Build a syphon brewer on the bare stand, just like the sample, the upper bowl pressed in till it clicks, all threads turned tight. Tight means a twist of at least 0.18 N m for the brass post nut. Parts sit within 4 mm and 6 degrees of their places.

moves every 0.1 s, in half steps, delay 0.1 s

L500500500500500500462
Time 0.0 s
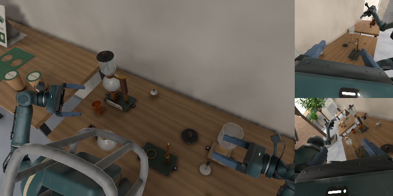C551 R552653323417518553555543571110e581695242 L426659378599515503499527404110e356702323

L503500501511502502500
L509502501531502503500
L520504503558506505500
L531508503583510511500
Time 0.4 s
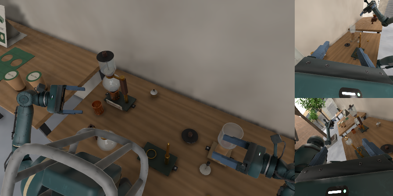C551 R552653323417518553555543571110e581695242 L428660378599516505496548412080e358703325

L543510507601512517500
L556514511605512522500
L565518513606512525500
L570522516605514528500
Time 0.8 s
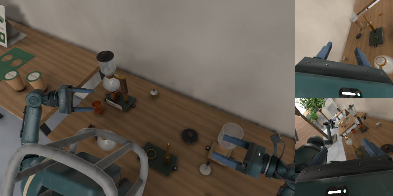C551 R552653323417518553555543571110e581695242 L440662380596525511479593470072e363705331

L574524519604516530500
L573526523604518535500
L570528526601522538500
L567530530599524541500
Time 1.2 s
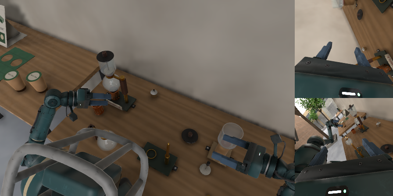C551 R552653323417518553555543571110e581695242 L455668385591536522458579544072e365701339

L567532534596528544500
L564534537595530547500
L559538541592532548500
L557540542590536551500e535476553
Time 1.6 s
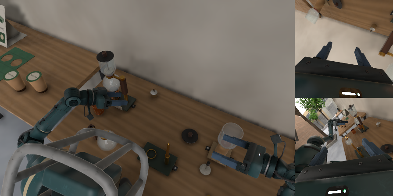C551 R552653323417518553555543571110e581695242 L469675392583547532458514590072e366691350

L553540548587538554500e550490551
L552542551584540555500
L548544552583544558500
L544546554580546561500
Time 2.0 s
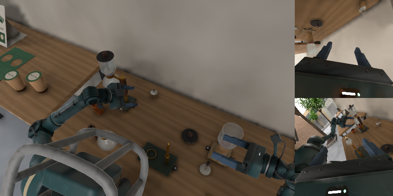C551 R552653323417518553555543571110e581695242 L481684403573555540495445584072e377689361

L539546556576548563500
L538548558573548566500
L534550560569550568500
L530550561565554569500
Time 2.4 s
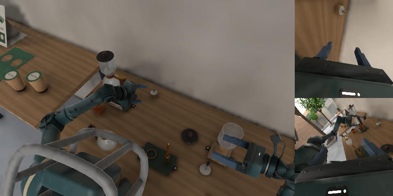C551 R552653323417518553555543571110e581695242 L489694415561563549552423536072e389686368

L526550563562556570500
L525550563559556574500
L520550563551552570500
L516550563542544563500
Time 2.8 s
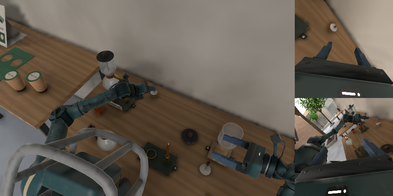C551 R552653323417518553555543571110e581695242 L495704428547569555588458478072e399681373

L512548560529532553500
L511544556520520540500
L509538550510506526500
L507536545505496518500
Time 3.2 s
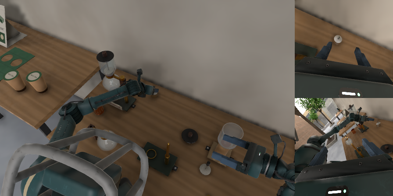C551 R552653323417518553555543571110e581695242 L498713439534572560591491458072e410679375

L506530538500492511500
L504526533501492508500
L501520525500494506500
L499516520500494504500
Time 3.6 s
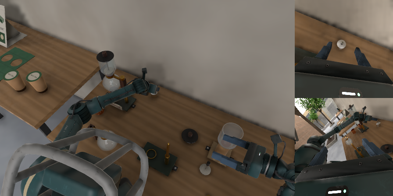C551 R552653323417518553555543571110e581695242 L499718447526574562593498463072e419679375

L501512514
L502508510501498502500
hold
L501500502
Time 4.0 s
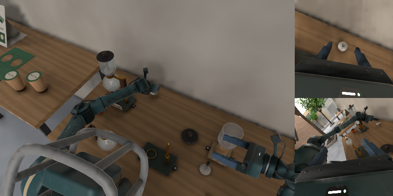C551 R552653323417518553555543571110e581695242 L499720449524575562593500464072e421679375

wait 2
L500502500
L501512502
L502526506
L504546511
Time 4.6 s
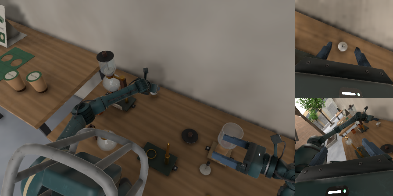C551 R552653323417518553555543571110e581695242 L499722449524575562593500464072e422680375

L508560514500498500500
L509564518
L509558518
L507548517
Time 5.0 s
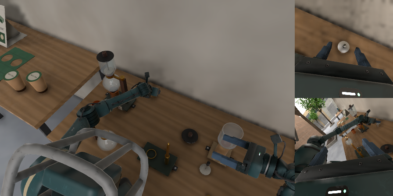C551 R552653323417518553555543571110e581695242 L501734453523575562594500465072e429684372

L505538513
L504524509
L502514506
hold
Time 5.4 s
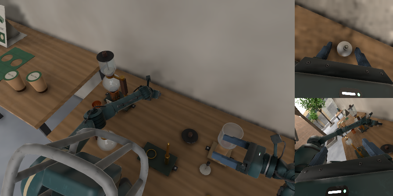C551 R552653323417518553555543571110e581695242 L502741455523575562594500465072e435685371

hold
hold
L500500500501500502460
L500500500501500502460
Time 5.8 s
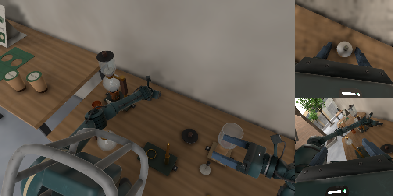C551 R552653323417518553555543571110e581695242 L502741455523575562594500465069e435685371

L500500500500500500460
L500500500500500500460
L500500500500500500460
L500500500500500500460
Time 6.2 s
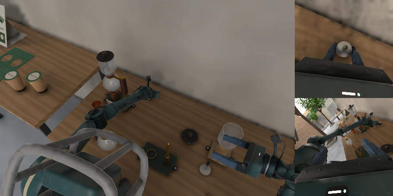C551 R552653323417518553555543571110e581695242 L502741455523575563594501465043e435685371

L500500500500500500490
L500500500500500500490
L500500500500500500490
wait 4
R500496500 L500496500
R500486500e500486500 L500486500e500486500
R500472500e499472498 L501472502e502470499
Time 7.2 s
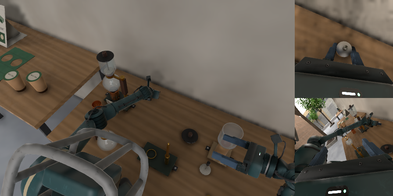C551 R552651323417518553555543571110e582694242 L502740455523575562594500465043e435684371

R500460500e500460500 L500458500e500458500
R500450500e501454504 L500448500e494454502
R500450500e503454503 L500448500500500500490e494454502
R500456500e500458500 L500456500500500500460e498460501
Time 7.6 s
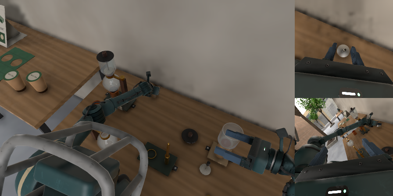C551 R552641323417518553555543571110e582684243 L502730455523574563594500465044e434675371

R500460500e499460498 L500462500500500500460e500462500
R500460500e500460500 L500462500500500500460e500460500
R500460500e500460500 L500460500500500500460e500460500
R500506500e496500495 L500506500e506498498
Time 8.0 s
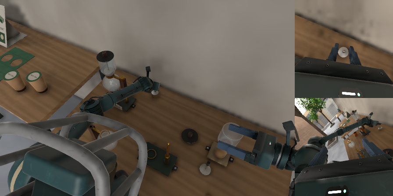C551 R552633323417518553555543571110e582676243 L502721456523574563594500465023e434666371

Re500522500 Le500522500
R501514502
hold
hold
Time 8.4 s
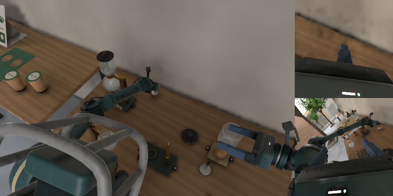C551 R552635323417518553555543571110e582679243 L502724456523574563594500465000e434669371

L500500496502500499540
L500502494506500498540
L495502491511500496540
L494500490513500495540
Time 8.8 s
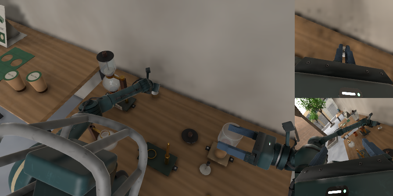C551 R552635323417518553555543571110e582679243 L501724454524571566594500465018e431671371

L498502488511502496540
L498500490509502496540
L498500494506500498536
hold
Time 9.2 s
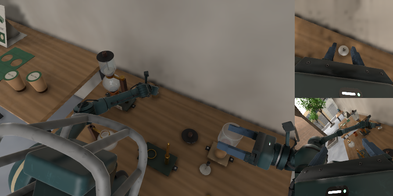C551 R552635323417518553555543571110e582679243 L501725452526566570594500465054e425673371

L500500500
hold
hold
L504514499
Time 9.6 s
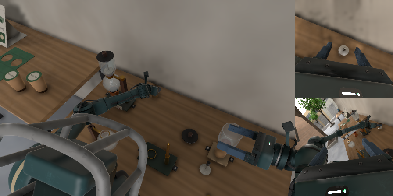C551 R552635323417518553555543571110e582679243 L501725452526566570594500465072e425673371

L506530498
L511550500
L511560506502500499500
L513558510
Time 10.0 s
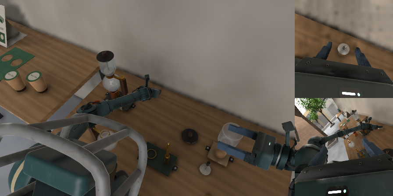C551 R552635323417518553555543571110e582679243 L503734453527566571594500465072e432676369

L508546516
L505528513
L502514506
L501504502
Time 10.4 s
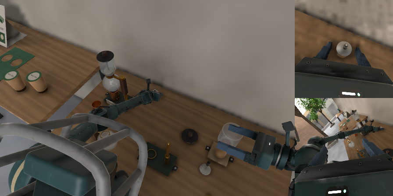C551 R552635323417518553555543571110e582679243 L504741455527565571593500465072e441677365

hold
hold
L500500500500500500460
L500500500500500500460
L500500500500500500460
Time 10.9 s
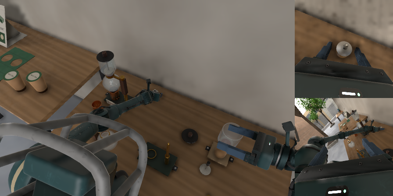C551 R552635323417518553555543571110e582679243 L504741455527565571594500465064e441677365

L500500500500500500460
L500500500500500500460
L500500500500500500460
L500500500500500500490
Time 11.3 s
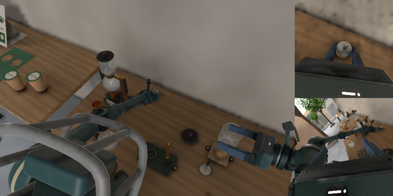C551 R552635323417518553555543571110e582679243 L504741455527565571593500465043e441677365

L500500500500500500490
L500500500500500500490
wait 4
R500496500 L500496500
R500482500e500482500 L500484500e502482499
R500466500e500464500 L500466500e504464499
R499452498e500454500 L502448499e498452501
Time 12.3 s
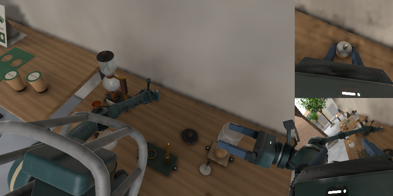C551 R552631323417518553555543571110e582675243 L504737455527565571593500465043e441673365

R500448500e501452504 L499446498e491454504
R500446500e503450503 L498446501e491454505
R500454500e502454499 L498454501e498456501
R500468500e496462495 L500466500e511458496
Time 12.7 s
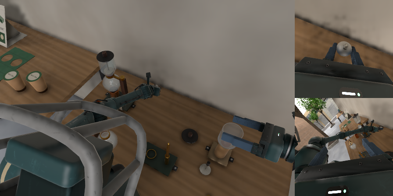C551 R552620323417518553555543571110e582664243 L504726455527565571594500465043e440663366

R500486500e496480495 L502484499e515474494
hold
hold
hold
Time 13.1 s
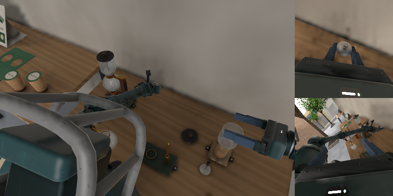C551 R552619323417518553555543571110e582662243 L504725455527565571593500465043e442660365

hold
hold
B492498500
B477494500
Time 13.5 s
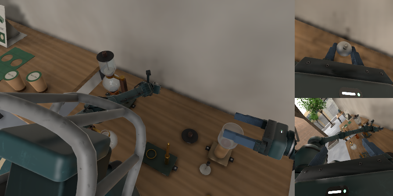C551 R552619323417518553555543571110e582662242 L504725455527566571593500464043e442660364

B463490501
B457488501
B461489500
B474493500
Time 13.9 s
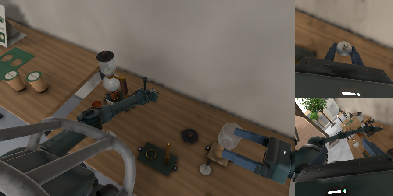C551 R547618306417518553555543572110e577662226 L499724438527565571594500465043e437660348

hold
hold
hold
hold
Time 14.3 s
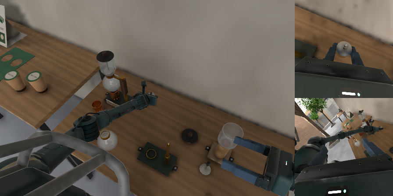C551 R546619304417518553555543571110e577662223 L498725436527565571594500465043e436660345

hold
hold
hold
L499500487500502500500
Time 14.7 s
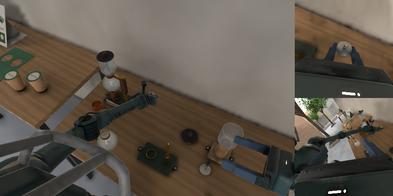C551 R546619304417518553555543571110e577662224 L498724436527565571594500465043e436660345

L501500470500506500500
L498502445500510500500
L498502423500514500500
L498502406500518500500
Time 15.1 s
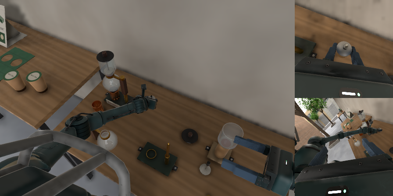C551 R546619304417518553555543571110e577662223 L498725425531565569591500459043e421664347

L500504395500520500500
L499504391500522500500
L499504391500522500500
L499504393500520500500
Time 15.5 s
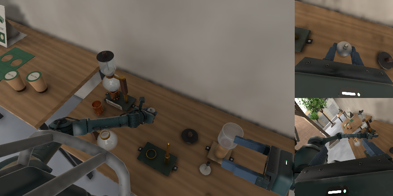C551 R546619304417518553555543571110e577662223 L498725402541565564584500445043e406668346

L501506392500520500500
L501506390498520501500
L501506390498522501500
L501506390500522500500
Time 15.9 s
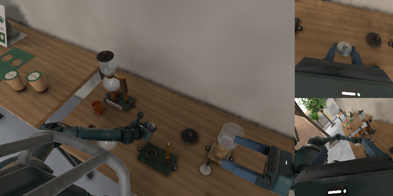C551 R546619304417518553555543571110e577662223 L497726379550565556575500433043e397670343

L499508393500520500500
L499514402500518500500
L500518416500516500500
L501524446500510500500
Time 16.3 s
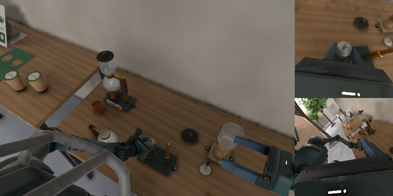C551 R546619304417518553555543571110e577662223 L497729358557565549565500424043e393674339

L501524474
L501518491498502501500
hold
hold
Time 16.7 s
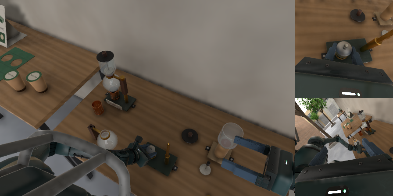C551 R546619304417518553555543571110e577662223 L497732355558566548563500423043e393675337

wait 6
L498502501
L498506501
L500510500
L502510499
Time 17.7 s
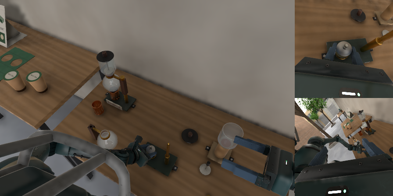C551 R546619304417518553555543571110e577662223 L497733355558566548563500423043e393676337

L500510500
L500510500
L500512500
L500512500
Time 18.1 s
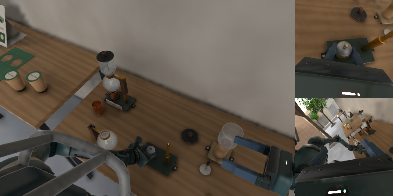C551 R546619304417518553555543571110e577662223 L497735355558566548563500423043e393676337

L499510498
L500510500
L498512501
L499510503
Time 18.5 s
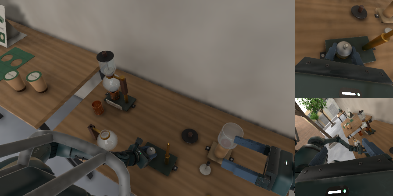C551 R546619304417518553555543571110e577662223 L497738355559566547563500422043e394677336

L499510503
L500500500500500500500
hold
hold
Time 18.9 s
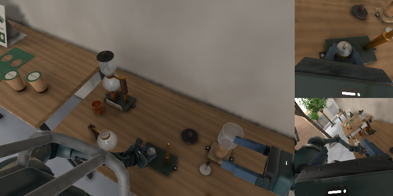C551 R546619304417518553555543571110e577662223 L497738355559565548563500422043e394678336

hold
hold
L500500500500500500540
L500500500500500500540
L500500500500500500540
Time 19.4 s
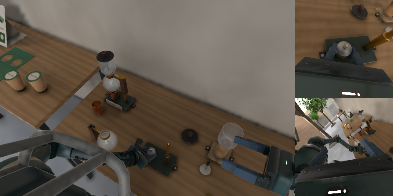C551 R546619304417518553555543571110e577662224 L497738355559565548563500422050e394678336

L500498500500500500532
L496488495
L490474491
L479452485
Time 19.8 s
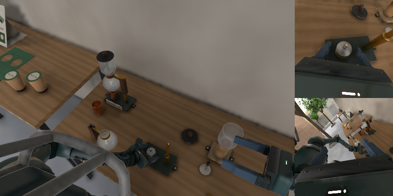C551 R546619304417518553555543571110e577662223 L497736354559565548563500422085e392677336

L470434484
L457426499498494501500
L442430522498490501500
L432446546497484503500
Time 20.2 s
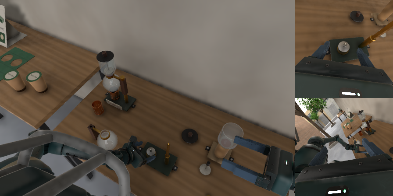C551 R546619304417518553555543571110e577662223 L489722353557566549565499424086e383669339

L426460565497480503500
L426468574496480501500
L424470574496480501500
L424476574497480503500
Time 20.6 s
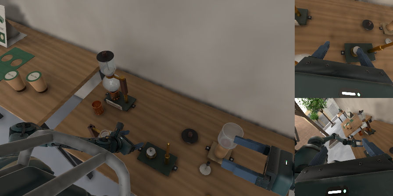C551 R546619304417518553555543571110e577662223 L473714367549568554575499434086e371658340

L422484575497480503500
L421492578496478501500
L421498578496478501500
L420506576497478503500
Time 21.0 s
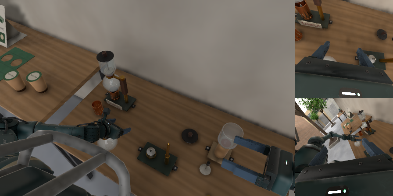C551 R546619304417518553555543571110e577662223 L456711383539570559584498446086e363649338

L420510576497478503500
L422514575497478503500
L422518575496480501500
L421522573496480501500
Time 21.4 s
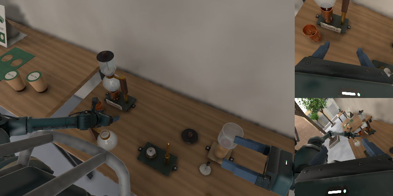C551 R546619304417518553555543571110e577662223 L440713399528573563592499460086e359645337

L423526573497478503500
L428528569497480503500
L434526562496482501500
L446522549498486501500
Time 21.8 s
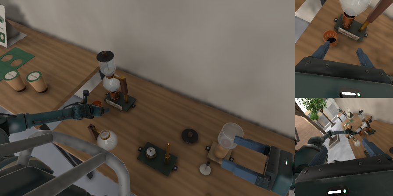C551 R546619304417518553555543571110e577662223 L424719415518575564597500474086e360646337

L462516534499490503500
L477512519499494503500
L489506511500496500500
L496502506500498500500
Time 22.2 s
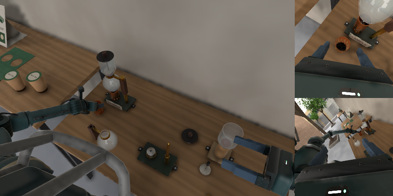C551 R546619304417518553555543571110e577662223 L416722421513576564598500481086e362647338

hold
L500500500
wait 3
L499500498
hold
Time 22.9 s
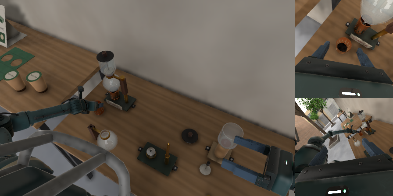C551 R546619304417518553555543571110e577662223 L416723422512576564598500481086e362647338

hold
hold
L501512504
L502524510
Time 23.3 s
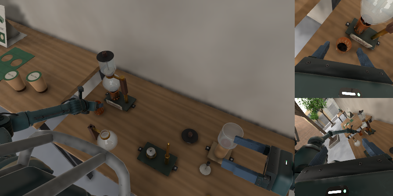C551 R546619304417518553555543571110e577662223 L416723422512576564598500481086e362647338

L505540518
L505548524
L504546522
L503536518
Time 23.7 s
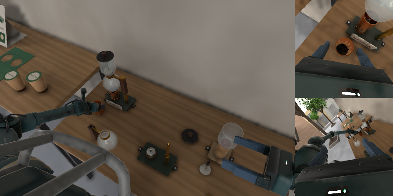C551 R546619304417518553555543571110e577662223 L417732426512576564598500481086e368653340

L502524512
L502514506
hold
hold
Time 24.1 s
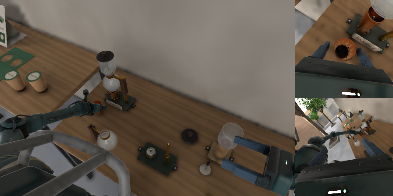C551 R546619304417518553555543571110e577662223 L417736428512576564598500481086e371655341

hold
L498500501500500500460
L498500501500500500460
L500500500500500500460
L500498500500500500460
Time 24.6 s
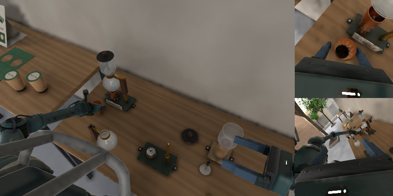C551 R546619304417518553555543571110e577662223 L417736428512576564598500481068e371655341

L500500500500500500460
L501500502500500500460
L500500500500500500490
L500500500500500500490
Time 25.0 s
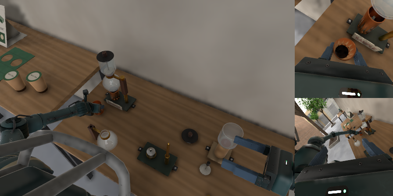C551 R546619304417518553555543571110e577662223 L417736428512576564598500481056e371655341

L500500500500500500490
hold
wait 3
L502486499
L505470496
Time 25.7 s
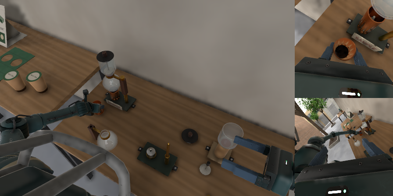C551 R546619304417518553555543571110e577662223 L418735428512576564598500481056e371655341

L518452485500504500500
L535444469500508500500
L554446451500514500500
L571456438500518500500
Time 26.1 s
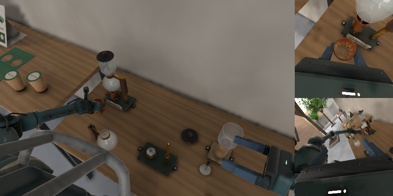C551 R546619304417518553555543571110e577662223 L424724421516576563597500476056e366650340

L578464431500520500500
L580468430500520500500
L578468431500520500500
L578466431500520500500
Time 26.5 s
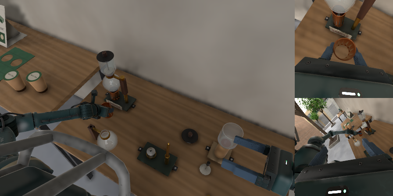C551 R546619304417518553555543571110e577662224 L441717407525575561592501462056e365649340

L578468431500520500500
L580470430500520500500
L580472430500520500500
L580474429498520501500
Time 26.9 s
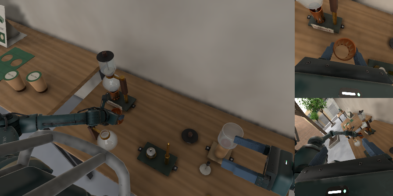C551 R546619304417518553555543571110e577662224 L458710392533575557586501449056e369650342

L581478428498520501500
L583482427499520498500e544516519
L583488425499520498500
L581494426500520500500
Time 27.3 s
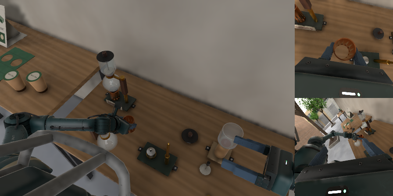C551 R546619304417518553555543571110e577662224 L475706376541576551577500437056e378654346

L581506428500520500500
L580516429500520500500
L570526437500518500500
L558534445500516500500
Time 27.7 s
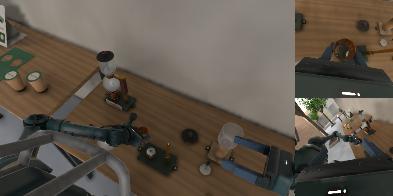C551 R546619304417518553555543571110e577662224 L492709361548576545568501426056e391661347

L539534463499510498500
L524526478499506498500
L510514492
hold
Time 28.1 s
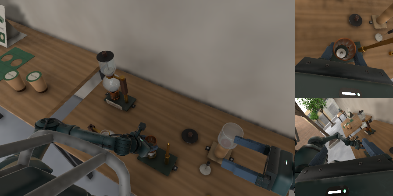C551 R546619304417518553555543571110e577662224 L498715355551575542564500423056e396665346

hold
hold
hold
L497512497
L497526497
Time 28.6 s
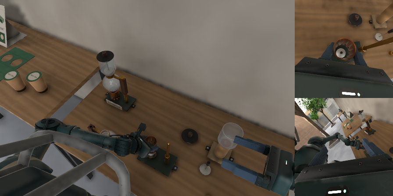C551 R546619304417518553555543571110e577662224 L498716355551576542564500423056e396666346

L497546497
L499558498
L499554498
L500536500
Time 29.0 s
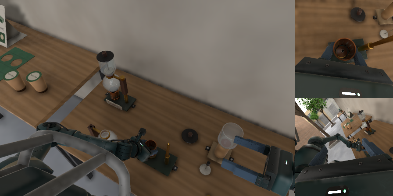C551 R546619304417518553555543571110e577662224 L497726355551575542564500423056e396670343

L500518500
hold
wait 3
L498502501
L500506500
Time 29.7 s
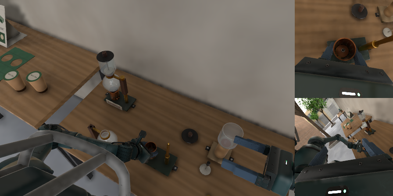C551 R546619304417518553555543571110e577662224 L497729355551576542564500423056e396671342

L500510500
L500510500
L499510498
L499510498
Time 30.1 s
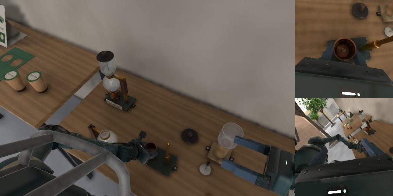C551 R546619304417518553555543571110e577662224 L497731355551575542564500423056e397671342

L500510500
L498510501
L498510501
L500500500500500500500
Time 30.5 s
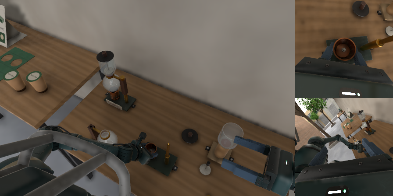C551 R546619304417518553555543571110e577662224 L497733355551575542563500423056e397672341

hold
hold
hold
hold
L500500500500500500518
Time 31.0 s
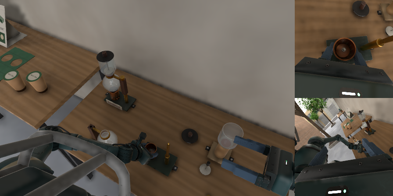C551 R546619304417518553555543571110e577662224 L497733355551575542563500423056e397672341

hold
hold
hold
L500498500
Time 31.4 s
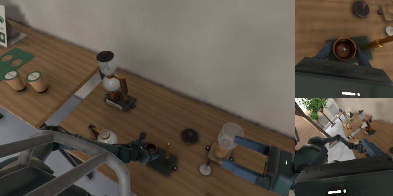C551 R546619304417518553555543571110e577662224 L497733355551575542563500423074e397672341

L494488496
L488472492
L482452486
L472432483500496500500
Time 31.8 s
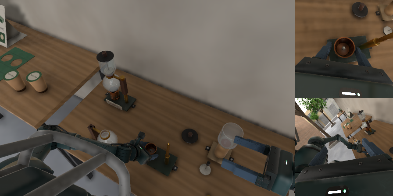C551 R546619304417518553555543571110e577662224 L495727353551575542564500423074e394670342

L463418488498488501500
L460412501498480501500
L458424512496472500500
L454446520496464500500
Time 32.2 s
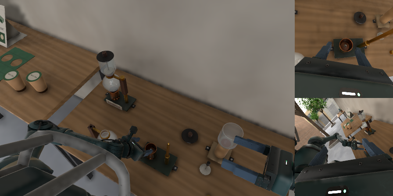C551 R546619304417518553555543571110e577662224 L486710353545576547573498432074e388664345

L454466524496462500500
L456480524496464500500
L454488524496464500500
L453494522496462501500
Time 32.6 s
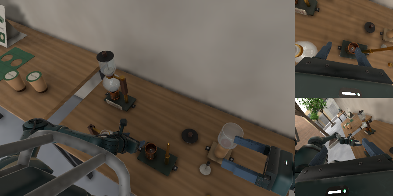C551 R546619304417518553555543571110e577662224 L477704358532577555589496454074e386663344

L453498522496462501500
L454500520496464500500
L452502521496464500500
L454502520496462500500
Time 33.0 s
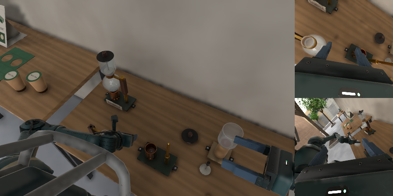C551 R546619304417518553555543571110e577662224 L466704362516579559598495480074e383663343

L455500522496462501500
L454500520496464501500
L452500521496464500500
L452500521496464500500
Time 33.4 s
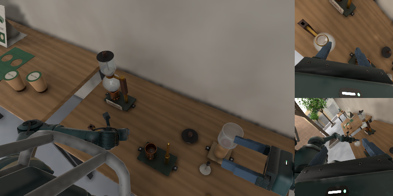C551 R546619304417518553555543571110e577662224 L457704367500581558600495508074e382663343

L453502518496464500500
L455502517496464501500
L453500518496464501500
L453500518496462500500
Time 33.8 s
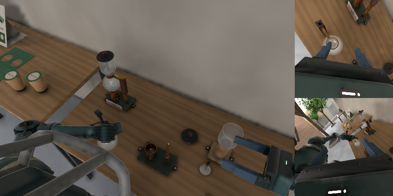C551 R546619304417518553555543571110e577662224 L447704371485583554594495534074e380663342

L455500517496462500500
L455502517496464500500
L455502517496464500500
L454504515496464500500
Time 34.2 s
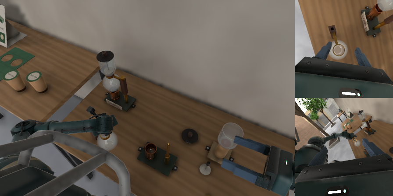C551 R546619304417518553555543571110e577662224 L437705374471585545581496559074e378662341

L454508515496464501500
L454510515496464501500
L458512514496466500500
L463514514497468499500
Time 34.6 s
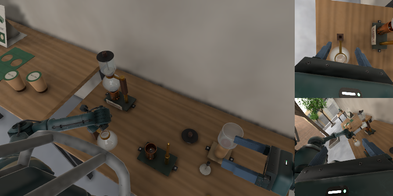C551 R546619304417518553555543571110e577662224 L427707378461586533563499578074e376662340

L470514512498474501500
L479512508498482501500
L486508503497490499500
L493504503500494500500
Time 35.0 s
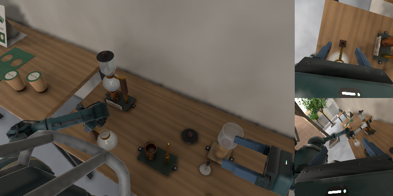C551 R546619304417518553555543571110e577662224 L422709379457587525551500586074e375662340

L496502501
L500502500500500500500
hold
hold
L496512501500500500482
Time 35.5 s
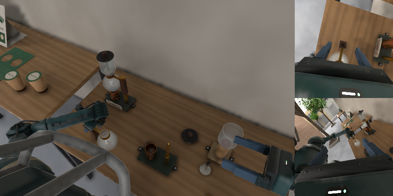C551 R546619304417518553555543571110e577662224 L422710380456587525550500587074e375662340

L493526503
L487542505
L485552506
L485552506
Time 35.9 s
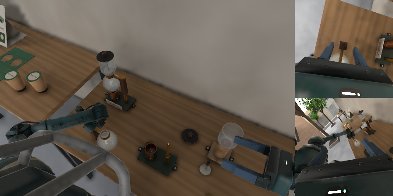C551 R546619304417518553555543571110e577662224 L420716380456586525550500587056e374664338

L488542507
L491528505
L496516501
L498506501
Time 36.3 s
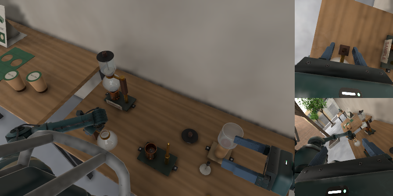C551 R546619304417518553555543571110e577662224 L418724382456586525550500587056e374665337

hold
hold
L500500500500500500460
L500500500500500500460
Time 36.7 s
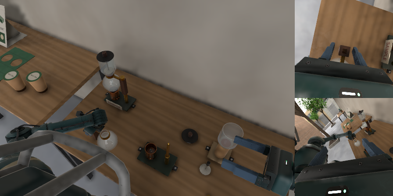C551 R546619304417518553555543571110e577662224 L417725382456587525550500587056e374665337

L500500500500500500460
L500500500500500500460
L500498500500500500463
hold
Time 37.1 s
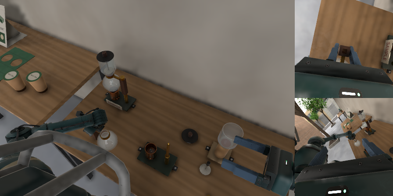C551 R546619304417518553555543571110e577662224 L417725382456587525550500587026e374665337

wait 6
L502498499
hold
hold
hold
L502484499
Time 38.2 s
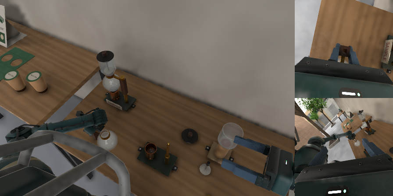C551 R546619304417518553555543571110e577662224 L418724382456586525550500587026e374665337

L504466499500498500500
L509446495500488500500
L516438485500480500500
L524448480500470500500e527494520
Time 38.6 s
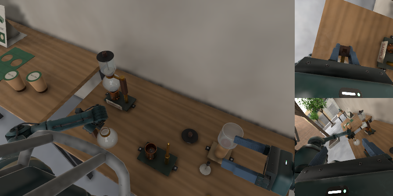C551 R546619304417518553555543571110e577662224 L419715380455586522543500590026e375664339

L532466477499464498500e532476533
L532476477499462498500e530454544
L531476475500462500500e530446544
L531476475498460501500e530450538
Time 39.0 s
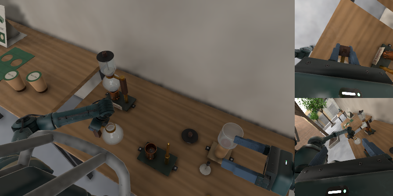C551 R546619304417518553555543571110e577662224 L426708375450586509517499599026e382656347

L533476474497460499500e531456531
L533478474499460498500e529462525
L534476476500462500500e527468520
L534476476500462500500e528476517
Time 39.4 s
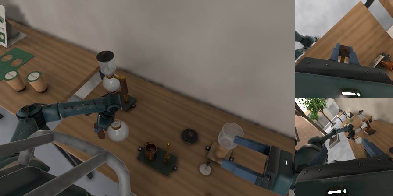C551 R546619304417518553555543571110e577662224 L433704370450586494488500599026e388648352

L536476476499462498500e523474515
L536478476499462498500e523472515
L536476476500462500500e522470513
L536476476500462500500e520468512
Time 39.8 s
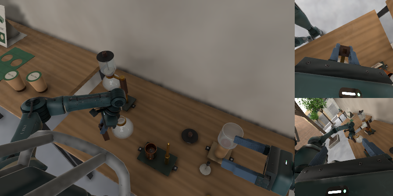C551 R546619304417518553555543571110e577662224 L440699365454586480461500592026e393642355

L536476477500460500500e517464511
L536476476500460500500e514464509
L536476477499462498500e512462508
L536476477499462498500e511468506
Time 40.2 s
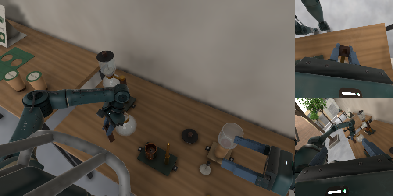C551 R546619304417518553555543571110e577662224 L448694359461586468436500577026e397635358

L538476477500462500500e508480503
L538476477502462499500
L536476477502462499500
L536476477500462500500
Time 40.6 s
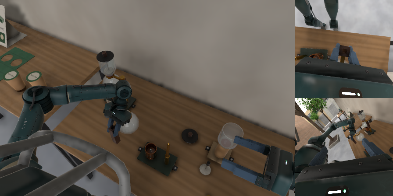C551 R546619304417518553555543571110e577662224 L456689355472587459417500556026e399632358

L537478479499462498500
L539476479499462498500
L537476479500462500500
L537476479500462500500
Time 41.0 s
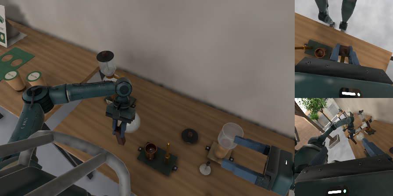C551 R546619304417518553555543571110e577662224 L464684350485587452405500530026e399632358

L538476481500460500500
L538476481500460500500
L538476481500462500500
L538476481500462500500
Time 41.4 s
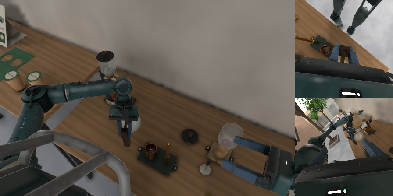C551 R546619304417518553555543571110e577662224 L472679346499587450400500502026e398631358

L538476481499462498500e498486501
L538476481499462498500
L538476481500462500500
L538476481500462500500
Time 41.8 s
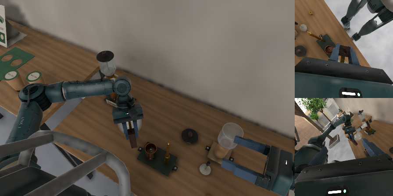C551 R546619304417518553555543571110e577662224 L480675341513586451404500473026e398628358

L538476483502462499500
L537476484500462500500
L537476484500462500500
L537476484500460500500
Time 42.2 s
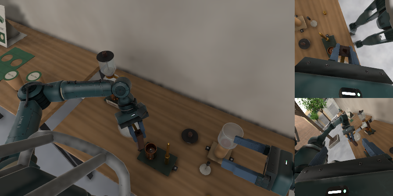C551 R546619304417518553555543571110e577662224 L488670338526587457415500447026e398626358

L537476484500460500500
L536476482500462500500
L537476484500464500500
L533478485500464500500e513476501
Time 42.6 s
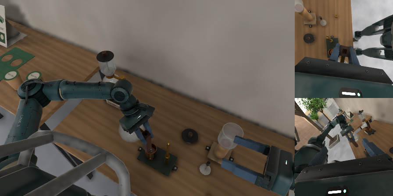C551 R546619304417518553555543571110e577662224 L496665334537586467433500426026e400623359

L529482487500468500500e515474501
L520486490500476500500
L513490495500484500500
L506494498
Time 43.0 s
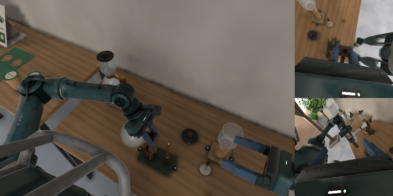C551 R546619304417518553555543571110e577662224 L501662332543586474448500414026e403619359

L502496499
L500498500
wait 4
L498500501
hold
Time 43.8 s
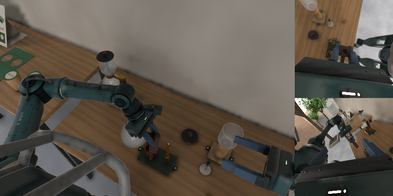C551 R546619304417518553555543571110e577662224 L501662332543586474449500414026e403619359

hold
hold
L508500505
L520500512501500502500
L536500521
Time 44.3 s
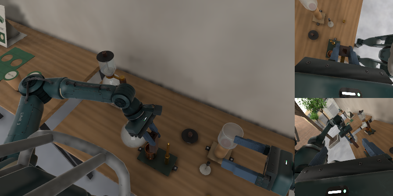C551 R546619304417518553555543571110e577662224 L502662333543586474449500414026e405619359

L548500529
L553502533
L551506532
L536510522
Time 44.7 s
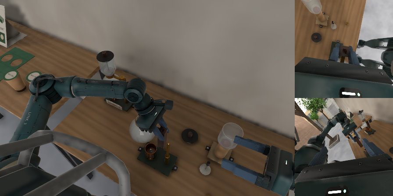C551 R546619304417518553555543571110e577662223 L512663339542587474449500414026e415620359

L522510513502498499500
L508506505
hold
hold
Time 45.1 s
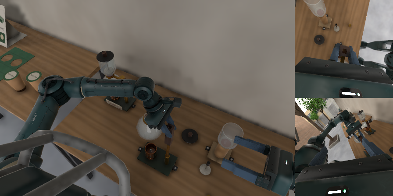C551 R546619304417518553555543571110e577662224 L516665341543587475449500414026e417621359

hold
L500502500
L500506500
L500508500499500503500
L500508500
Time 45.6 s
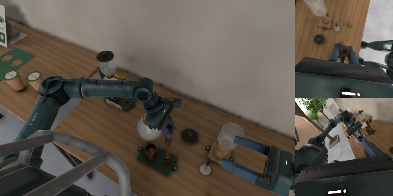C551 R546619304417518553555543571110e577662224 L516666341543587475449500414026e418622359

L498508501
L498508501
L498508501
L499508498
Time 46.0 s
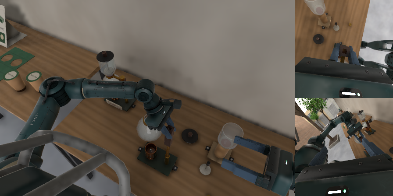C551 R546619304417518553555543571110e577662224 L516668341542587475449499414026e418623359

L500508500
L500508500
L500510500
L500510500
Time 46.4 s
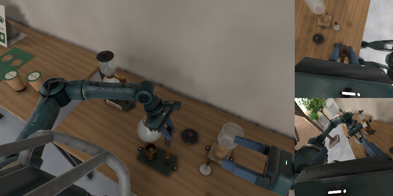C551 R546619304417518553555543571110e577662224 L516670341542587475449499414026e418624359

L500508500
L500508500
hold
L498502501
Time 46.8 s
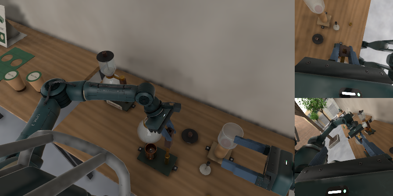C551 R546619304417518553555543571110e577662224 L517672341543587475449500414026e418625359

hold
hold
L498506501
L498516501
L498532501
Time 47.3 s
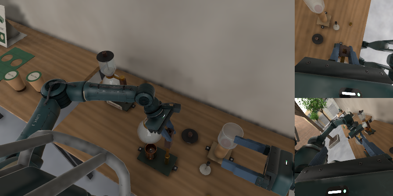C551 R546619304417518553555543571110e577662224 L517674341543587474449500414026e417626359

L498546501
L498556501
L498560501502500499500
L498562501
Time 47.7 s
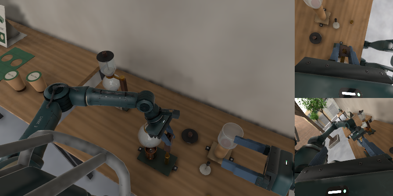C551 R546619304417518553555543571110e577662224 L517685341543587475449500414026e418632359

L498560501
L498552501
L498538501
L499522503
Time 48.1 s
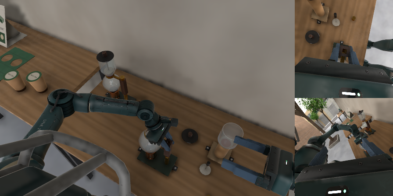C551 R546619304417518553555543571110e577662223 L516696341543587475449500414026e418638358

hold
L498500501
L498498501
hold
L498500501
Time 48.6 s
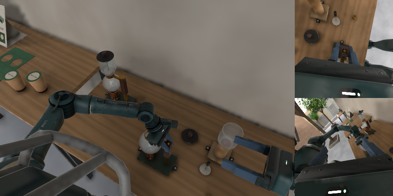C551 R546619304417518553555543571110e577662224 L516698341543587475449500414026e418638358

L498504501
L498508501
L498508501
L498508501
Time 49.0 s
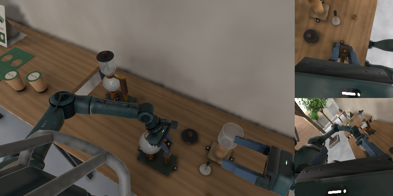C551 R546619304417518553555543571110e577662224 L516699341543587475449500414026e418639357

L498510501
L498510501
L498514501
L500500500
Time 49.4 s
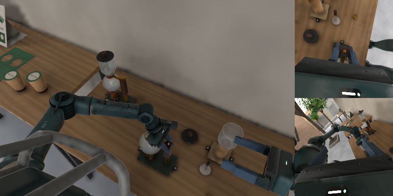C551 R546619304417518553555543571110e577662223 L517700341543587475449500414026e418639357

hold
hold
hold
hold
hold
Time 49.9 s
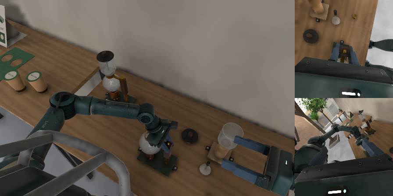C551 R546619304417518553555543571110e577662224 L517700341543587475449500414026e418640357

R500512500499498496460 L498500501500502500522
R502528499498496490460
R504550499497492482460
R506570498495490476460 L500498500
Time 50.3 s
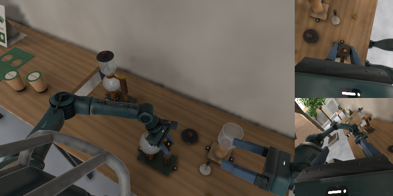C551 R547624304417525550556540573091e577662223 L516700341543587475448500414046e418640357

R506586498494488472460 L496488501
R508594499492486469468 L493474505
R508596499493484466500 L485452510498498501500
R510596498493486466500 L475434514
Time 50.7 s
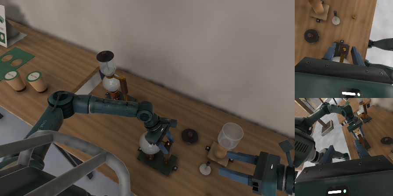C551 R548644303420545540556531577055e576663222 L515694342543587474449500414048e416637358

R509598496493486466500 L459426520500494500500
R509598496493486466500 L442428527501490497500
R509596496491486467500 L427444533498486494500e411470498
R510594498491486465500 L416462537497482493500
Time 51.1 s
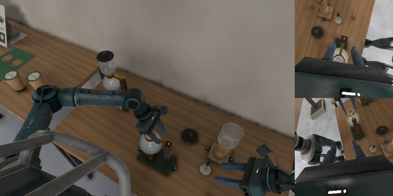C551 R550665303430565530554521581050e576664221 L503680348547586477455501411048e402630359

R512594498493484464500 L410474539498480494500
R513594499493484466500 L408478540498480494500
R513594499493486466500e491514504 L408482540497480493500
R513594499493486466500e489516504 L408482540497478493500
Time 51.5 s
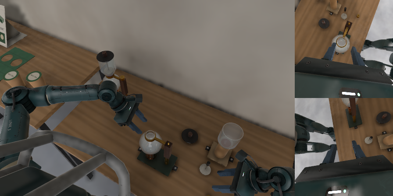C551 R553685302446582519548512587050e575665221 L483674356554583484469501405048e379629353

R512594498493486466500 L408482540498478494500
R514594497493486466500 L408482540500480494500
R515592499493486466500 L408484540498480494500
R515592499493486466500 L406484540498478494500
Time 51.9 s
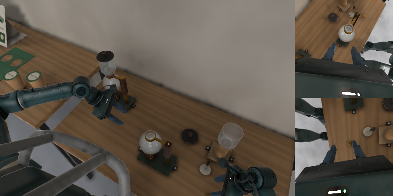C551 R555706302466594509541506591050e573668222 L464671365560580492485501401048e360627341

R515592499493486466500 L407484542497478493500
R515590499493486466500 L408484540499480492500
R513582499495488470500 L416486537500482494500
R513572499496490474500 L427488533499484496500
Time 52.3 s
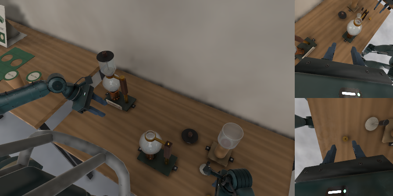C551 R558725301489599502532501595050e570671225 L444667374565576501500501400048e348625328

R509552501497492480500e487518509 L447492525499488496500
R504534500497494486500e488516507 L465494516499492498500
R502516499 L482498509
L494498502500498500500
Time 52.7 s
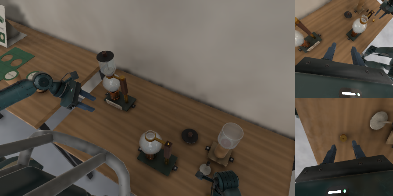C551 R559733301500600500527500596050e568674226 L436666377566575505507500400048e344624323

hold
hold
hold
R498512501
R494526502
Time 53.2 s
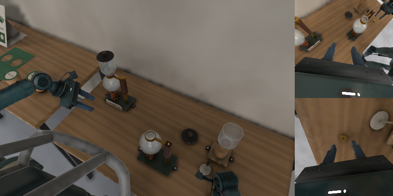C551 R560733301500600500527500596050e568675226 L436666377566575505507500400048e344624323

R493544503
R493554503
R496548500
R497534499501500497500
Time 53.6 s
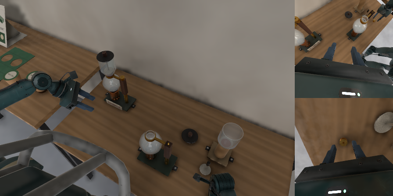C551 R558743301500600500527500596050e565677227 L436666377566575505507500400048e344624323

R498518501
hold
hold
hold
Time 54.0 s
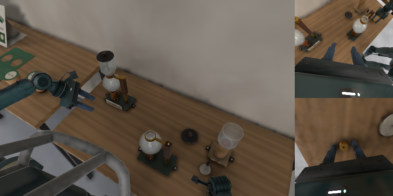C551 R558746302501600500527499596050e564678227 L436666377566575505507500400048e344624323

R500500500500500500460
R498500501500500500460
R496500501500500500460
R498498501500500500460
hold
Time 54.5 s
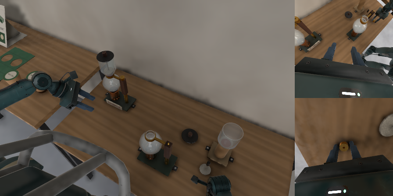C551 R558746302501600500527499596026e564678228 L436666377566575505507500400048e344624323

hold
R501500502
hold
R498498501
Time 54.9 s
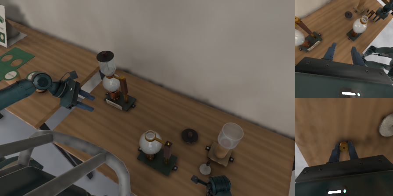C551 R558746302501600500527499596025e564678228 L436666377566575505507500400048e344624323

R498486501
R498470501500498500500
R493446509500492500500
R483426517500484500500
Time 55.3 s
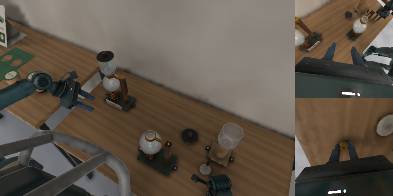C551 R557740303501600501525499597025e566676228 L436666377566575505507500400048e344624323

R471418526498474501500
R462418534498468501500e504488544
R458420540500464500500e499490552
R456422541500462500500
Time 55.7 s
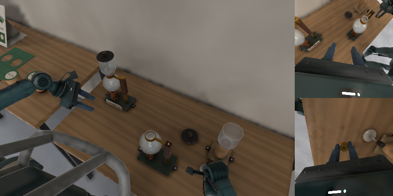C551 R550722309501600501503499600025e567673236 L436666377566575505507500400048e344624323

R455422539500462500500
R456422541500462500500e510460565
R456422541501462502500e520438567
R456424541499464503500e520424567
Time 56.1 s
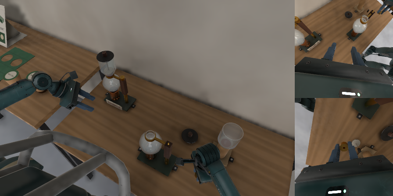C551 R540705318501600501475499597025e569665250 L436666377566575505507500400048e344624323

R456424541501464502500e514416565
R456426541500462500500e506416564
R457428538500462500500e496424562
R455430539500462500500e487428561
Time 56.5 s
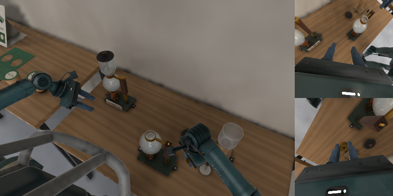C551 R531690326500600500449500586025e571648264 L436666377566575505507500400048e344624323

R456432541501462502500e483428556
R456436541501464502500e475438552
R457444538500464500500
R459454537500464500500e466458545
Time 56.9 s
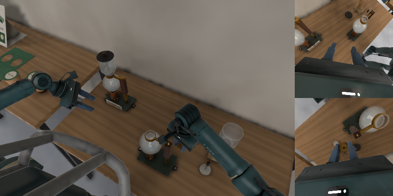C551 R522676335500600500428500569025e566635275 L436666377566575505507500400048e344624323

R462480534500468500500e471466535
R468506529501472502500e474484527
R477524519503480501500e484502515
R485526512502488499500
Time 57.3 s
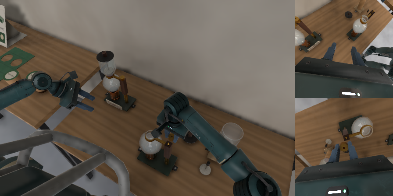C551 R515676341499600500415499553025e560631281 L436666377566575505507500400048e344624323

R494520507
R499512503
R500506500
hold
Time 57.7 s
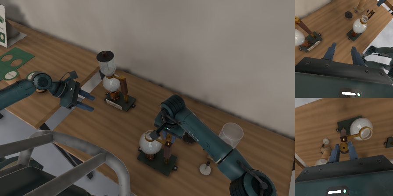C551 R514679342500600501414500551025e559632282 L436666377566575505507500400048e344624323

hold
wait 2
R500514500498500501500
R498528501
R497534499
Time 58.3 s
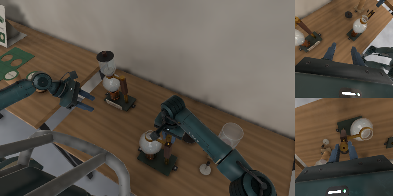C551 R514682342500600500414500551025e559634282 L436666377566575505507500400048e344624323

R499530498
R502518499 L500500500
hold
hold
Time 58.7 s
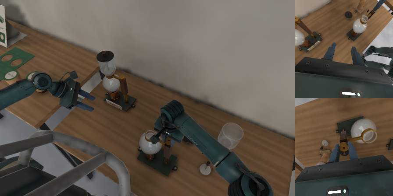C551 R514686342500600500414500551025e559636282 L436666377566575505507500400048e344624323

hold
R500502500
R500506500
R500510500
R500510500
R500510500
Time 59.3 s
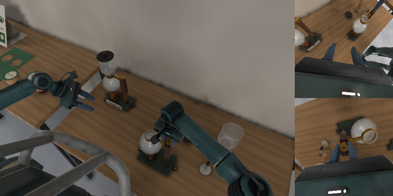C551 R514688342500600500414500551025e559636281 L436666377566575505507500400048e344624323

R500510500
R500510500
R500510500
R500510500
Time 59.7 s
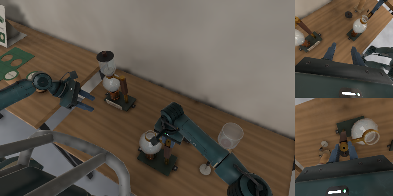C551 R514690342500600500414500551025e559637281 L436666377566575505507500400048e344624323

R500510500
R500514500
R500500500
hold
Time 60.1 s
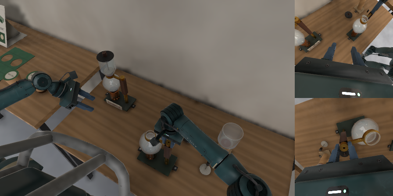C551 R514690342500600500414500551025e559637281 L436666377566575505507500400048e344624323

hold
hold
hold
R500500500500544500500
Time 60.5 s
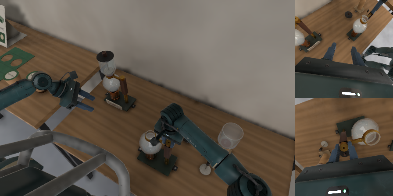C551 R514690342500600500414500551025e559637281 L436666377566575505507500400048e344624323

R499500503500590500500
R499500503498608501500
R499500503498608501500
R499500503500610500500
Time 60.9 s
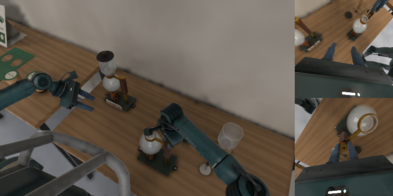C551 R514690342500600500469500595025e558639282 L436666377566575505507500400048e344624323

R501500502500610500500
R501500504500610500500
R501500504500610500500
R501500504500608500500
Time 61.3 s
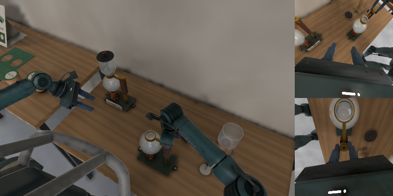C551 R514690343500600500547500588025e558641281 L436666377566575505507500400048e344624323

R503500503498608501500e494518500
R503500503498610501500
R503500501500610500500
R504500500500610500500
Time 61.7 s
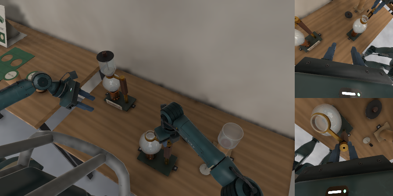C551 R514690343500600500596500527025e557644281 L436666377566575505507500400048e344624323

R504500500500610500500
R504500500498610501500
R504500500498610501500
R504500499500610500500
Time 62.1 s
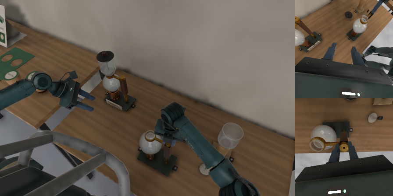C551 R514690343500600500586500449025e556647281 L436666377566575505507500400048e344624323

R504500499500610500500e503500497
R504500499500608500500
R504500499500608500500e504496499
R504500499498610501500e506494498
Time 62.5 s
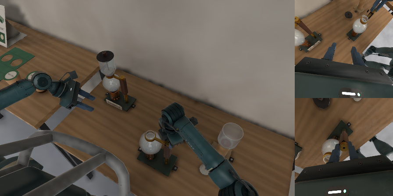C551 R515690343500600500524500403025e556648280 L436666377566575505507500400048e344624323

R502500499498610501500
R501500497500610500500
R499500498500602500500
R500496500500564500500
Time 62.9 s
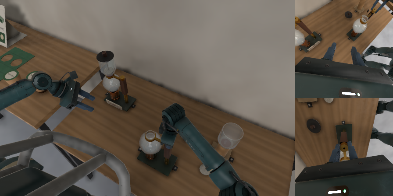C551 R515690342500600500448500415024e556649280 L436666377566575505507500400048e344624323

R501494502500524500500
R501492502
hold
hold
R500500500
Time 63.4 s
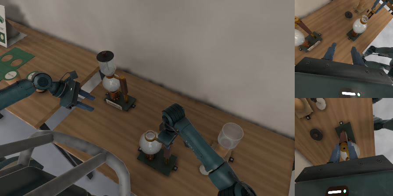C551 R515690342500600500439500421024e556650280 L436666377566575505507500400048e344624323

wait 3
R501496502500454500512
R499494503500408500500
R499496503500388500500
R498500501500388500500
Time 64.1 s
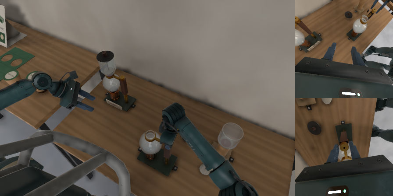C551 R515690342500600500477500403036e556647281 L436666377566575505507500400048e344624323

R498500501502388499500
R498502501502386499500
R498502501502386499500
R500502500500388500500
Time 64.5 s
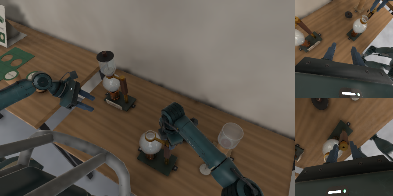C551 R515690342500600500557500418036e557643281 L436666377566575505507500400048e344624323

R500500500500388500500
R500500500500388500500
R498502501500388500500
R499502503502388499500
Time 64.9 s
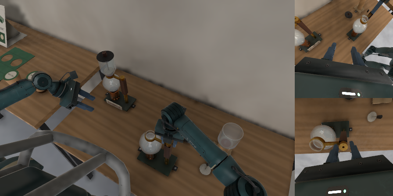C551 R515690342500600500599500486036e558640281 L436666377566575505507500400048e344624323

R498500501503388501500
R499500498500388500500
R500500500500386500500
R500500500500386500500
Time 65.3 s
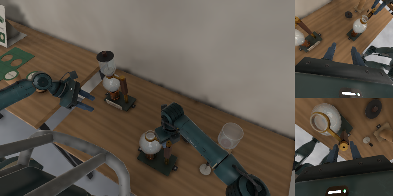C551 R515690342500600500578500563036e558638282 L436666377566575505507500400048e344624323

R500500500500388500500
R500500500502388499500
R500498500502388499500
R500500500500388500500
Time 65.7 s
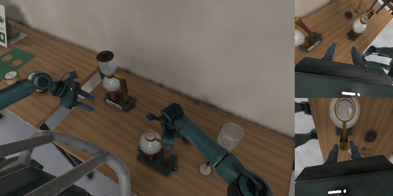C551 R515690342500600500506500600036e559636282 L436666377566575505507500400048e344624323

R498500501500388500500
R498500501500386500500
R500500500500386500500
R500500500500388500500
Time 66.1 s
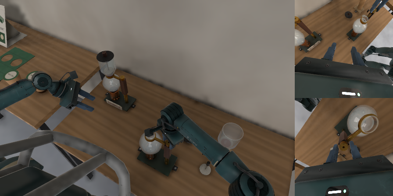C551 R514690342500600500430500571036e559634282 L436666377566575505507500400048e344624323

R500500500500388500500
R500500500502388499500
R500500500502388499500
R500500500500394500500
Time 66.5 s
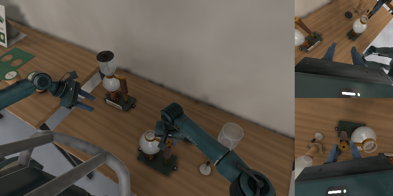C551 R514690342500600500400500497036e559633282 L436666377566575505507500400048e344624323

R500500500500432500500
hold
hold
hold
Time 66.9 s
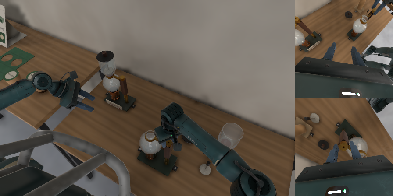C551 R514690342500600500409500458036e559632282 L436666377566575505507500400048e344624323

R500500500500546500464
R500500500498592501500e499514498
R500500500498612501500
R500500500500612500500
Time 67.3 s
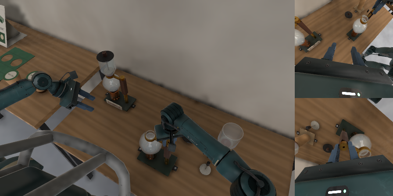C551 R515690342500600500400500499024e559634282 L436666377566575505507500400048e344624323

R500500500500612500500
R500500500498612501500
R500500500498614501500
R500500500498614501500
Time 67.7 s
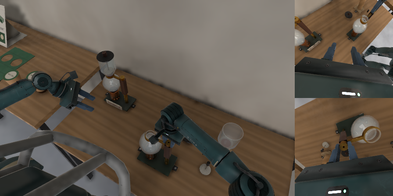C551 R515690342500600500432500573024e559635282 L436666377566575505507500400048e344624323

R500500500498612501500
R500500500500612500500
R500500500500614500500
R500500500498614501500
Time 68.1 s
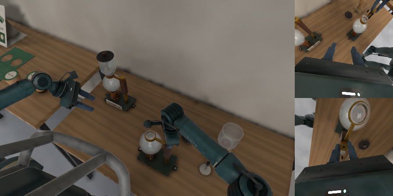C551 R515690342500600500508500600024e559637281 L436666377566575505507500400048e344624323

R500500500498612501500
R501500502501612502500
R501500502501612502500
R501500502498614501500
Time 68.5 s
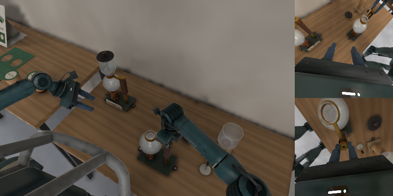C551 R514690342500600500579500561024e558639281 L436666377566575505507500400048e344624323

R501500502498614501500
R501500502501614502500
R501500502501612502500
R501500502500612500500
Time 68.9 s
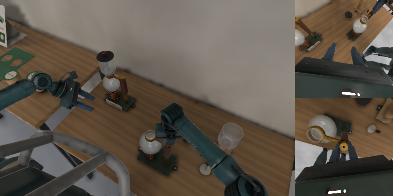C551 R514690342500600500599500483024e558641281 L436666377566575505507500400048e344624323

R503500501500612500500
R503500501501614502500
R503500501498614501500
R503500501498614501500e493522498
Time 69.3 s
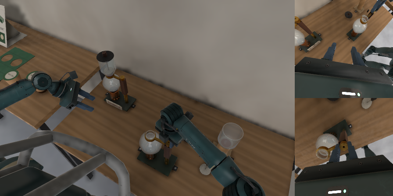C551 R514690342500600500554500416024e557644281 L436666377566575505507500400048e344624323

R503500501500612500500
R503500501500612500500
R503500501500614500500
R504500500500606500500
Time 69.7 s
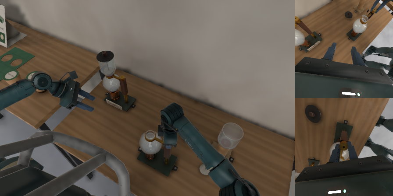C551 R514690342500600500475500403024e555648281 L436666377566575505507500400048e344624323

R504500500500566500500
R504500500500526500500
hold
hold
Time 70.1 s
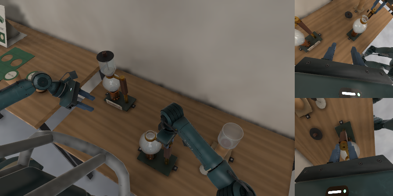C551 R514690342500600500438500421024e555649281 L436666377566575505507500400048e344624323

R500500500
hold
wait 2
R502500499500452500512
R502500499500406500500
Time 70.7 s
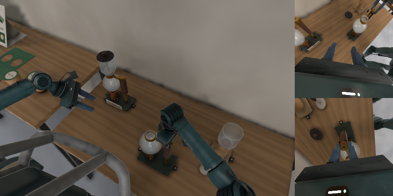C551 R514690342500600500449500414028e555649281 L436666377566575505507500400048e344624323

R502500499500388500500
R501500502500388500500
R500500500500388500500
R500500500500388500500
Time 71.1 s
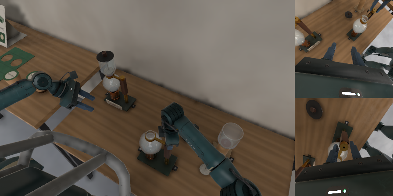C551 R514690342500600500528500404036e557645281 L436666377566575505507500400048e344624323

R500500500502386499500
R500500500501386502500
R498500501501388502500
R500500500502388499500
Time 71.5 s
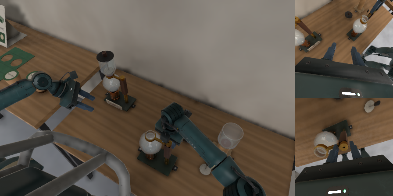C551 R514690342499600500590500456036e558642281 L436666377566575505507500400048e344624323

R500500500502388499500
R500500500500388500500
R500500500500388500500
R500500500502386499500
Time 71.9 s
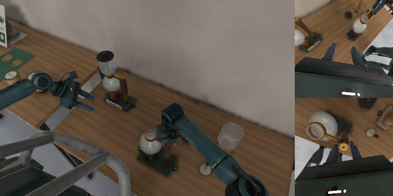C551 R514691342500600500593500537036e558639281 L436666377566575505507500400048e344624323

R500498500502386499500
R500500500500388500500
R500500500500388500500
R498500501500388500500
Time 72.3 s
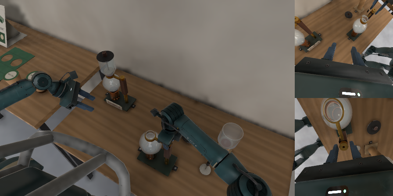C551 R515691342500600500536500593036e559637282 L436666377566575505507500400048e344624323

R500500500500386500500
R500500500500386500500
R500500500502388499500
R500500500502388499500
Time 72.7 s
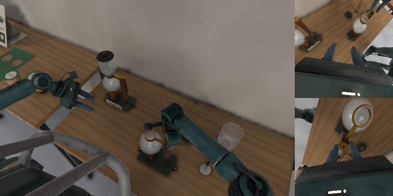C551 R515690342500600500455500589036e559635282 L436666377566575505507500400048e344624323

R500500500500388500500
R500500500500388500500
R498500501500386500500
R500500500500386500500
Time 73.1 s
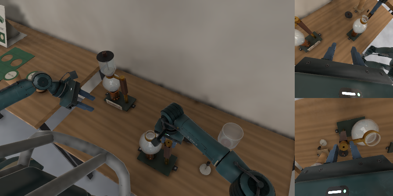C551 R515690342500600500404500527036e559633282 L436666377566575505507500400048e344624323

R500500500500388500500
R500500500500396500500
R500500500500434500500
R500498500500474500500
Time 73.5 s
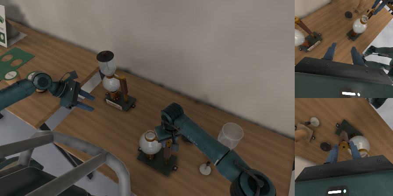C551 R515691342500600500409500459036e559632282 L436666377566575505507500400048e344624323

hold
R500500500
R500500500500508500464
R500500500500546500500
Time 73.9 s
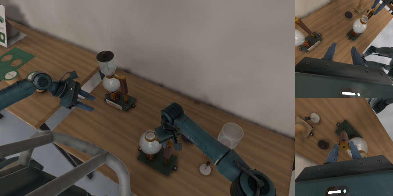C551 R515690342500600500409500459032e559632282 L436666377566575505507500400048e344624323

R500500500500588500500
R500502500500610500500e499514498
R500502500500614500500
R500502500500614500500
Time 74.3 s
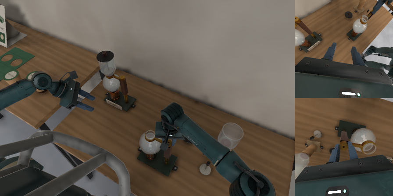C551 R515690342500600500405500530025e559634282 L436666377566575505507500400048e344624323

R500502500498612501500
R500500500498612501500
R500502500498614501500
R500500500500614500500
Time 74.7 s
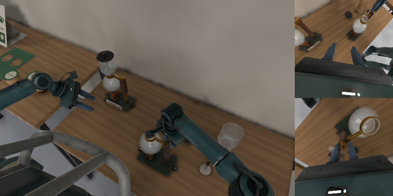C551 R515690342500600500458500591024e559636282 L436666377566575505507500400048e344624323

R500500500500612500500
R500500500499612503500
R500500500501614502500
R500500500500614500500
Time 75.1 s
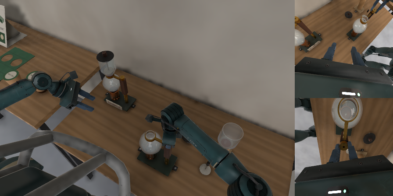C551 R515690342500600500538500592024e559637281 L436666377566575505507500400048e344624323

R500502500498612501500
R501500502498612501500
R501500502498614501500
R501500502498614501500
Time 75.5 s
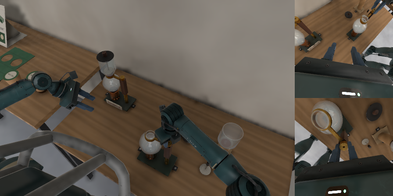C551 R514690342500600500594500534024e558639281 L436666377566575505507500400048e344624323

R501500502500614500500
R501502502500614500500
R501502502500612500500
R503502501500612500500
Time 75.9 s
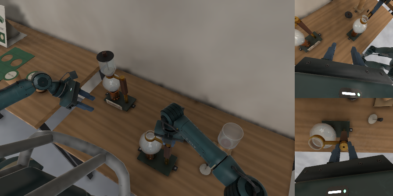C551 R514690342500600500589500454024e558642281 L436666377566575505507500400048e344624323

R503502501500614500500
R503502501499614503500
R503502501499614503500
R503502501500614500500e493522498
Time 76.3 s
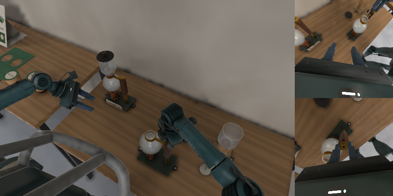C551 R514691342499600500525500403024e557644281 L436666377566575505507500400048e344624323

R503502501500614500500
R504502500498612501500
R504502500498604501500
R504502500498568501500
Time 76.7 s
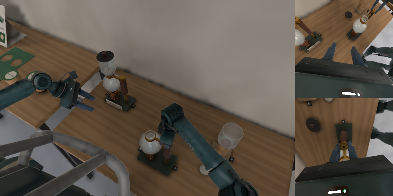C551 R514691342500600500448500415024e556649281 L436666377566575505507500400048e344624323

hold
hold
hold
R500500500500500500500
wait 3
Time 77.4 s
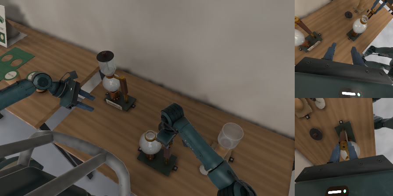C551 R514691342500600500438500422024e555649281 L436666377566575505507500400048e344624323

R502500499500454500512
R502500499500408500500
R503500501500388500500
R500500500500386500500
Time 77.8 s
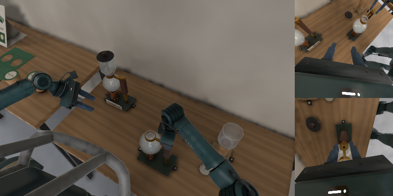C551 R514691342499600500486500401036e556647281 L436666377566575505507500400048e344624323

R500500500502386499500
R500500500502388499500
R500500500502388499500
R500500500500386500500
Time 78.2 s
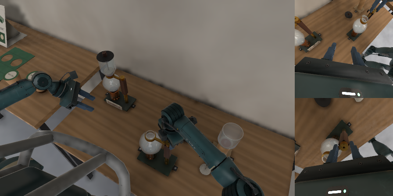C551 R514691342500600500564500423036e557643281 L436666377566575505507500400048e344624323

R500500500500386500500
R498500501502388499500
R500500500502388499500
R500500500500388500500
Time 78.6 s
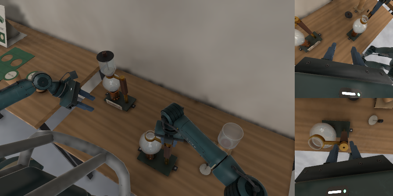C551 R514691342500600500600500496036e558640281 L436666377566575505507500400048e344624323

R500500500500388500500
R500500500502386499500
R500498500502386499500
R500500500500388500500
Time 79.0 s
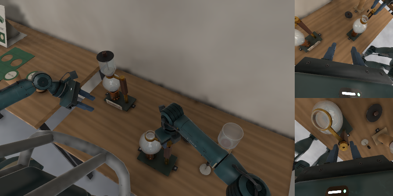C551 R515691342500600500570500571036e559638281 L436666377566575505507500400048e344624323

R500500500500388500500
R500500500500388500500
R500500500500386500500
R498500501500386500500
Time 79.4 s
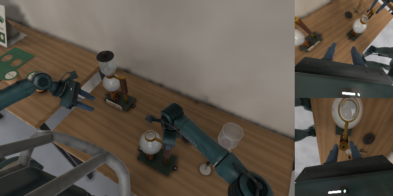C551 R515691342500600500495500600036e559636282 L436666377566575505507500400048e344624323

R498500501500388500500
R500500500500388500500
R500500500500388500500
R500500500502388499500
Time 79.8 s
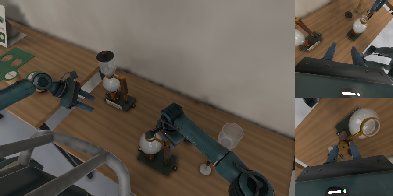C551 R514691342500600500423500564036e559634282 L436666377566575505507500400048e344624323

R500500500502386499500
R502500499500386500500
R500500500500388500500
R500500500500396500500
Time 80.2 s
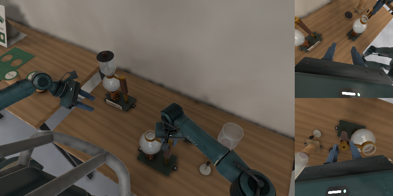C551 R515691342500600500401500486036e559633282 L436666377566575505507500400048e344624323

R500500500500434500500
R500500500500474500500
hold
hold
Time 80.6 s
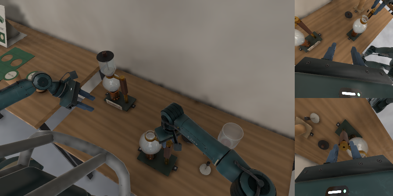C551 R515691342500600500410500457036e559632282 L436666377566575505507500400048e344624323

R500500500500548500464
R500500500500594500500
R500500500500612500500
R500500500498612501500
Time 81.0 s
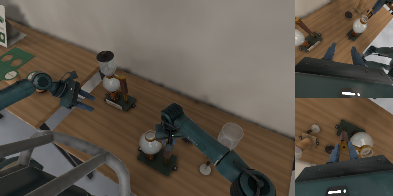C551 R515691342500600500400500510025e559633282 L436666377566575505507500400048e344624323

R500500500498612501500e499514498
R500500500500612500500
R500500500500612500500
R500500500500614500500
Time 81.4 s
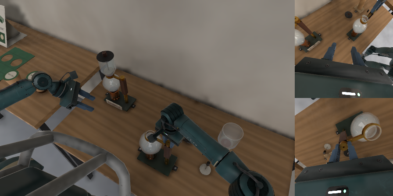C551 R515691342500600500440500580024e559635282 L436666377566575505507500400048e344624323

R500500500500614500500
R500500500498612501500
R500500500498612501500
R500500500500614500500
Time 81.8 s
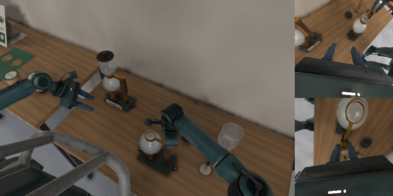C551 R515691342500600500518500598024e559637282 L436666377566575505507500400048e344624323

R500500500500614500500
R500500500498612501500
R501500502499612503500
R501500502499614503500
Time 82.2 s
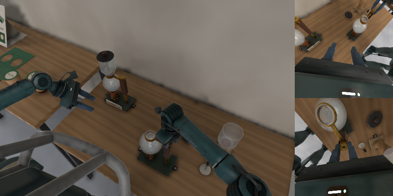C551 R514691342500600500585500553024e559639281 L436666377566575505507500400048e344624323

R501500502498614501500
R501500502498614501500
R501500502500612500500
R501500502500612500500
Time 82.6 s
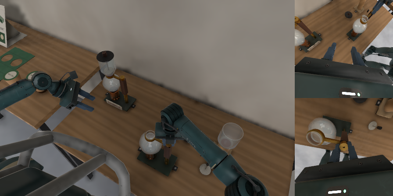C551 R514691342500600500596500473024e558641281 L436666377566575505507500400048e344624323

R501500502500614500500
R503500501500614500500e495520498
R503500501500614500500
R503500501498612501500
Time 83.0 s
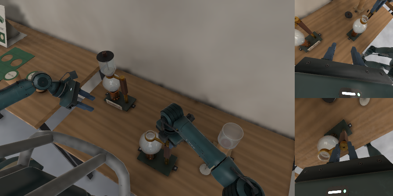C551 R514691342500600500545500411024e557644281 L436666377566575505507500400048e344624323

R503500501498612501500
R503500501500614500500
R503500501500614500500
R503500501498606501500
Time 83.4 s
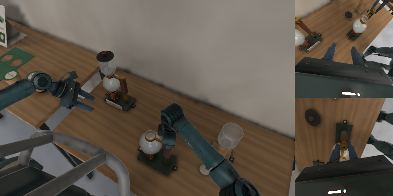C551 R514691342500600500464500407024e556647281 L436666377566575505507500400048e344624323

R504500500498568501500
hold
R504500500500504500500
hold
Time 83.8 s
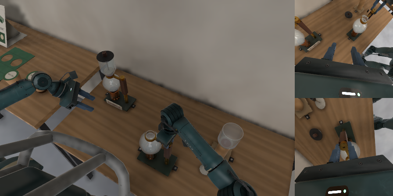C551 R514691342500600500438500422024e555649281 L436666377566575505507500400048e344624323

hold
R500500500
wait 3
R502500499500454500512
R502500499500406500500
R502500499500388500500
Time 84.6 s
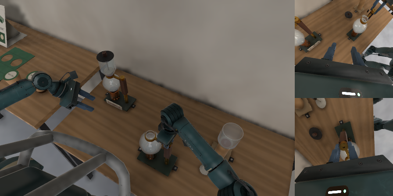C551 R514691342500600500457500410034e556647281 L436666377566575505507500400048e344624323

R500500500500388500500
R500500500500386500500
R500498500502386499500
R500500500502388499500
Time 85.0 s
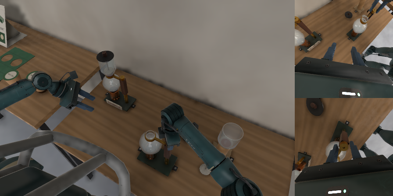C551 R515691342500600500538500408036e557644281 L436666377566575505507500400048e344624323

R500500500500388500500
R500500500500386500500
R498500501501386502500
R500500500502388499500
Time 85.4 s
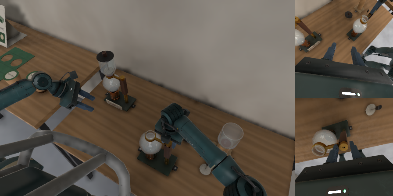C551 R514691342500600500594500466036e558641281 L436666377566575505507500400048e344624323

R500498500502388499500
R500500500500388500500
R500500500500388500500
R500500500500386500500
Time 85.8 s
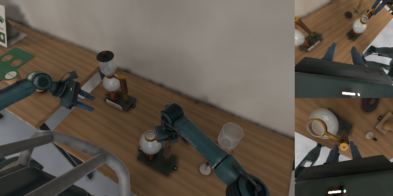C551 R515691342500600500589500546036e559638281 L436666377566575505507500400048e344624323

R500500500500386500500
R500500500502388499500
R498500501502388499500
R500500500500386500500
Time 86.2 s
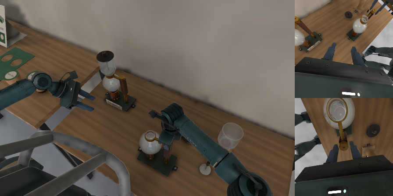C551 R515691342500600500526500597036e559636282 L436666377566575505507500400048e344624323

R500500500500386500500
R500500500500388500500
R500500500500388500500
R500498500500386500500
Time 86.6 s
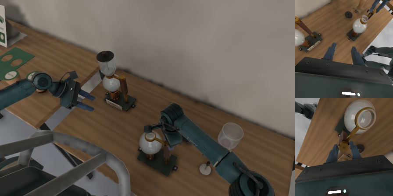C551 R515691342500600500446500584036e559634282 L436666377566575505507500400048e344624323

R500500500500386500500
R500500500500388500500
R498500501502388499500
R498500501502388499500
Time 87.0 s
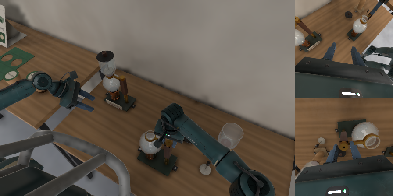C551 R515691342500600500401500517036e559633282 L436666377566575505507500400048e344624323

R500500500500394500500
R502500499500432500500
R500500500
hold
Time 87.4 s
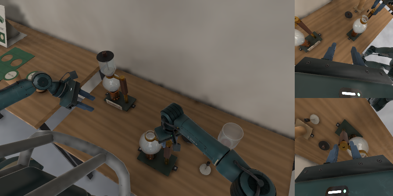C551 R515691342500600500410500457036e559632282 L436666377566575505507500400048e344624323

hold
R500500500500546500464
R500500500498592501500
R500500500498612501500
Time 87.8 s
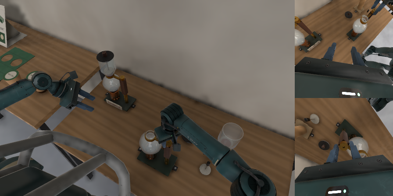C551 R515691342500600500402500478026e559632282 L436666377566575505507500400048e344624323

R500500500500612500500
R500500500500612500500
R500500500498612501500e499514498
R500500500498612501500
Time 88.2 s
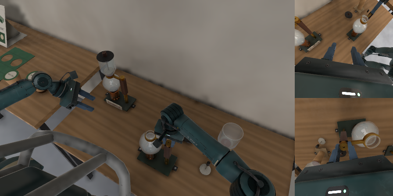C551 R515691342500600500418500557024e559634282 L436666377566575505507500400048e344624323

R500500500498612501500
R500500500500612500500
R500500500500614500500
R498500501498614501500
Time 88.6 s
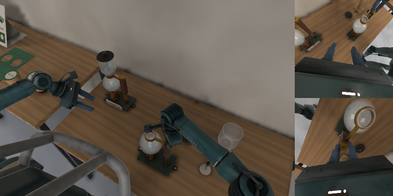C551 R515691342500600500486500599024e559636282 L436666377566575505507500400048e344624323

R498500501498612501500
R498500501500612500500
R500500500500612500500
R501500502501612502500
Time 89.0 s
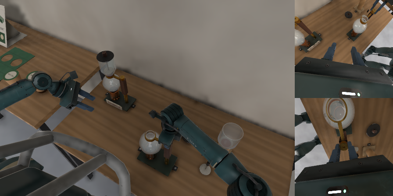C551 R515691342500600500564500577024e559638281 L436666377566575505507500400048e344624323

R501500502499612503500
R501500502499612503500
R501500502500610500500
R501500502500590500500
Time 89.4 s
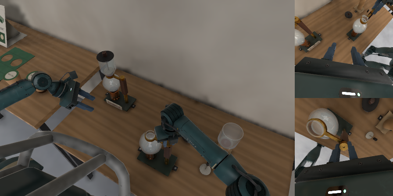C551 R514691342500600500600500506024e558640281 L436666377566575505507500400048e344624323

R501500502500570500500
R501500502500560500500
R501500502500558500500
R503500501500556500500
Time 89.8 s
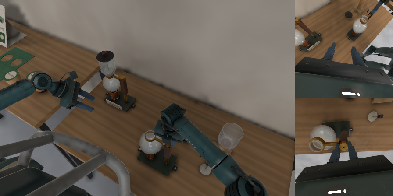C551 R514691342500600500589500455024e558641281 L436666377566575505507500400048e344624323

R503500501498556501500
R503500501498556501500
R503500501500556500500
R503500501500556500500
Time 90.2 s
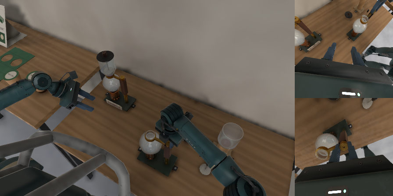C551 R514691342500600500564500423024e558642281 L436666377566575505507500400048e344624323

R503500501500558500500
R503500501500558500500e497514497
R503500501500556500500
R503500501500556500500
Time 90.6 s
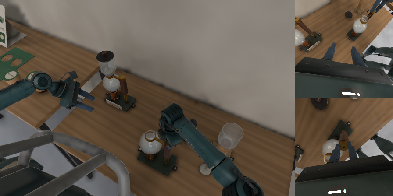C551 R514691342500600500527500404024e557645281 L436666377566575505507500400048e344624323

R503500501500556500500
R503500501500556500500
R503500501500558500500
R504500500500558500500
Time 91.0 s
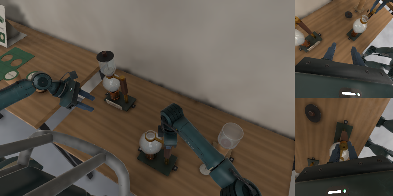C551 R514691342500600500486500401024e556646281 L436666377566575505507500400048e344624323

R504500500498556501500
R504500500498544501500
R500500500500494500500
hold
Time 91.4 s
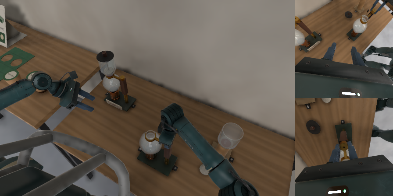C551 R514691342500600500456500410024e556647281 L436666377566575505507500400048e344624323

hold
hold
hold
R500500500500496500512
hold
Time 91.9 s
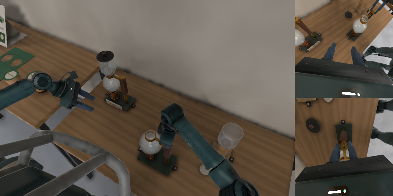C551 R514691342500600500463500407024e556647281 L436666377566575505507500400048e344624323

hold
hold
R500500500500494500500
R500500500500462500500
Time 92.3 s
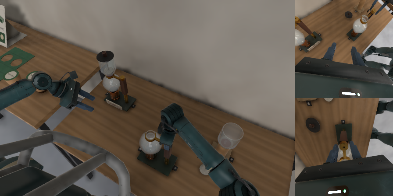C551 R514691342500600500465500406036e556647281 L436666377566575505507500400048e344624323

R500500500502426499500
R500500500502406499500
R500500500500400500500
R500500500500400500500
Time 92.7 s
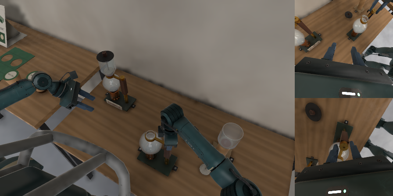C551 R514691342500600500519500402036e557644281 L436666377566575505507500400048e344624323

R500500500500400500500
R500500500500400500500
R500500500502400499500
R500500500502400499500
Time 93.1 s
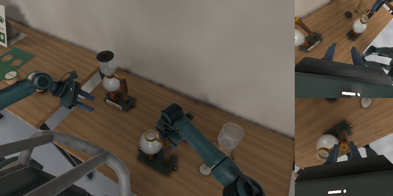C551 R514691342500600500580500440036e558641281 L436666377566575505507500400048e344624323

R500500500500400500500
R500498500500402500500
R498500501500406500500
R500500500500438500500
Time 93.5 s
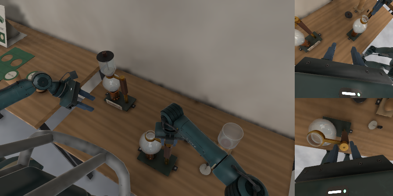C551 R514691342500600500600500508036e558639281 L436666377566575505507500400048e344624323

R500500500500474500500
hold
hold
R500484500500502500540
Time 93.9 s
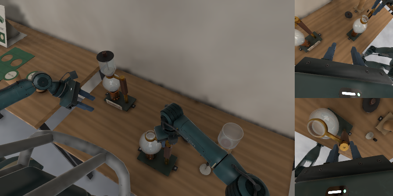C551 R514691342500600500596500528036e558639282 L436666377566575505507500400048e344624323

R502468499502502499540
R515446501506502500540
R534438504511504502540
R567454508520508503540
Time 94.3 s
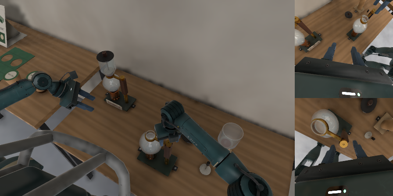C551 R516683343500600503596499526064e561634280 L436666377566575505507500400048e344624323

R597484512529512504540
R612500513534512506533
R614502512536512505500
R612502513536514503500
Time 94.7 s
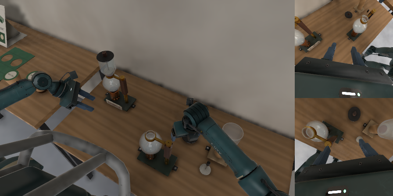C551 R537679345497597525598498518100e574636263 L436666377566575505507500400048e344624323

R612502513536514503500
R614504512536514503500
R614504512536512503500
R609506511534512504500
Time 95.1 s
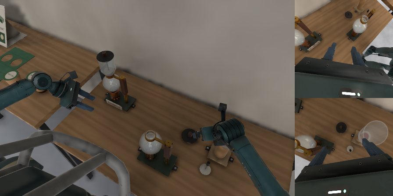C551 R561680347499587549600497508110e581640246 L436666377566575505507500400048e344624323

R601506511532512505500
R580506508527510503500
R560506505520508501500
R537504503511504502500
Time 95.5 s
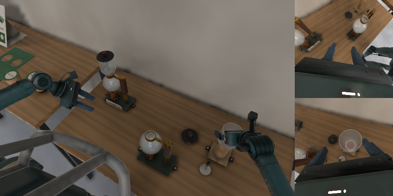C551 R580681349501575566600499500110e583643237 L436666377566575505507500400048e344624323

R520502503507502502500
hold
hold
R500500500
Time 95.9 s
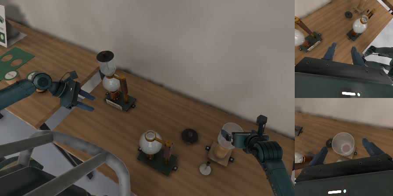C551 R584681350501572570600500498110e583644236 L436666377566575505507500400048e344624323

hold
R500502500
R498510505
R494522513
R493538520
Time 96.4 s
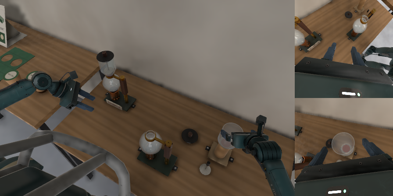C551 R584684351501572570600500498110e582645237 L436666377566575505507500400048e344624323

R493548526
R497554525
R499552524
R499546520
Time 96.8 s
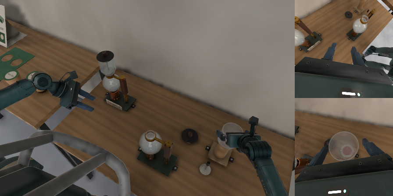C551 R583694356501572570600500498110e580649243 L436666377566575505507500400048e344624323

R500536517
R500524511
R498514507
hold
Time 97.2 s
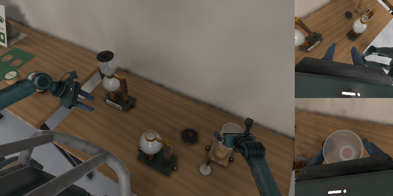C551 R583700359501572570600500498110e578652246 L436666377566575505507500400048e344624323

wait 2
R502500499500500500460
R502500499500500500460
R500500500500500500460
R500500500500500500460
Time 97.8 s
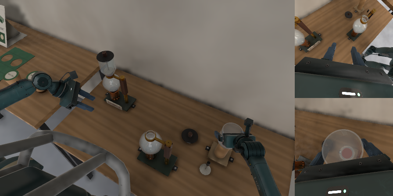C551 R583700359501572570600500498095e578652246 L436666377566575505507500400048e344624323

R500500500500500500460
R500500500500500500490
R500500500500500500490
R500500500500500500490
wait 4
R500486500
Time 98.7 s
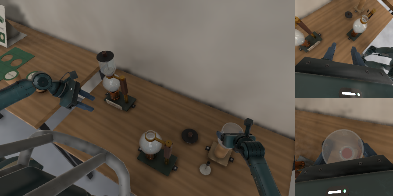C551 R583700359501572570600500498086e578652246 L436666377566575505507500400048e344624323

R500466500
R500436500
R500414500
R500398500
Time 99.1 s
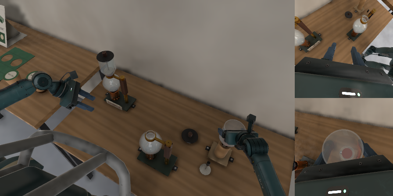C551 R583689359501572570600500498086e579648245 L436666377566575505507500400048e344624323

R496392500500498500500
R480394497500496500500
R458404492500492500500
R433420487500488500500e507466497
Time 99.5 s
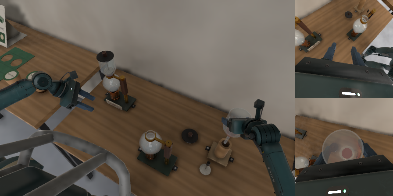C551 R578667358499572570600500501086e582639246 L436666377566575505507500400048e344624323

R414434482500484500500
R405442481500482500500
R404442479500482500500
R402442480500482500500
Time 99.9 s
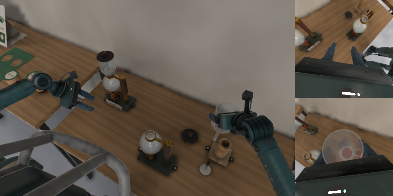C551 R559654354491572569599500513086e582634246 L436666377566575505507500400048e344624323

R402444480500480500500
R400448481500480500500
R400452479500480500500
R395456478501480502500
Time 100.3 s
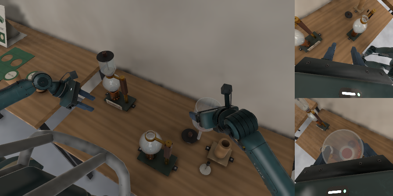C551 R538643350482572567596499527086e581630251 L436666377566575505507500400048e344624323

R393464479501480502500
R393478477500480500500
R393490477500480500500
R401512478500482500500e481496535
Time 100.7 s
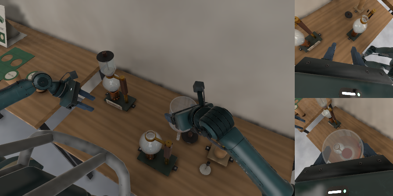C551 R515637345472572563591500541086e577627259 L436666377566575505507500400048e344624323

R418528482500484500500
R446532487501488502500
R469528493
R486516497500498500500
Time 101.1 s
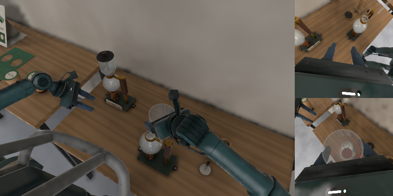C551 R502644342466572561588500548086e575630263 L436666377566575505507500400048e344624323

hold
hold
hold
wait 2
R494500511
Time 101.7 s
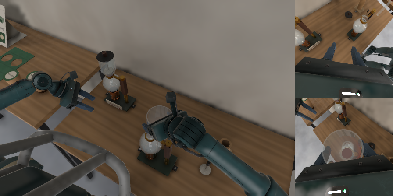C551 R502644342466572561587500549086e575630264 L436666377566575505507500400048e344624323

R487500527
R476502548
R466504562
R465518560499500503500
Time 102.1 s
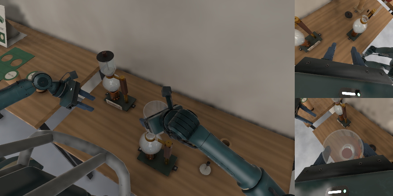C551 R497645351466572561587500549086e569630272 L436666377566575505507500400048e344624323

R472536549
R485554527500500500500
R495564508
R502568499
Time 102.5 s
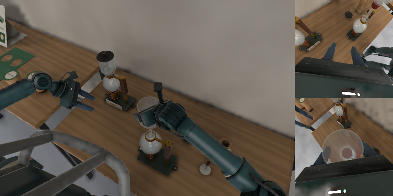C551 R493656358466572560587500549086e565635276 L436666377566575505507500400048e344624323

R502566499
R500552500
R499536498
R499518498
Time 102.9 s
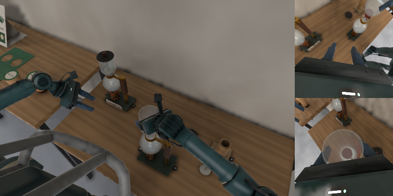C551 R493667358466572560587500549086e565641274 L436666377566575505507500400048e344624323

hold
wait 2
R502500499
R502504499
R500508500
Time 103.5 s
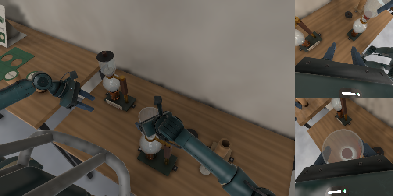C551 R493668358466572560587500549086e565642273 L436666377566575505507500400048e344624323

R500510500
R500510500
R500510500
R500510500
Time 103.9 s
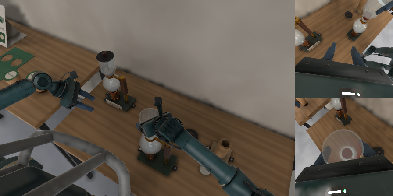C551 R493670358466572560587500549086e565643273 L436666377566575505507500400048e344624323

R500510500
R500510500
R500510500
R500510500
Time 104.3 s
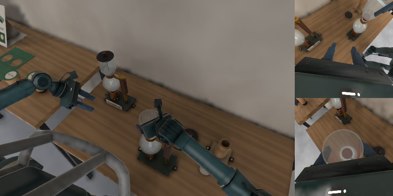C551 R493673358466572560587501549086e565645273 L436666377566575505507500400048e344624323

R500510500
R503510501
R503510501
R503514501
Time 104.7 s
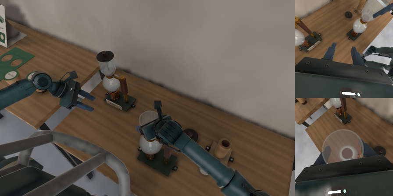C551 R493674358466572560587501549086e565646272 L436666377566575505507500400048e344624323

R501518502
R501500502
hold
hold
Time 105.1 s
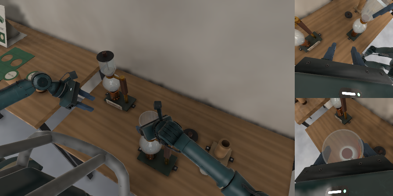C551 R493674358466572560587501549086e565646273 L436666377566575505507500400048e344624323

hold
hold
R501508502
R500514500
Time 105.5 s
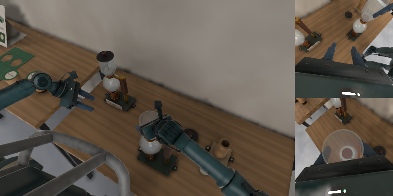C551 R493674358466572560587501549086e565646273 L436666377566575505507500400048e344624323

R501522502
R501528502
R501530502
hold
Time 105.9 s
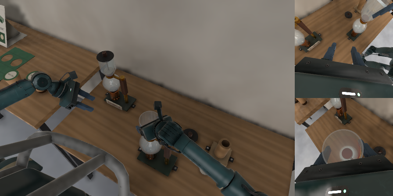C551 R493675358466571561587500549086e565646272 L436666377566575505507500400048e344624323

R503520501
R503512501
R503502501
R501494502
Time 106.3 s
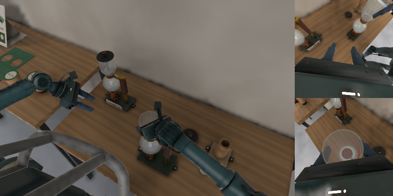C551 R493675358466571561587500549086e565646272 L436666377566575505507500400048e344624323

R501492502
hold
hold
R500498500500500500500
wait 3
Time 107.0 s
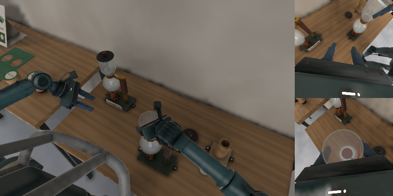C551 R493675358466572561587500549086e565646272 L436666377566575505507500400048e344624323

R501496502500500500523
R501494502499500503500
R501496502
R502498499
R502488495
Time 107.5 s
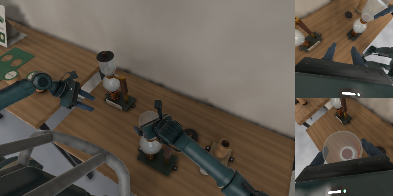C551 R493674358465572560587501549109e565646272 L436666377566575505507500400048e344624323

R506474489
R511450479
R518434469499500498500
R536440454497506497500
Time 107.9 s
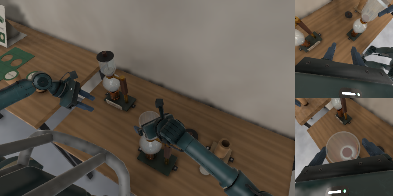C551 R495666355465572560587501549109e568641271 L436666377566575505507500400048e344624323

R554460439495510498500
R569492428490516497500
R578520429488520496500
R579544437486520497500
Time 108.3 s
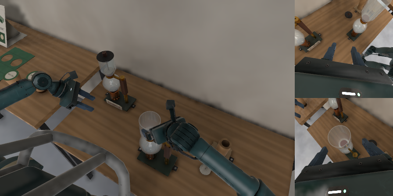C551 R507660342472575560591501541109e577638258 L436666377566575505507500400048e344624323

R581556448486520497500e533506423
R583568459488520496500
R581574471489520498500
R578578481489518498500
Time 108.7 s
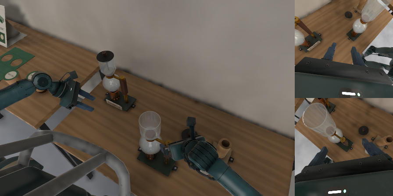C551 R524672331483581556596502527109e582640242 L436666377566575505507500400048e344624323

R577580488490516497500
R574582493490516497500
R574584497490516497500
R573586500490516497500
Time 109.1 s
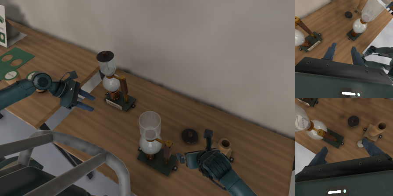C551 R540689329490585552599503514109e583645235 L436666377566575505507500400048e344624323

R570584503492514497500e497514493
R566582505492514497500
R560574507493512498500
R545560506495510498500
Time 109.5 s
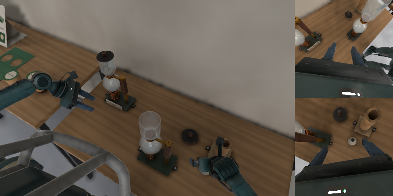C551 R555707329497588547600501504109e582649234 L436666377566575505507500400048e344624323

R532544505497508497500
R520526503497504499500
R511514502498502501500
R504506500
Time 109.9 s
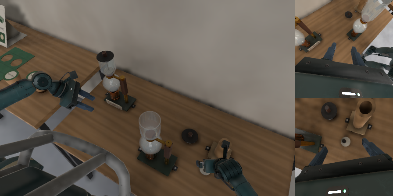C551 R561715330500590544600500499109e581651235 L436666377566575505507500400048e344624323

hold
hold
R500510504499500498460
R497524510499500498460
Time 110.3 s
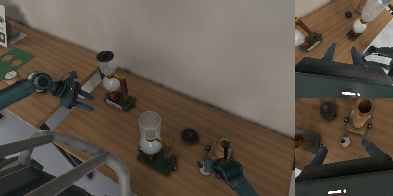C551 R562716331500590544600500499107e581651235 L436666377566575505507500400048e344624323

R495540515502500499460
R496548519502502499460
R498546518500502500460
R499536515500500500462
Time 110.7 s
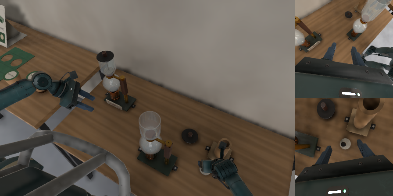C551 R561726334501590545600500498071e578656239 L436666377566575505507500400048e344624323

R501524508
R500514504
hold
hold
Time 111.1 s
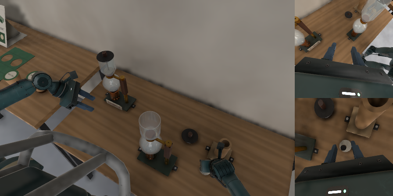C551 R561729335501589545600499499042e577658241 L436666377566575505507500400048e344624323

hold
R500500500500500500460
R500500500500500500460
R500500500500500500460
hold
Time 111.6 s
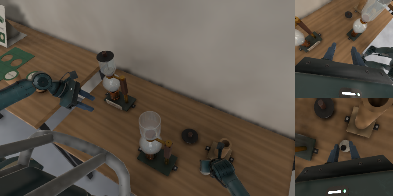C551 R561729335501589545600499499022e577658241 L436666377566575505507500400048e344624323

hold
hold
hold
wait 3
R500486500
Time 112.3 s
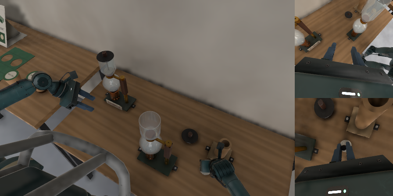C551 R561729335501589545600499499014e577658241 L436666377566575505507500400048e344624323

R498468501
R494444502
R488426502500498500500
R481410505500494500500e516458502
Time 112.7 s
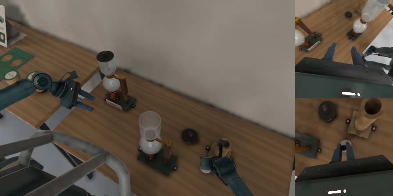C551 R560718336501589545600499499014e579654240 L436666377566575505507500400048e344624323

R472402506500492500500
R469398508500492500500
R464400507500492500500
R465400509500492500500
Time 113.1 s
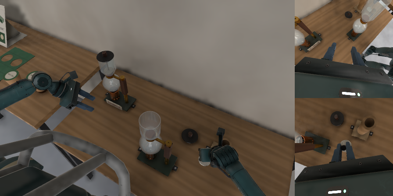C551 R553697337499589545600499505014e581645242 L436666377566575505507500400048e344624323

R465400509500492500500
R465398509500492500500
R464400507498492501500
R462402508498490501500
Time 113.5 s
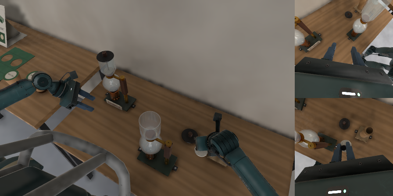C551 R546676339496589545599499510014e581638248 L436666377566575505507500400048e344624323

R459402511500490500500
R453404512500490500500
R449406513500488500500
R444412515500486500500
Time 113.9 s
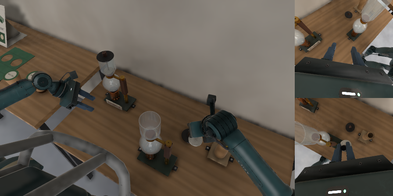C551 R536655342493589544598499518014e579629257 L436666377566575505507500400048e344624323

R436418516501486502500e474452549 Le501500502
R425426518501484502500
R417438519500480500500
R406460523500478500500
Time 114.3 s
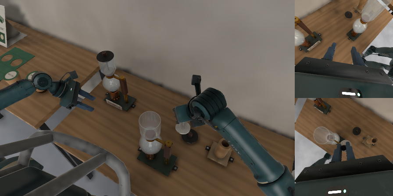C551 R521639346487590543595500530014e572619269 L436666377566575505507500400048e344624323

R401480526500476500500
R407502525500478500500
R420518520501482502500
R443522513501486502500
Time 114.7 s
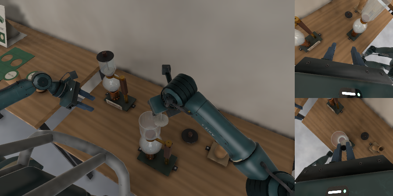C551 R501638351480590540589500545014e562617280 L436666377566575505507500400048e344624323

R465516509501492502500
R482508505500496500500
hold
hold
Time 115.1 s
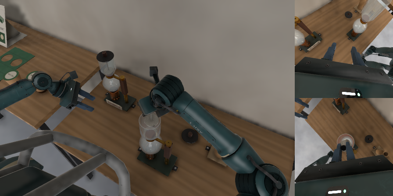C551 R496640352479590539587500549014e559618282 L436666377566575505507500400048e344624323

hold
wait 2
R497510508
R495522515
R493542520
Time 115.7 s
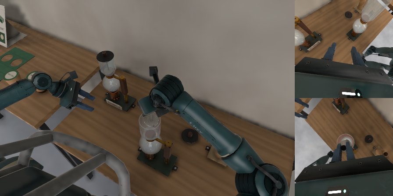C551 R496642353479590539587500549014e558619283 L436666377566575505507500400048e344624323

R494558517
R495570510
R499572503
R500572500
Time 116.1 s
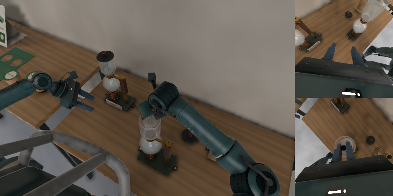C551 R495655356479590539587500549014e558627283 L436666377566575505507500400048e344624323

R500568500
R500554500
R500536500
R500518500
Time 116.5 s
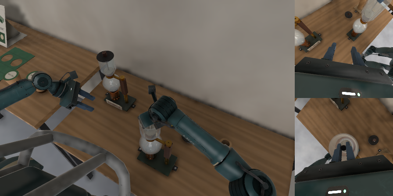C551 R495668356479590539587500549014e559633282 L436666377566575505507500400048e344624323

hold
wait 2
R500500500
R500504500
R500508500
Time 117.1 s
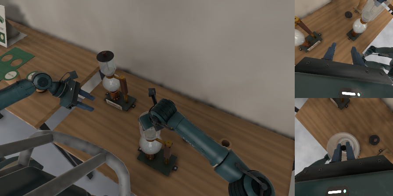C551 R495669356479590539587500549014e559633282 L436666377566575505507500400048e344624323

R500508500
R500508500
R500510500
R500500500
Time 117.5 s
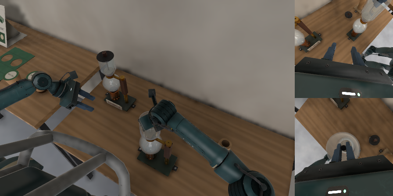C551 R495670356479589539587499549014e559634282 L436666377566575505507500400048e344624323

hold
hold
R500500500
hold
hold
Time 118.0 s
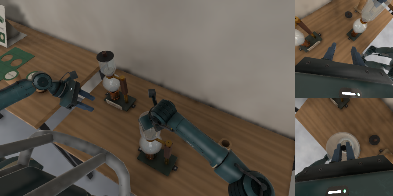C551 R495670356479590539587500549014e559634282 L436666377566575505507500400048e344624323

R500500500500502500510
R500500500500502500508
hold
R500498500
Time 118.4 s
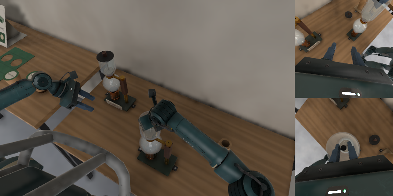C551 R495670356479590539588500548022e559634282 L436666377566575505507500400048e344624323

R502486499500498500500
R503470497
R504444494
R510424494503502501500
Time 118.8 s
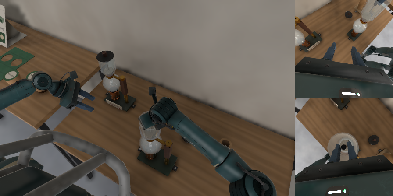C551 R495664355479590539587500549022e559631282 L436666377566575505507500400048e344624323

R536422503507510502500
R564436516510518503500
R586470529512524504500
R595508534514526503500
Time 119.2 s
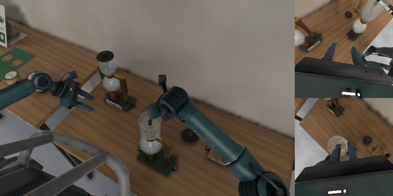C551 R507651358482586547592498538022e564625278 L436666377566575505507500400048e344624323

R588546533512524504500
R575570527511522502500
R561588524510518503500
R553594520509516501500
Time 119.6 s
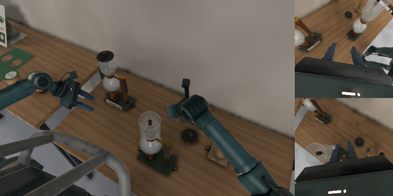C551 R524664364488582557597498523022e570634271 L436666377566575505507500400048e344624323

R548596520509514501500
R545598517507512502500
R542600514507512502500
R538602515507512502500
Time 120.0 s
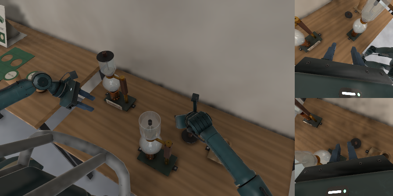C551 R534685368493578562599498513022e570645266 L436666377566575505507500400048e344624323

R535602514507510502500
R533602513504510500500
R532602511504510500500
R532602511505510502500
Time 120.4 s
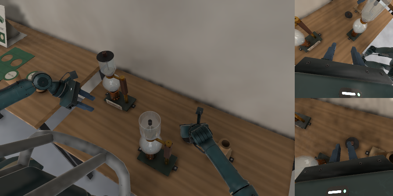C551 R541707371497576565600499506022e567656264 L436666377566575505507500400048e344624323

R532600511505510502500e477538500
R528592511504508500500
R523572508504506500500
R516552507504504500500
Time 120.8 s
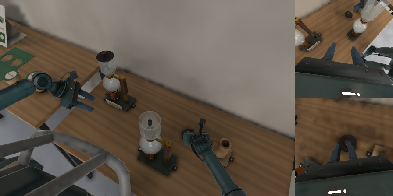C551 R547726373500574568600500500022e561663265 L436666377566575505507500400048e344624323

R510532505502504499500
R505516502
R503506501
hold
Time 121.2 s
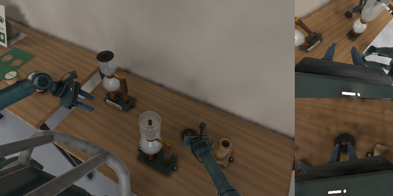C551 R549731373501573568600499499022e559665266 L436666377566575505507500400048e344624323

hold
hold
R498508507500500500528
R499520513
R496534523
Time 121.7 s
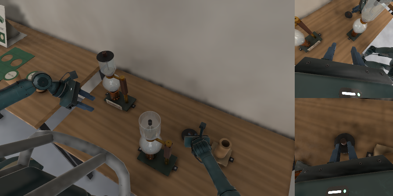C551 R548732374501573568600499499029e557666268 L436666377566575505507500400048e344624323

R498542529
R497538527
R499528520500500500500
R501518513
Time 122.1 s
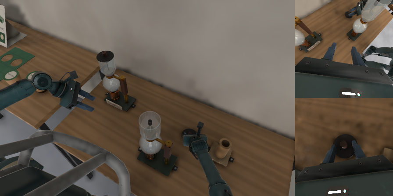C551 R548740380501573568600499499050e548667275 L436666377566575505507500400048e344624323

R501510508
hold
hold
R500500500
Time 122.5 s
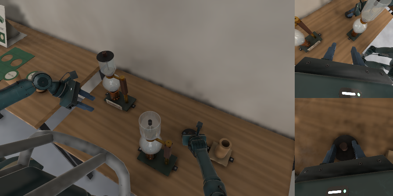C551 R548741381502573568600499499050e546668276 L436666377566575505507500400048e344624323

hold
R500500500500500500460
R498500501500500500460
R500500500500500500460
R500500500500500500460
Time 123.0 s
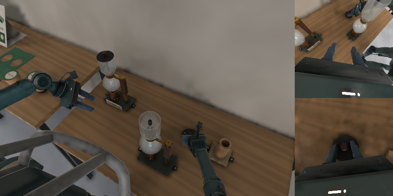C551 R548741381502573568600499499031e545668276 L436666377566575505507500400048e344624323

hold
hold
hold
hold
R500488500
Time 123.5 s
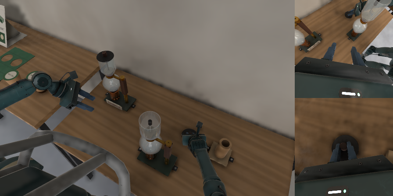C551 R548741381502573568600499499020e546668276 L436666377566575505507500400048e344624323

R500470500
R502444499
R500424500
R497406499
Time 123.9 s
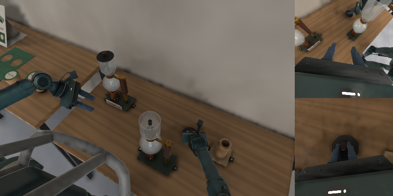C551 R548733381502573568600499498020e553664273 L436666377566575505507500400048e344624323

R495396498500498500500e550456485
R497392497e545450489
R494394496500496500500
R494394496
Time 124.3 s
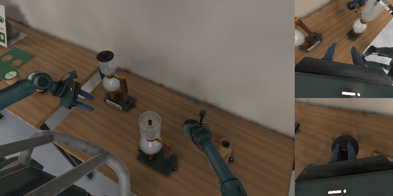C551 R547712380501573568600499499020e562655270 L436666377566575505507500400048e344624323

R494394496
R495394498501498502500
R494394496
R494394496500498500500
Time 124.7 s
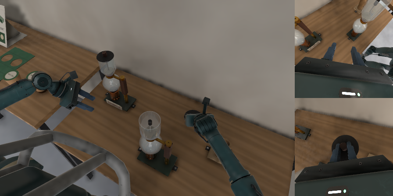C551 R546689380500573569600500501020e567645269 L436666377566575505507500400048e344624323

R492394495500496500500
R486396491500494500500
R479398485500494500500
R467404476500490500500e510452498
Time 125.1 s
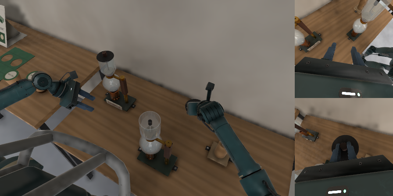C551 R544667378498573568600500504020e570636270 L436666377566575505507500400048e344624323

R455414466500486500500e512452493
R440430455500480500500e510468492
R428450446500476500500e510482487
R419472439500474500500
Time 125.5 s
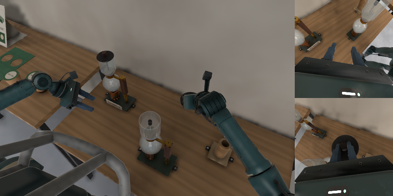C551 R533650370490573568599500516020e572628268 L436666377566575505507500400048e344623323

R415492436500472500500
R413502435500472500500
R413508435498472501500
R419514441498474501500
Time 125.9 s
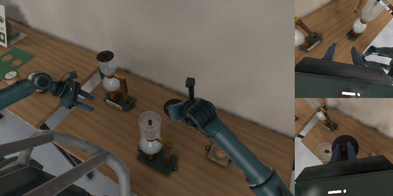C551 R515648356477573565594499535020e574629265 L436666377566575505507500400048e344624323

R431518449500478500500
R451520463500484500500
R470518477500490500500
R486510491
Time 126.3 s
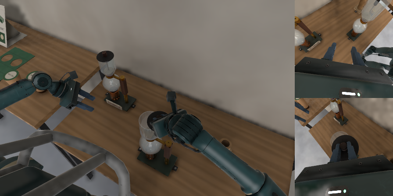C551 R502651346468573560588499548020e574632265 L436666377566575505507500400048e344624323

hold
hold
hold
hold
R493502509
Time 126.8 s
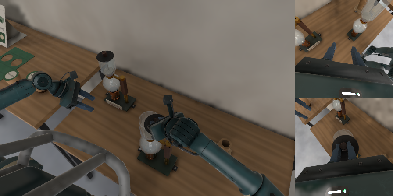C551 R501652346467573560587499548020e574632265 L436666377566575505507500400048e344624323

R485504521
R475508535
R469510542
R476516533
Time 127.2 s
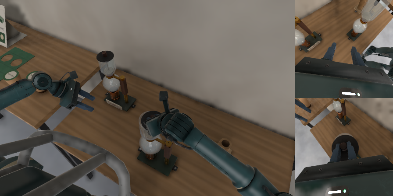C551 R496654352467573560587499549020e569632272 L436666377566575505507500400048e344624323

R486518520501500502500
hold
hold
hold
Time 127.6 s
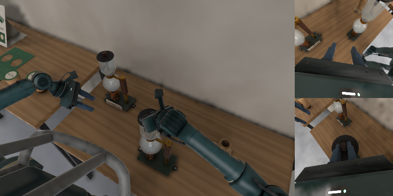C551 R494656355467573560587500549020e567634273 L436666377566575505507500400048e344624323

R500502500
hold
R500502500
R500504500
R500506500
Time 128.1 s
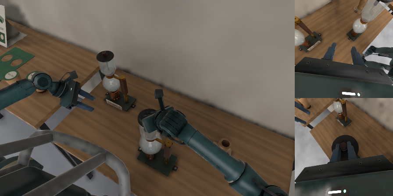C551 R494657355467573560587500549020e567634273 L436666377566575505507500400048e344624323

R500506500
R500506500
R500506500
R500506500
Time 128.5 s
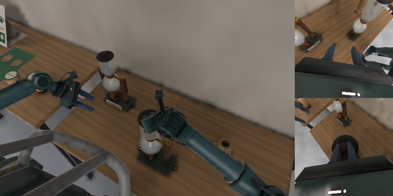C551 R494658355467573560587500548020e567635273 L436666377566575505507500400048e344624323

R500508500
R500506500
R500506500
R500508500
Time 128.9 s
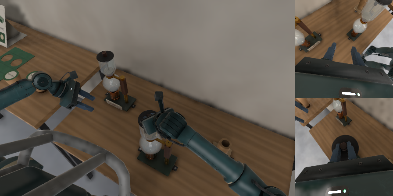C551 R494659355467573560587500549020e567636273 L436666377566575505507500400048e344624323

R500510500
R500500500
hold
hold
hold
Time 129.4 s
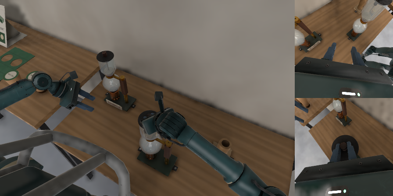C551 R494659355467573560587500549020e567636273 L436666377566575505507500400048e344624323

hold
R500500500500500500522
hold
hold
R502498499
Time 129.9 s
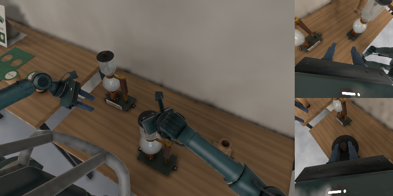C551 R494659355467573560587500549034e567636273 L436666377566575505507500400048e344624323

R504488494
R509476484
R514456471
R522438462
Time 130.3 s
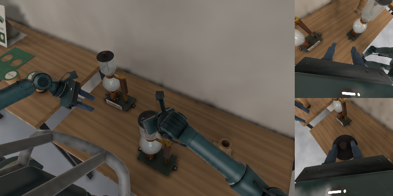C551 R496656353467573560587500549042e569633271 L436666377566575505507500400048e344624323

R526422456
R526416451
R525420454
R523428459
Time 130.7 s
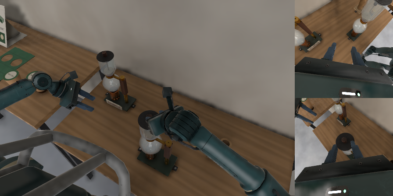C551 R501639343467573560588500548042e574625265 L436666377566575505507500400048e344624323

R516446470
R510466481
R505484492
hold
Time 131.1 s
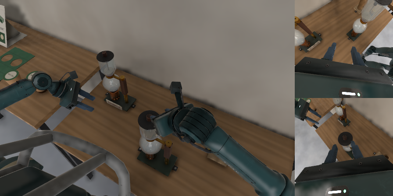C551 R504629337467573560588500548042e576621262 L436666377566575505507500400048e344624323

R500500500
hold
hold
hold
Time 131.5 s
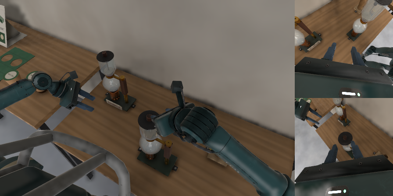C551 R504629337467573560588500548042e576621262 L436666377566575505507500400048e344624323

hold
hold
hold
hold
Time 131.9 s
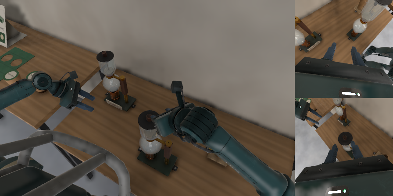C551 R504629337467573560588500548042e576621262 L436666377566575505507500400048e344624323

done
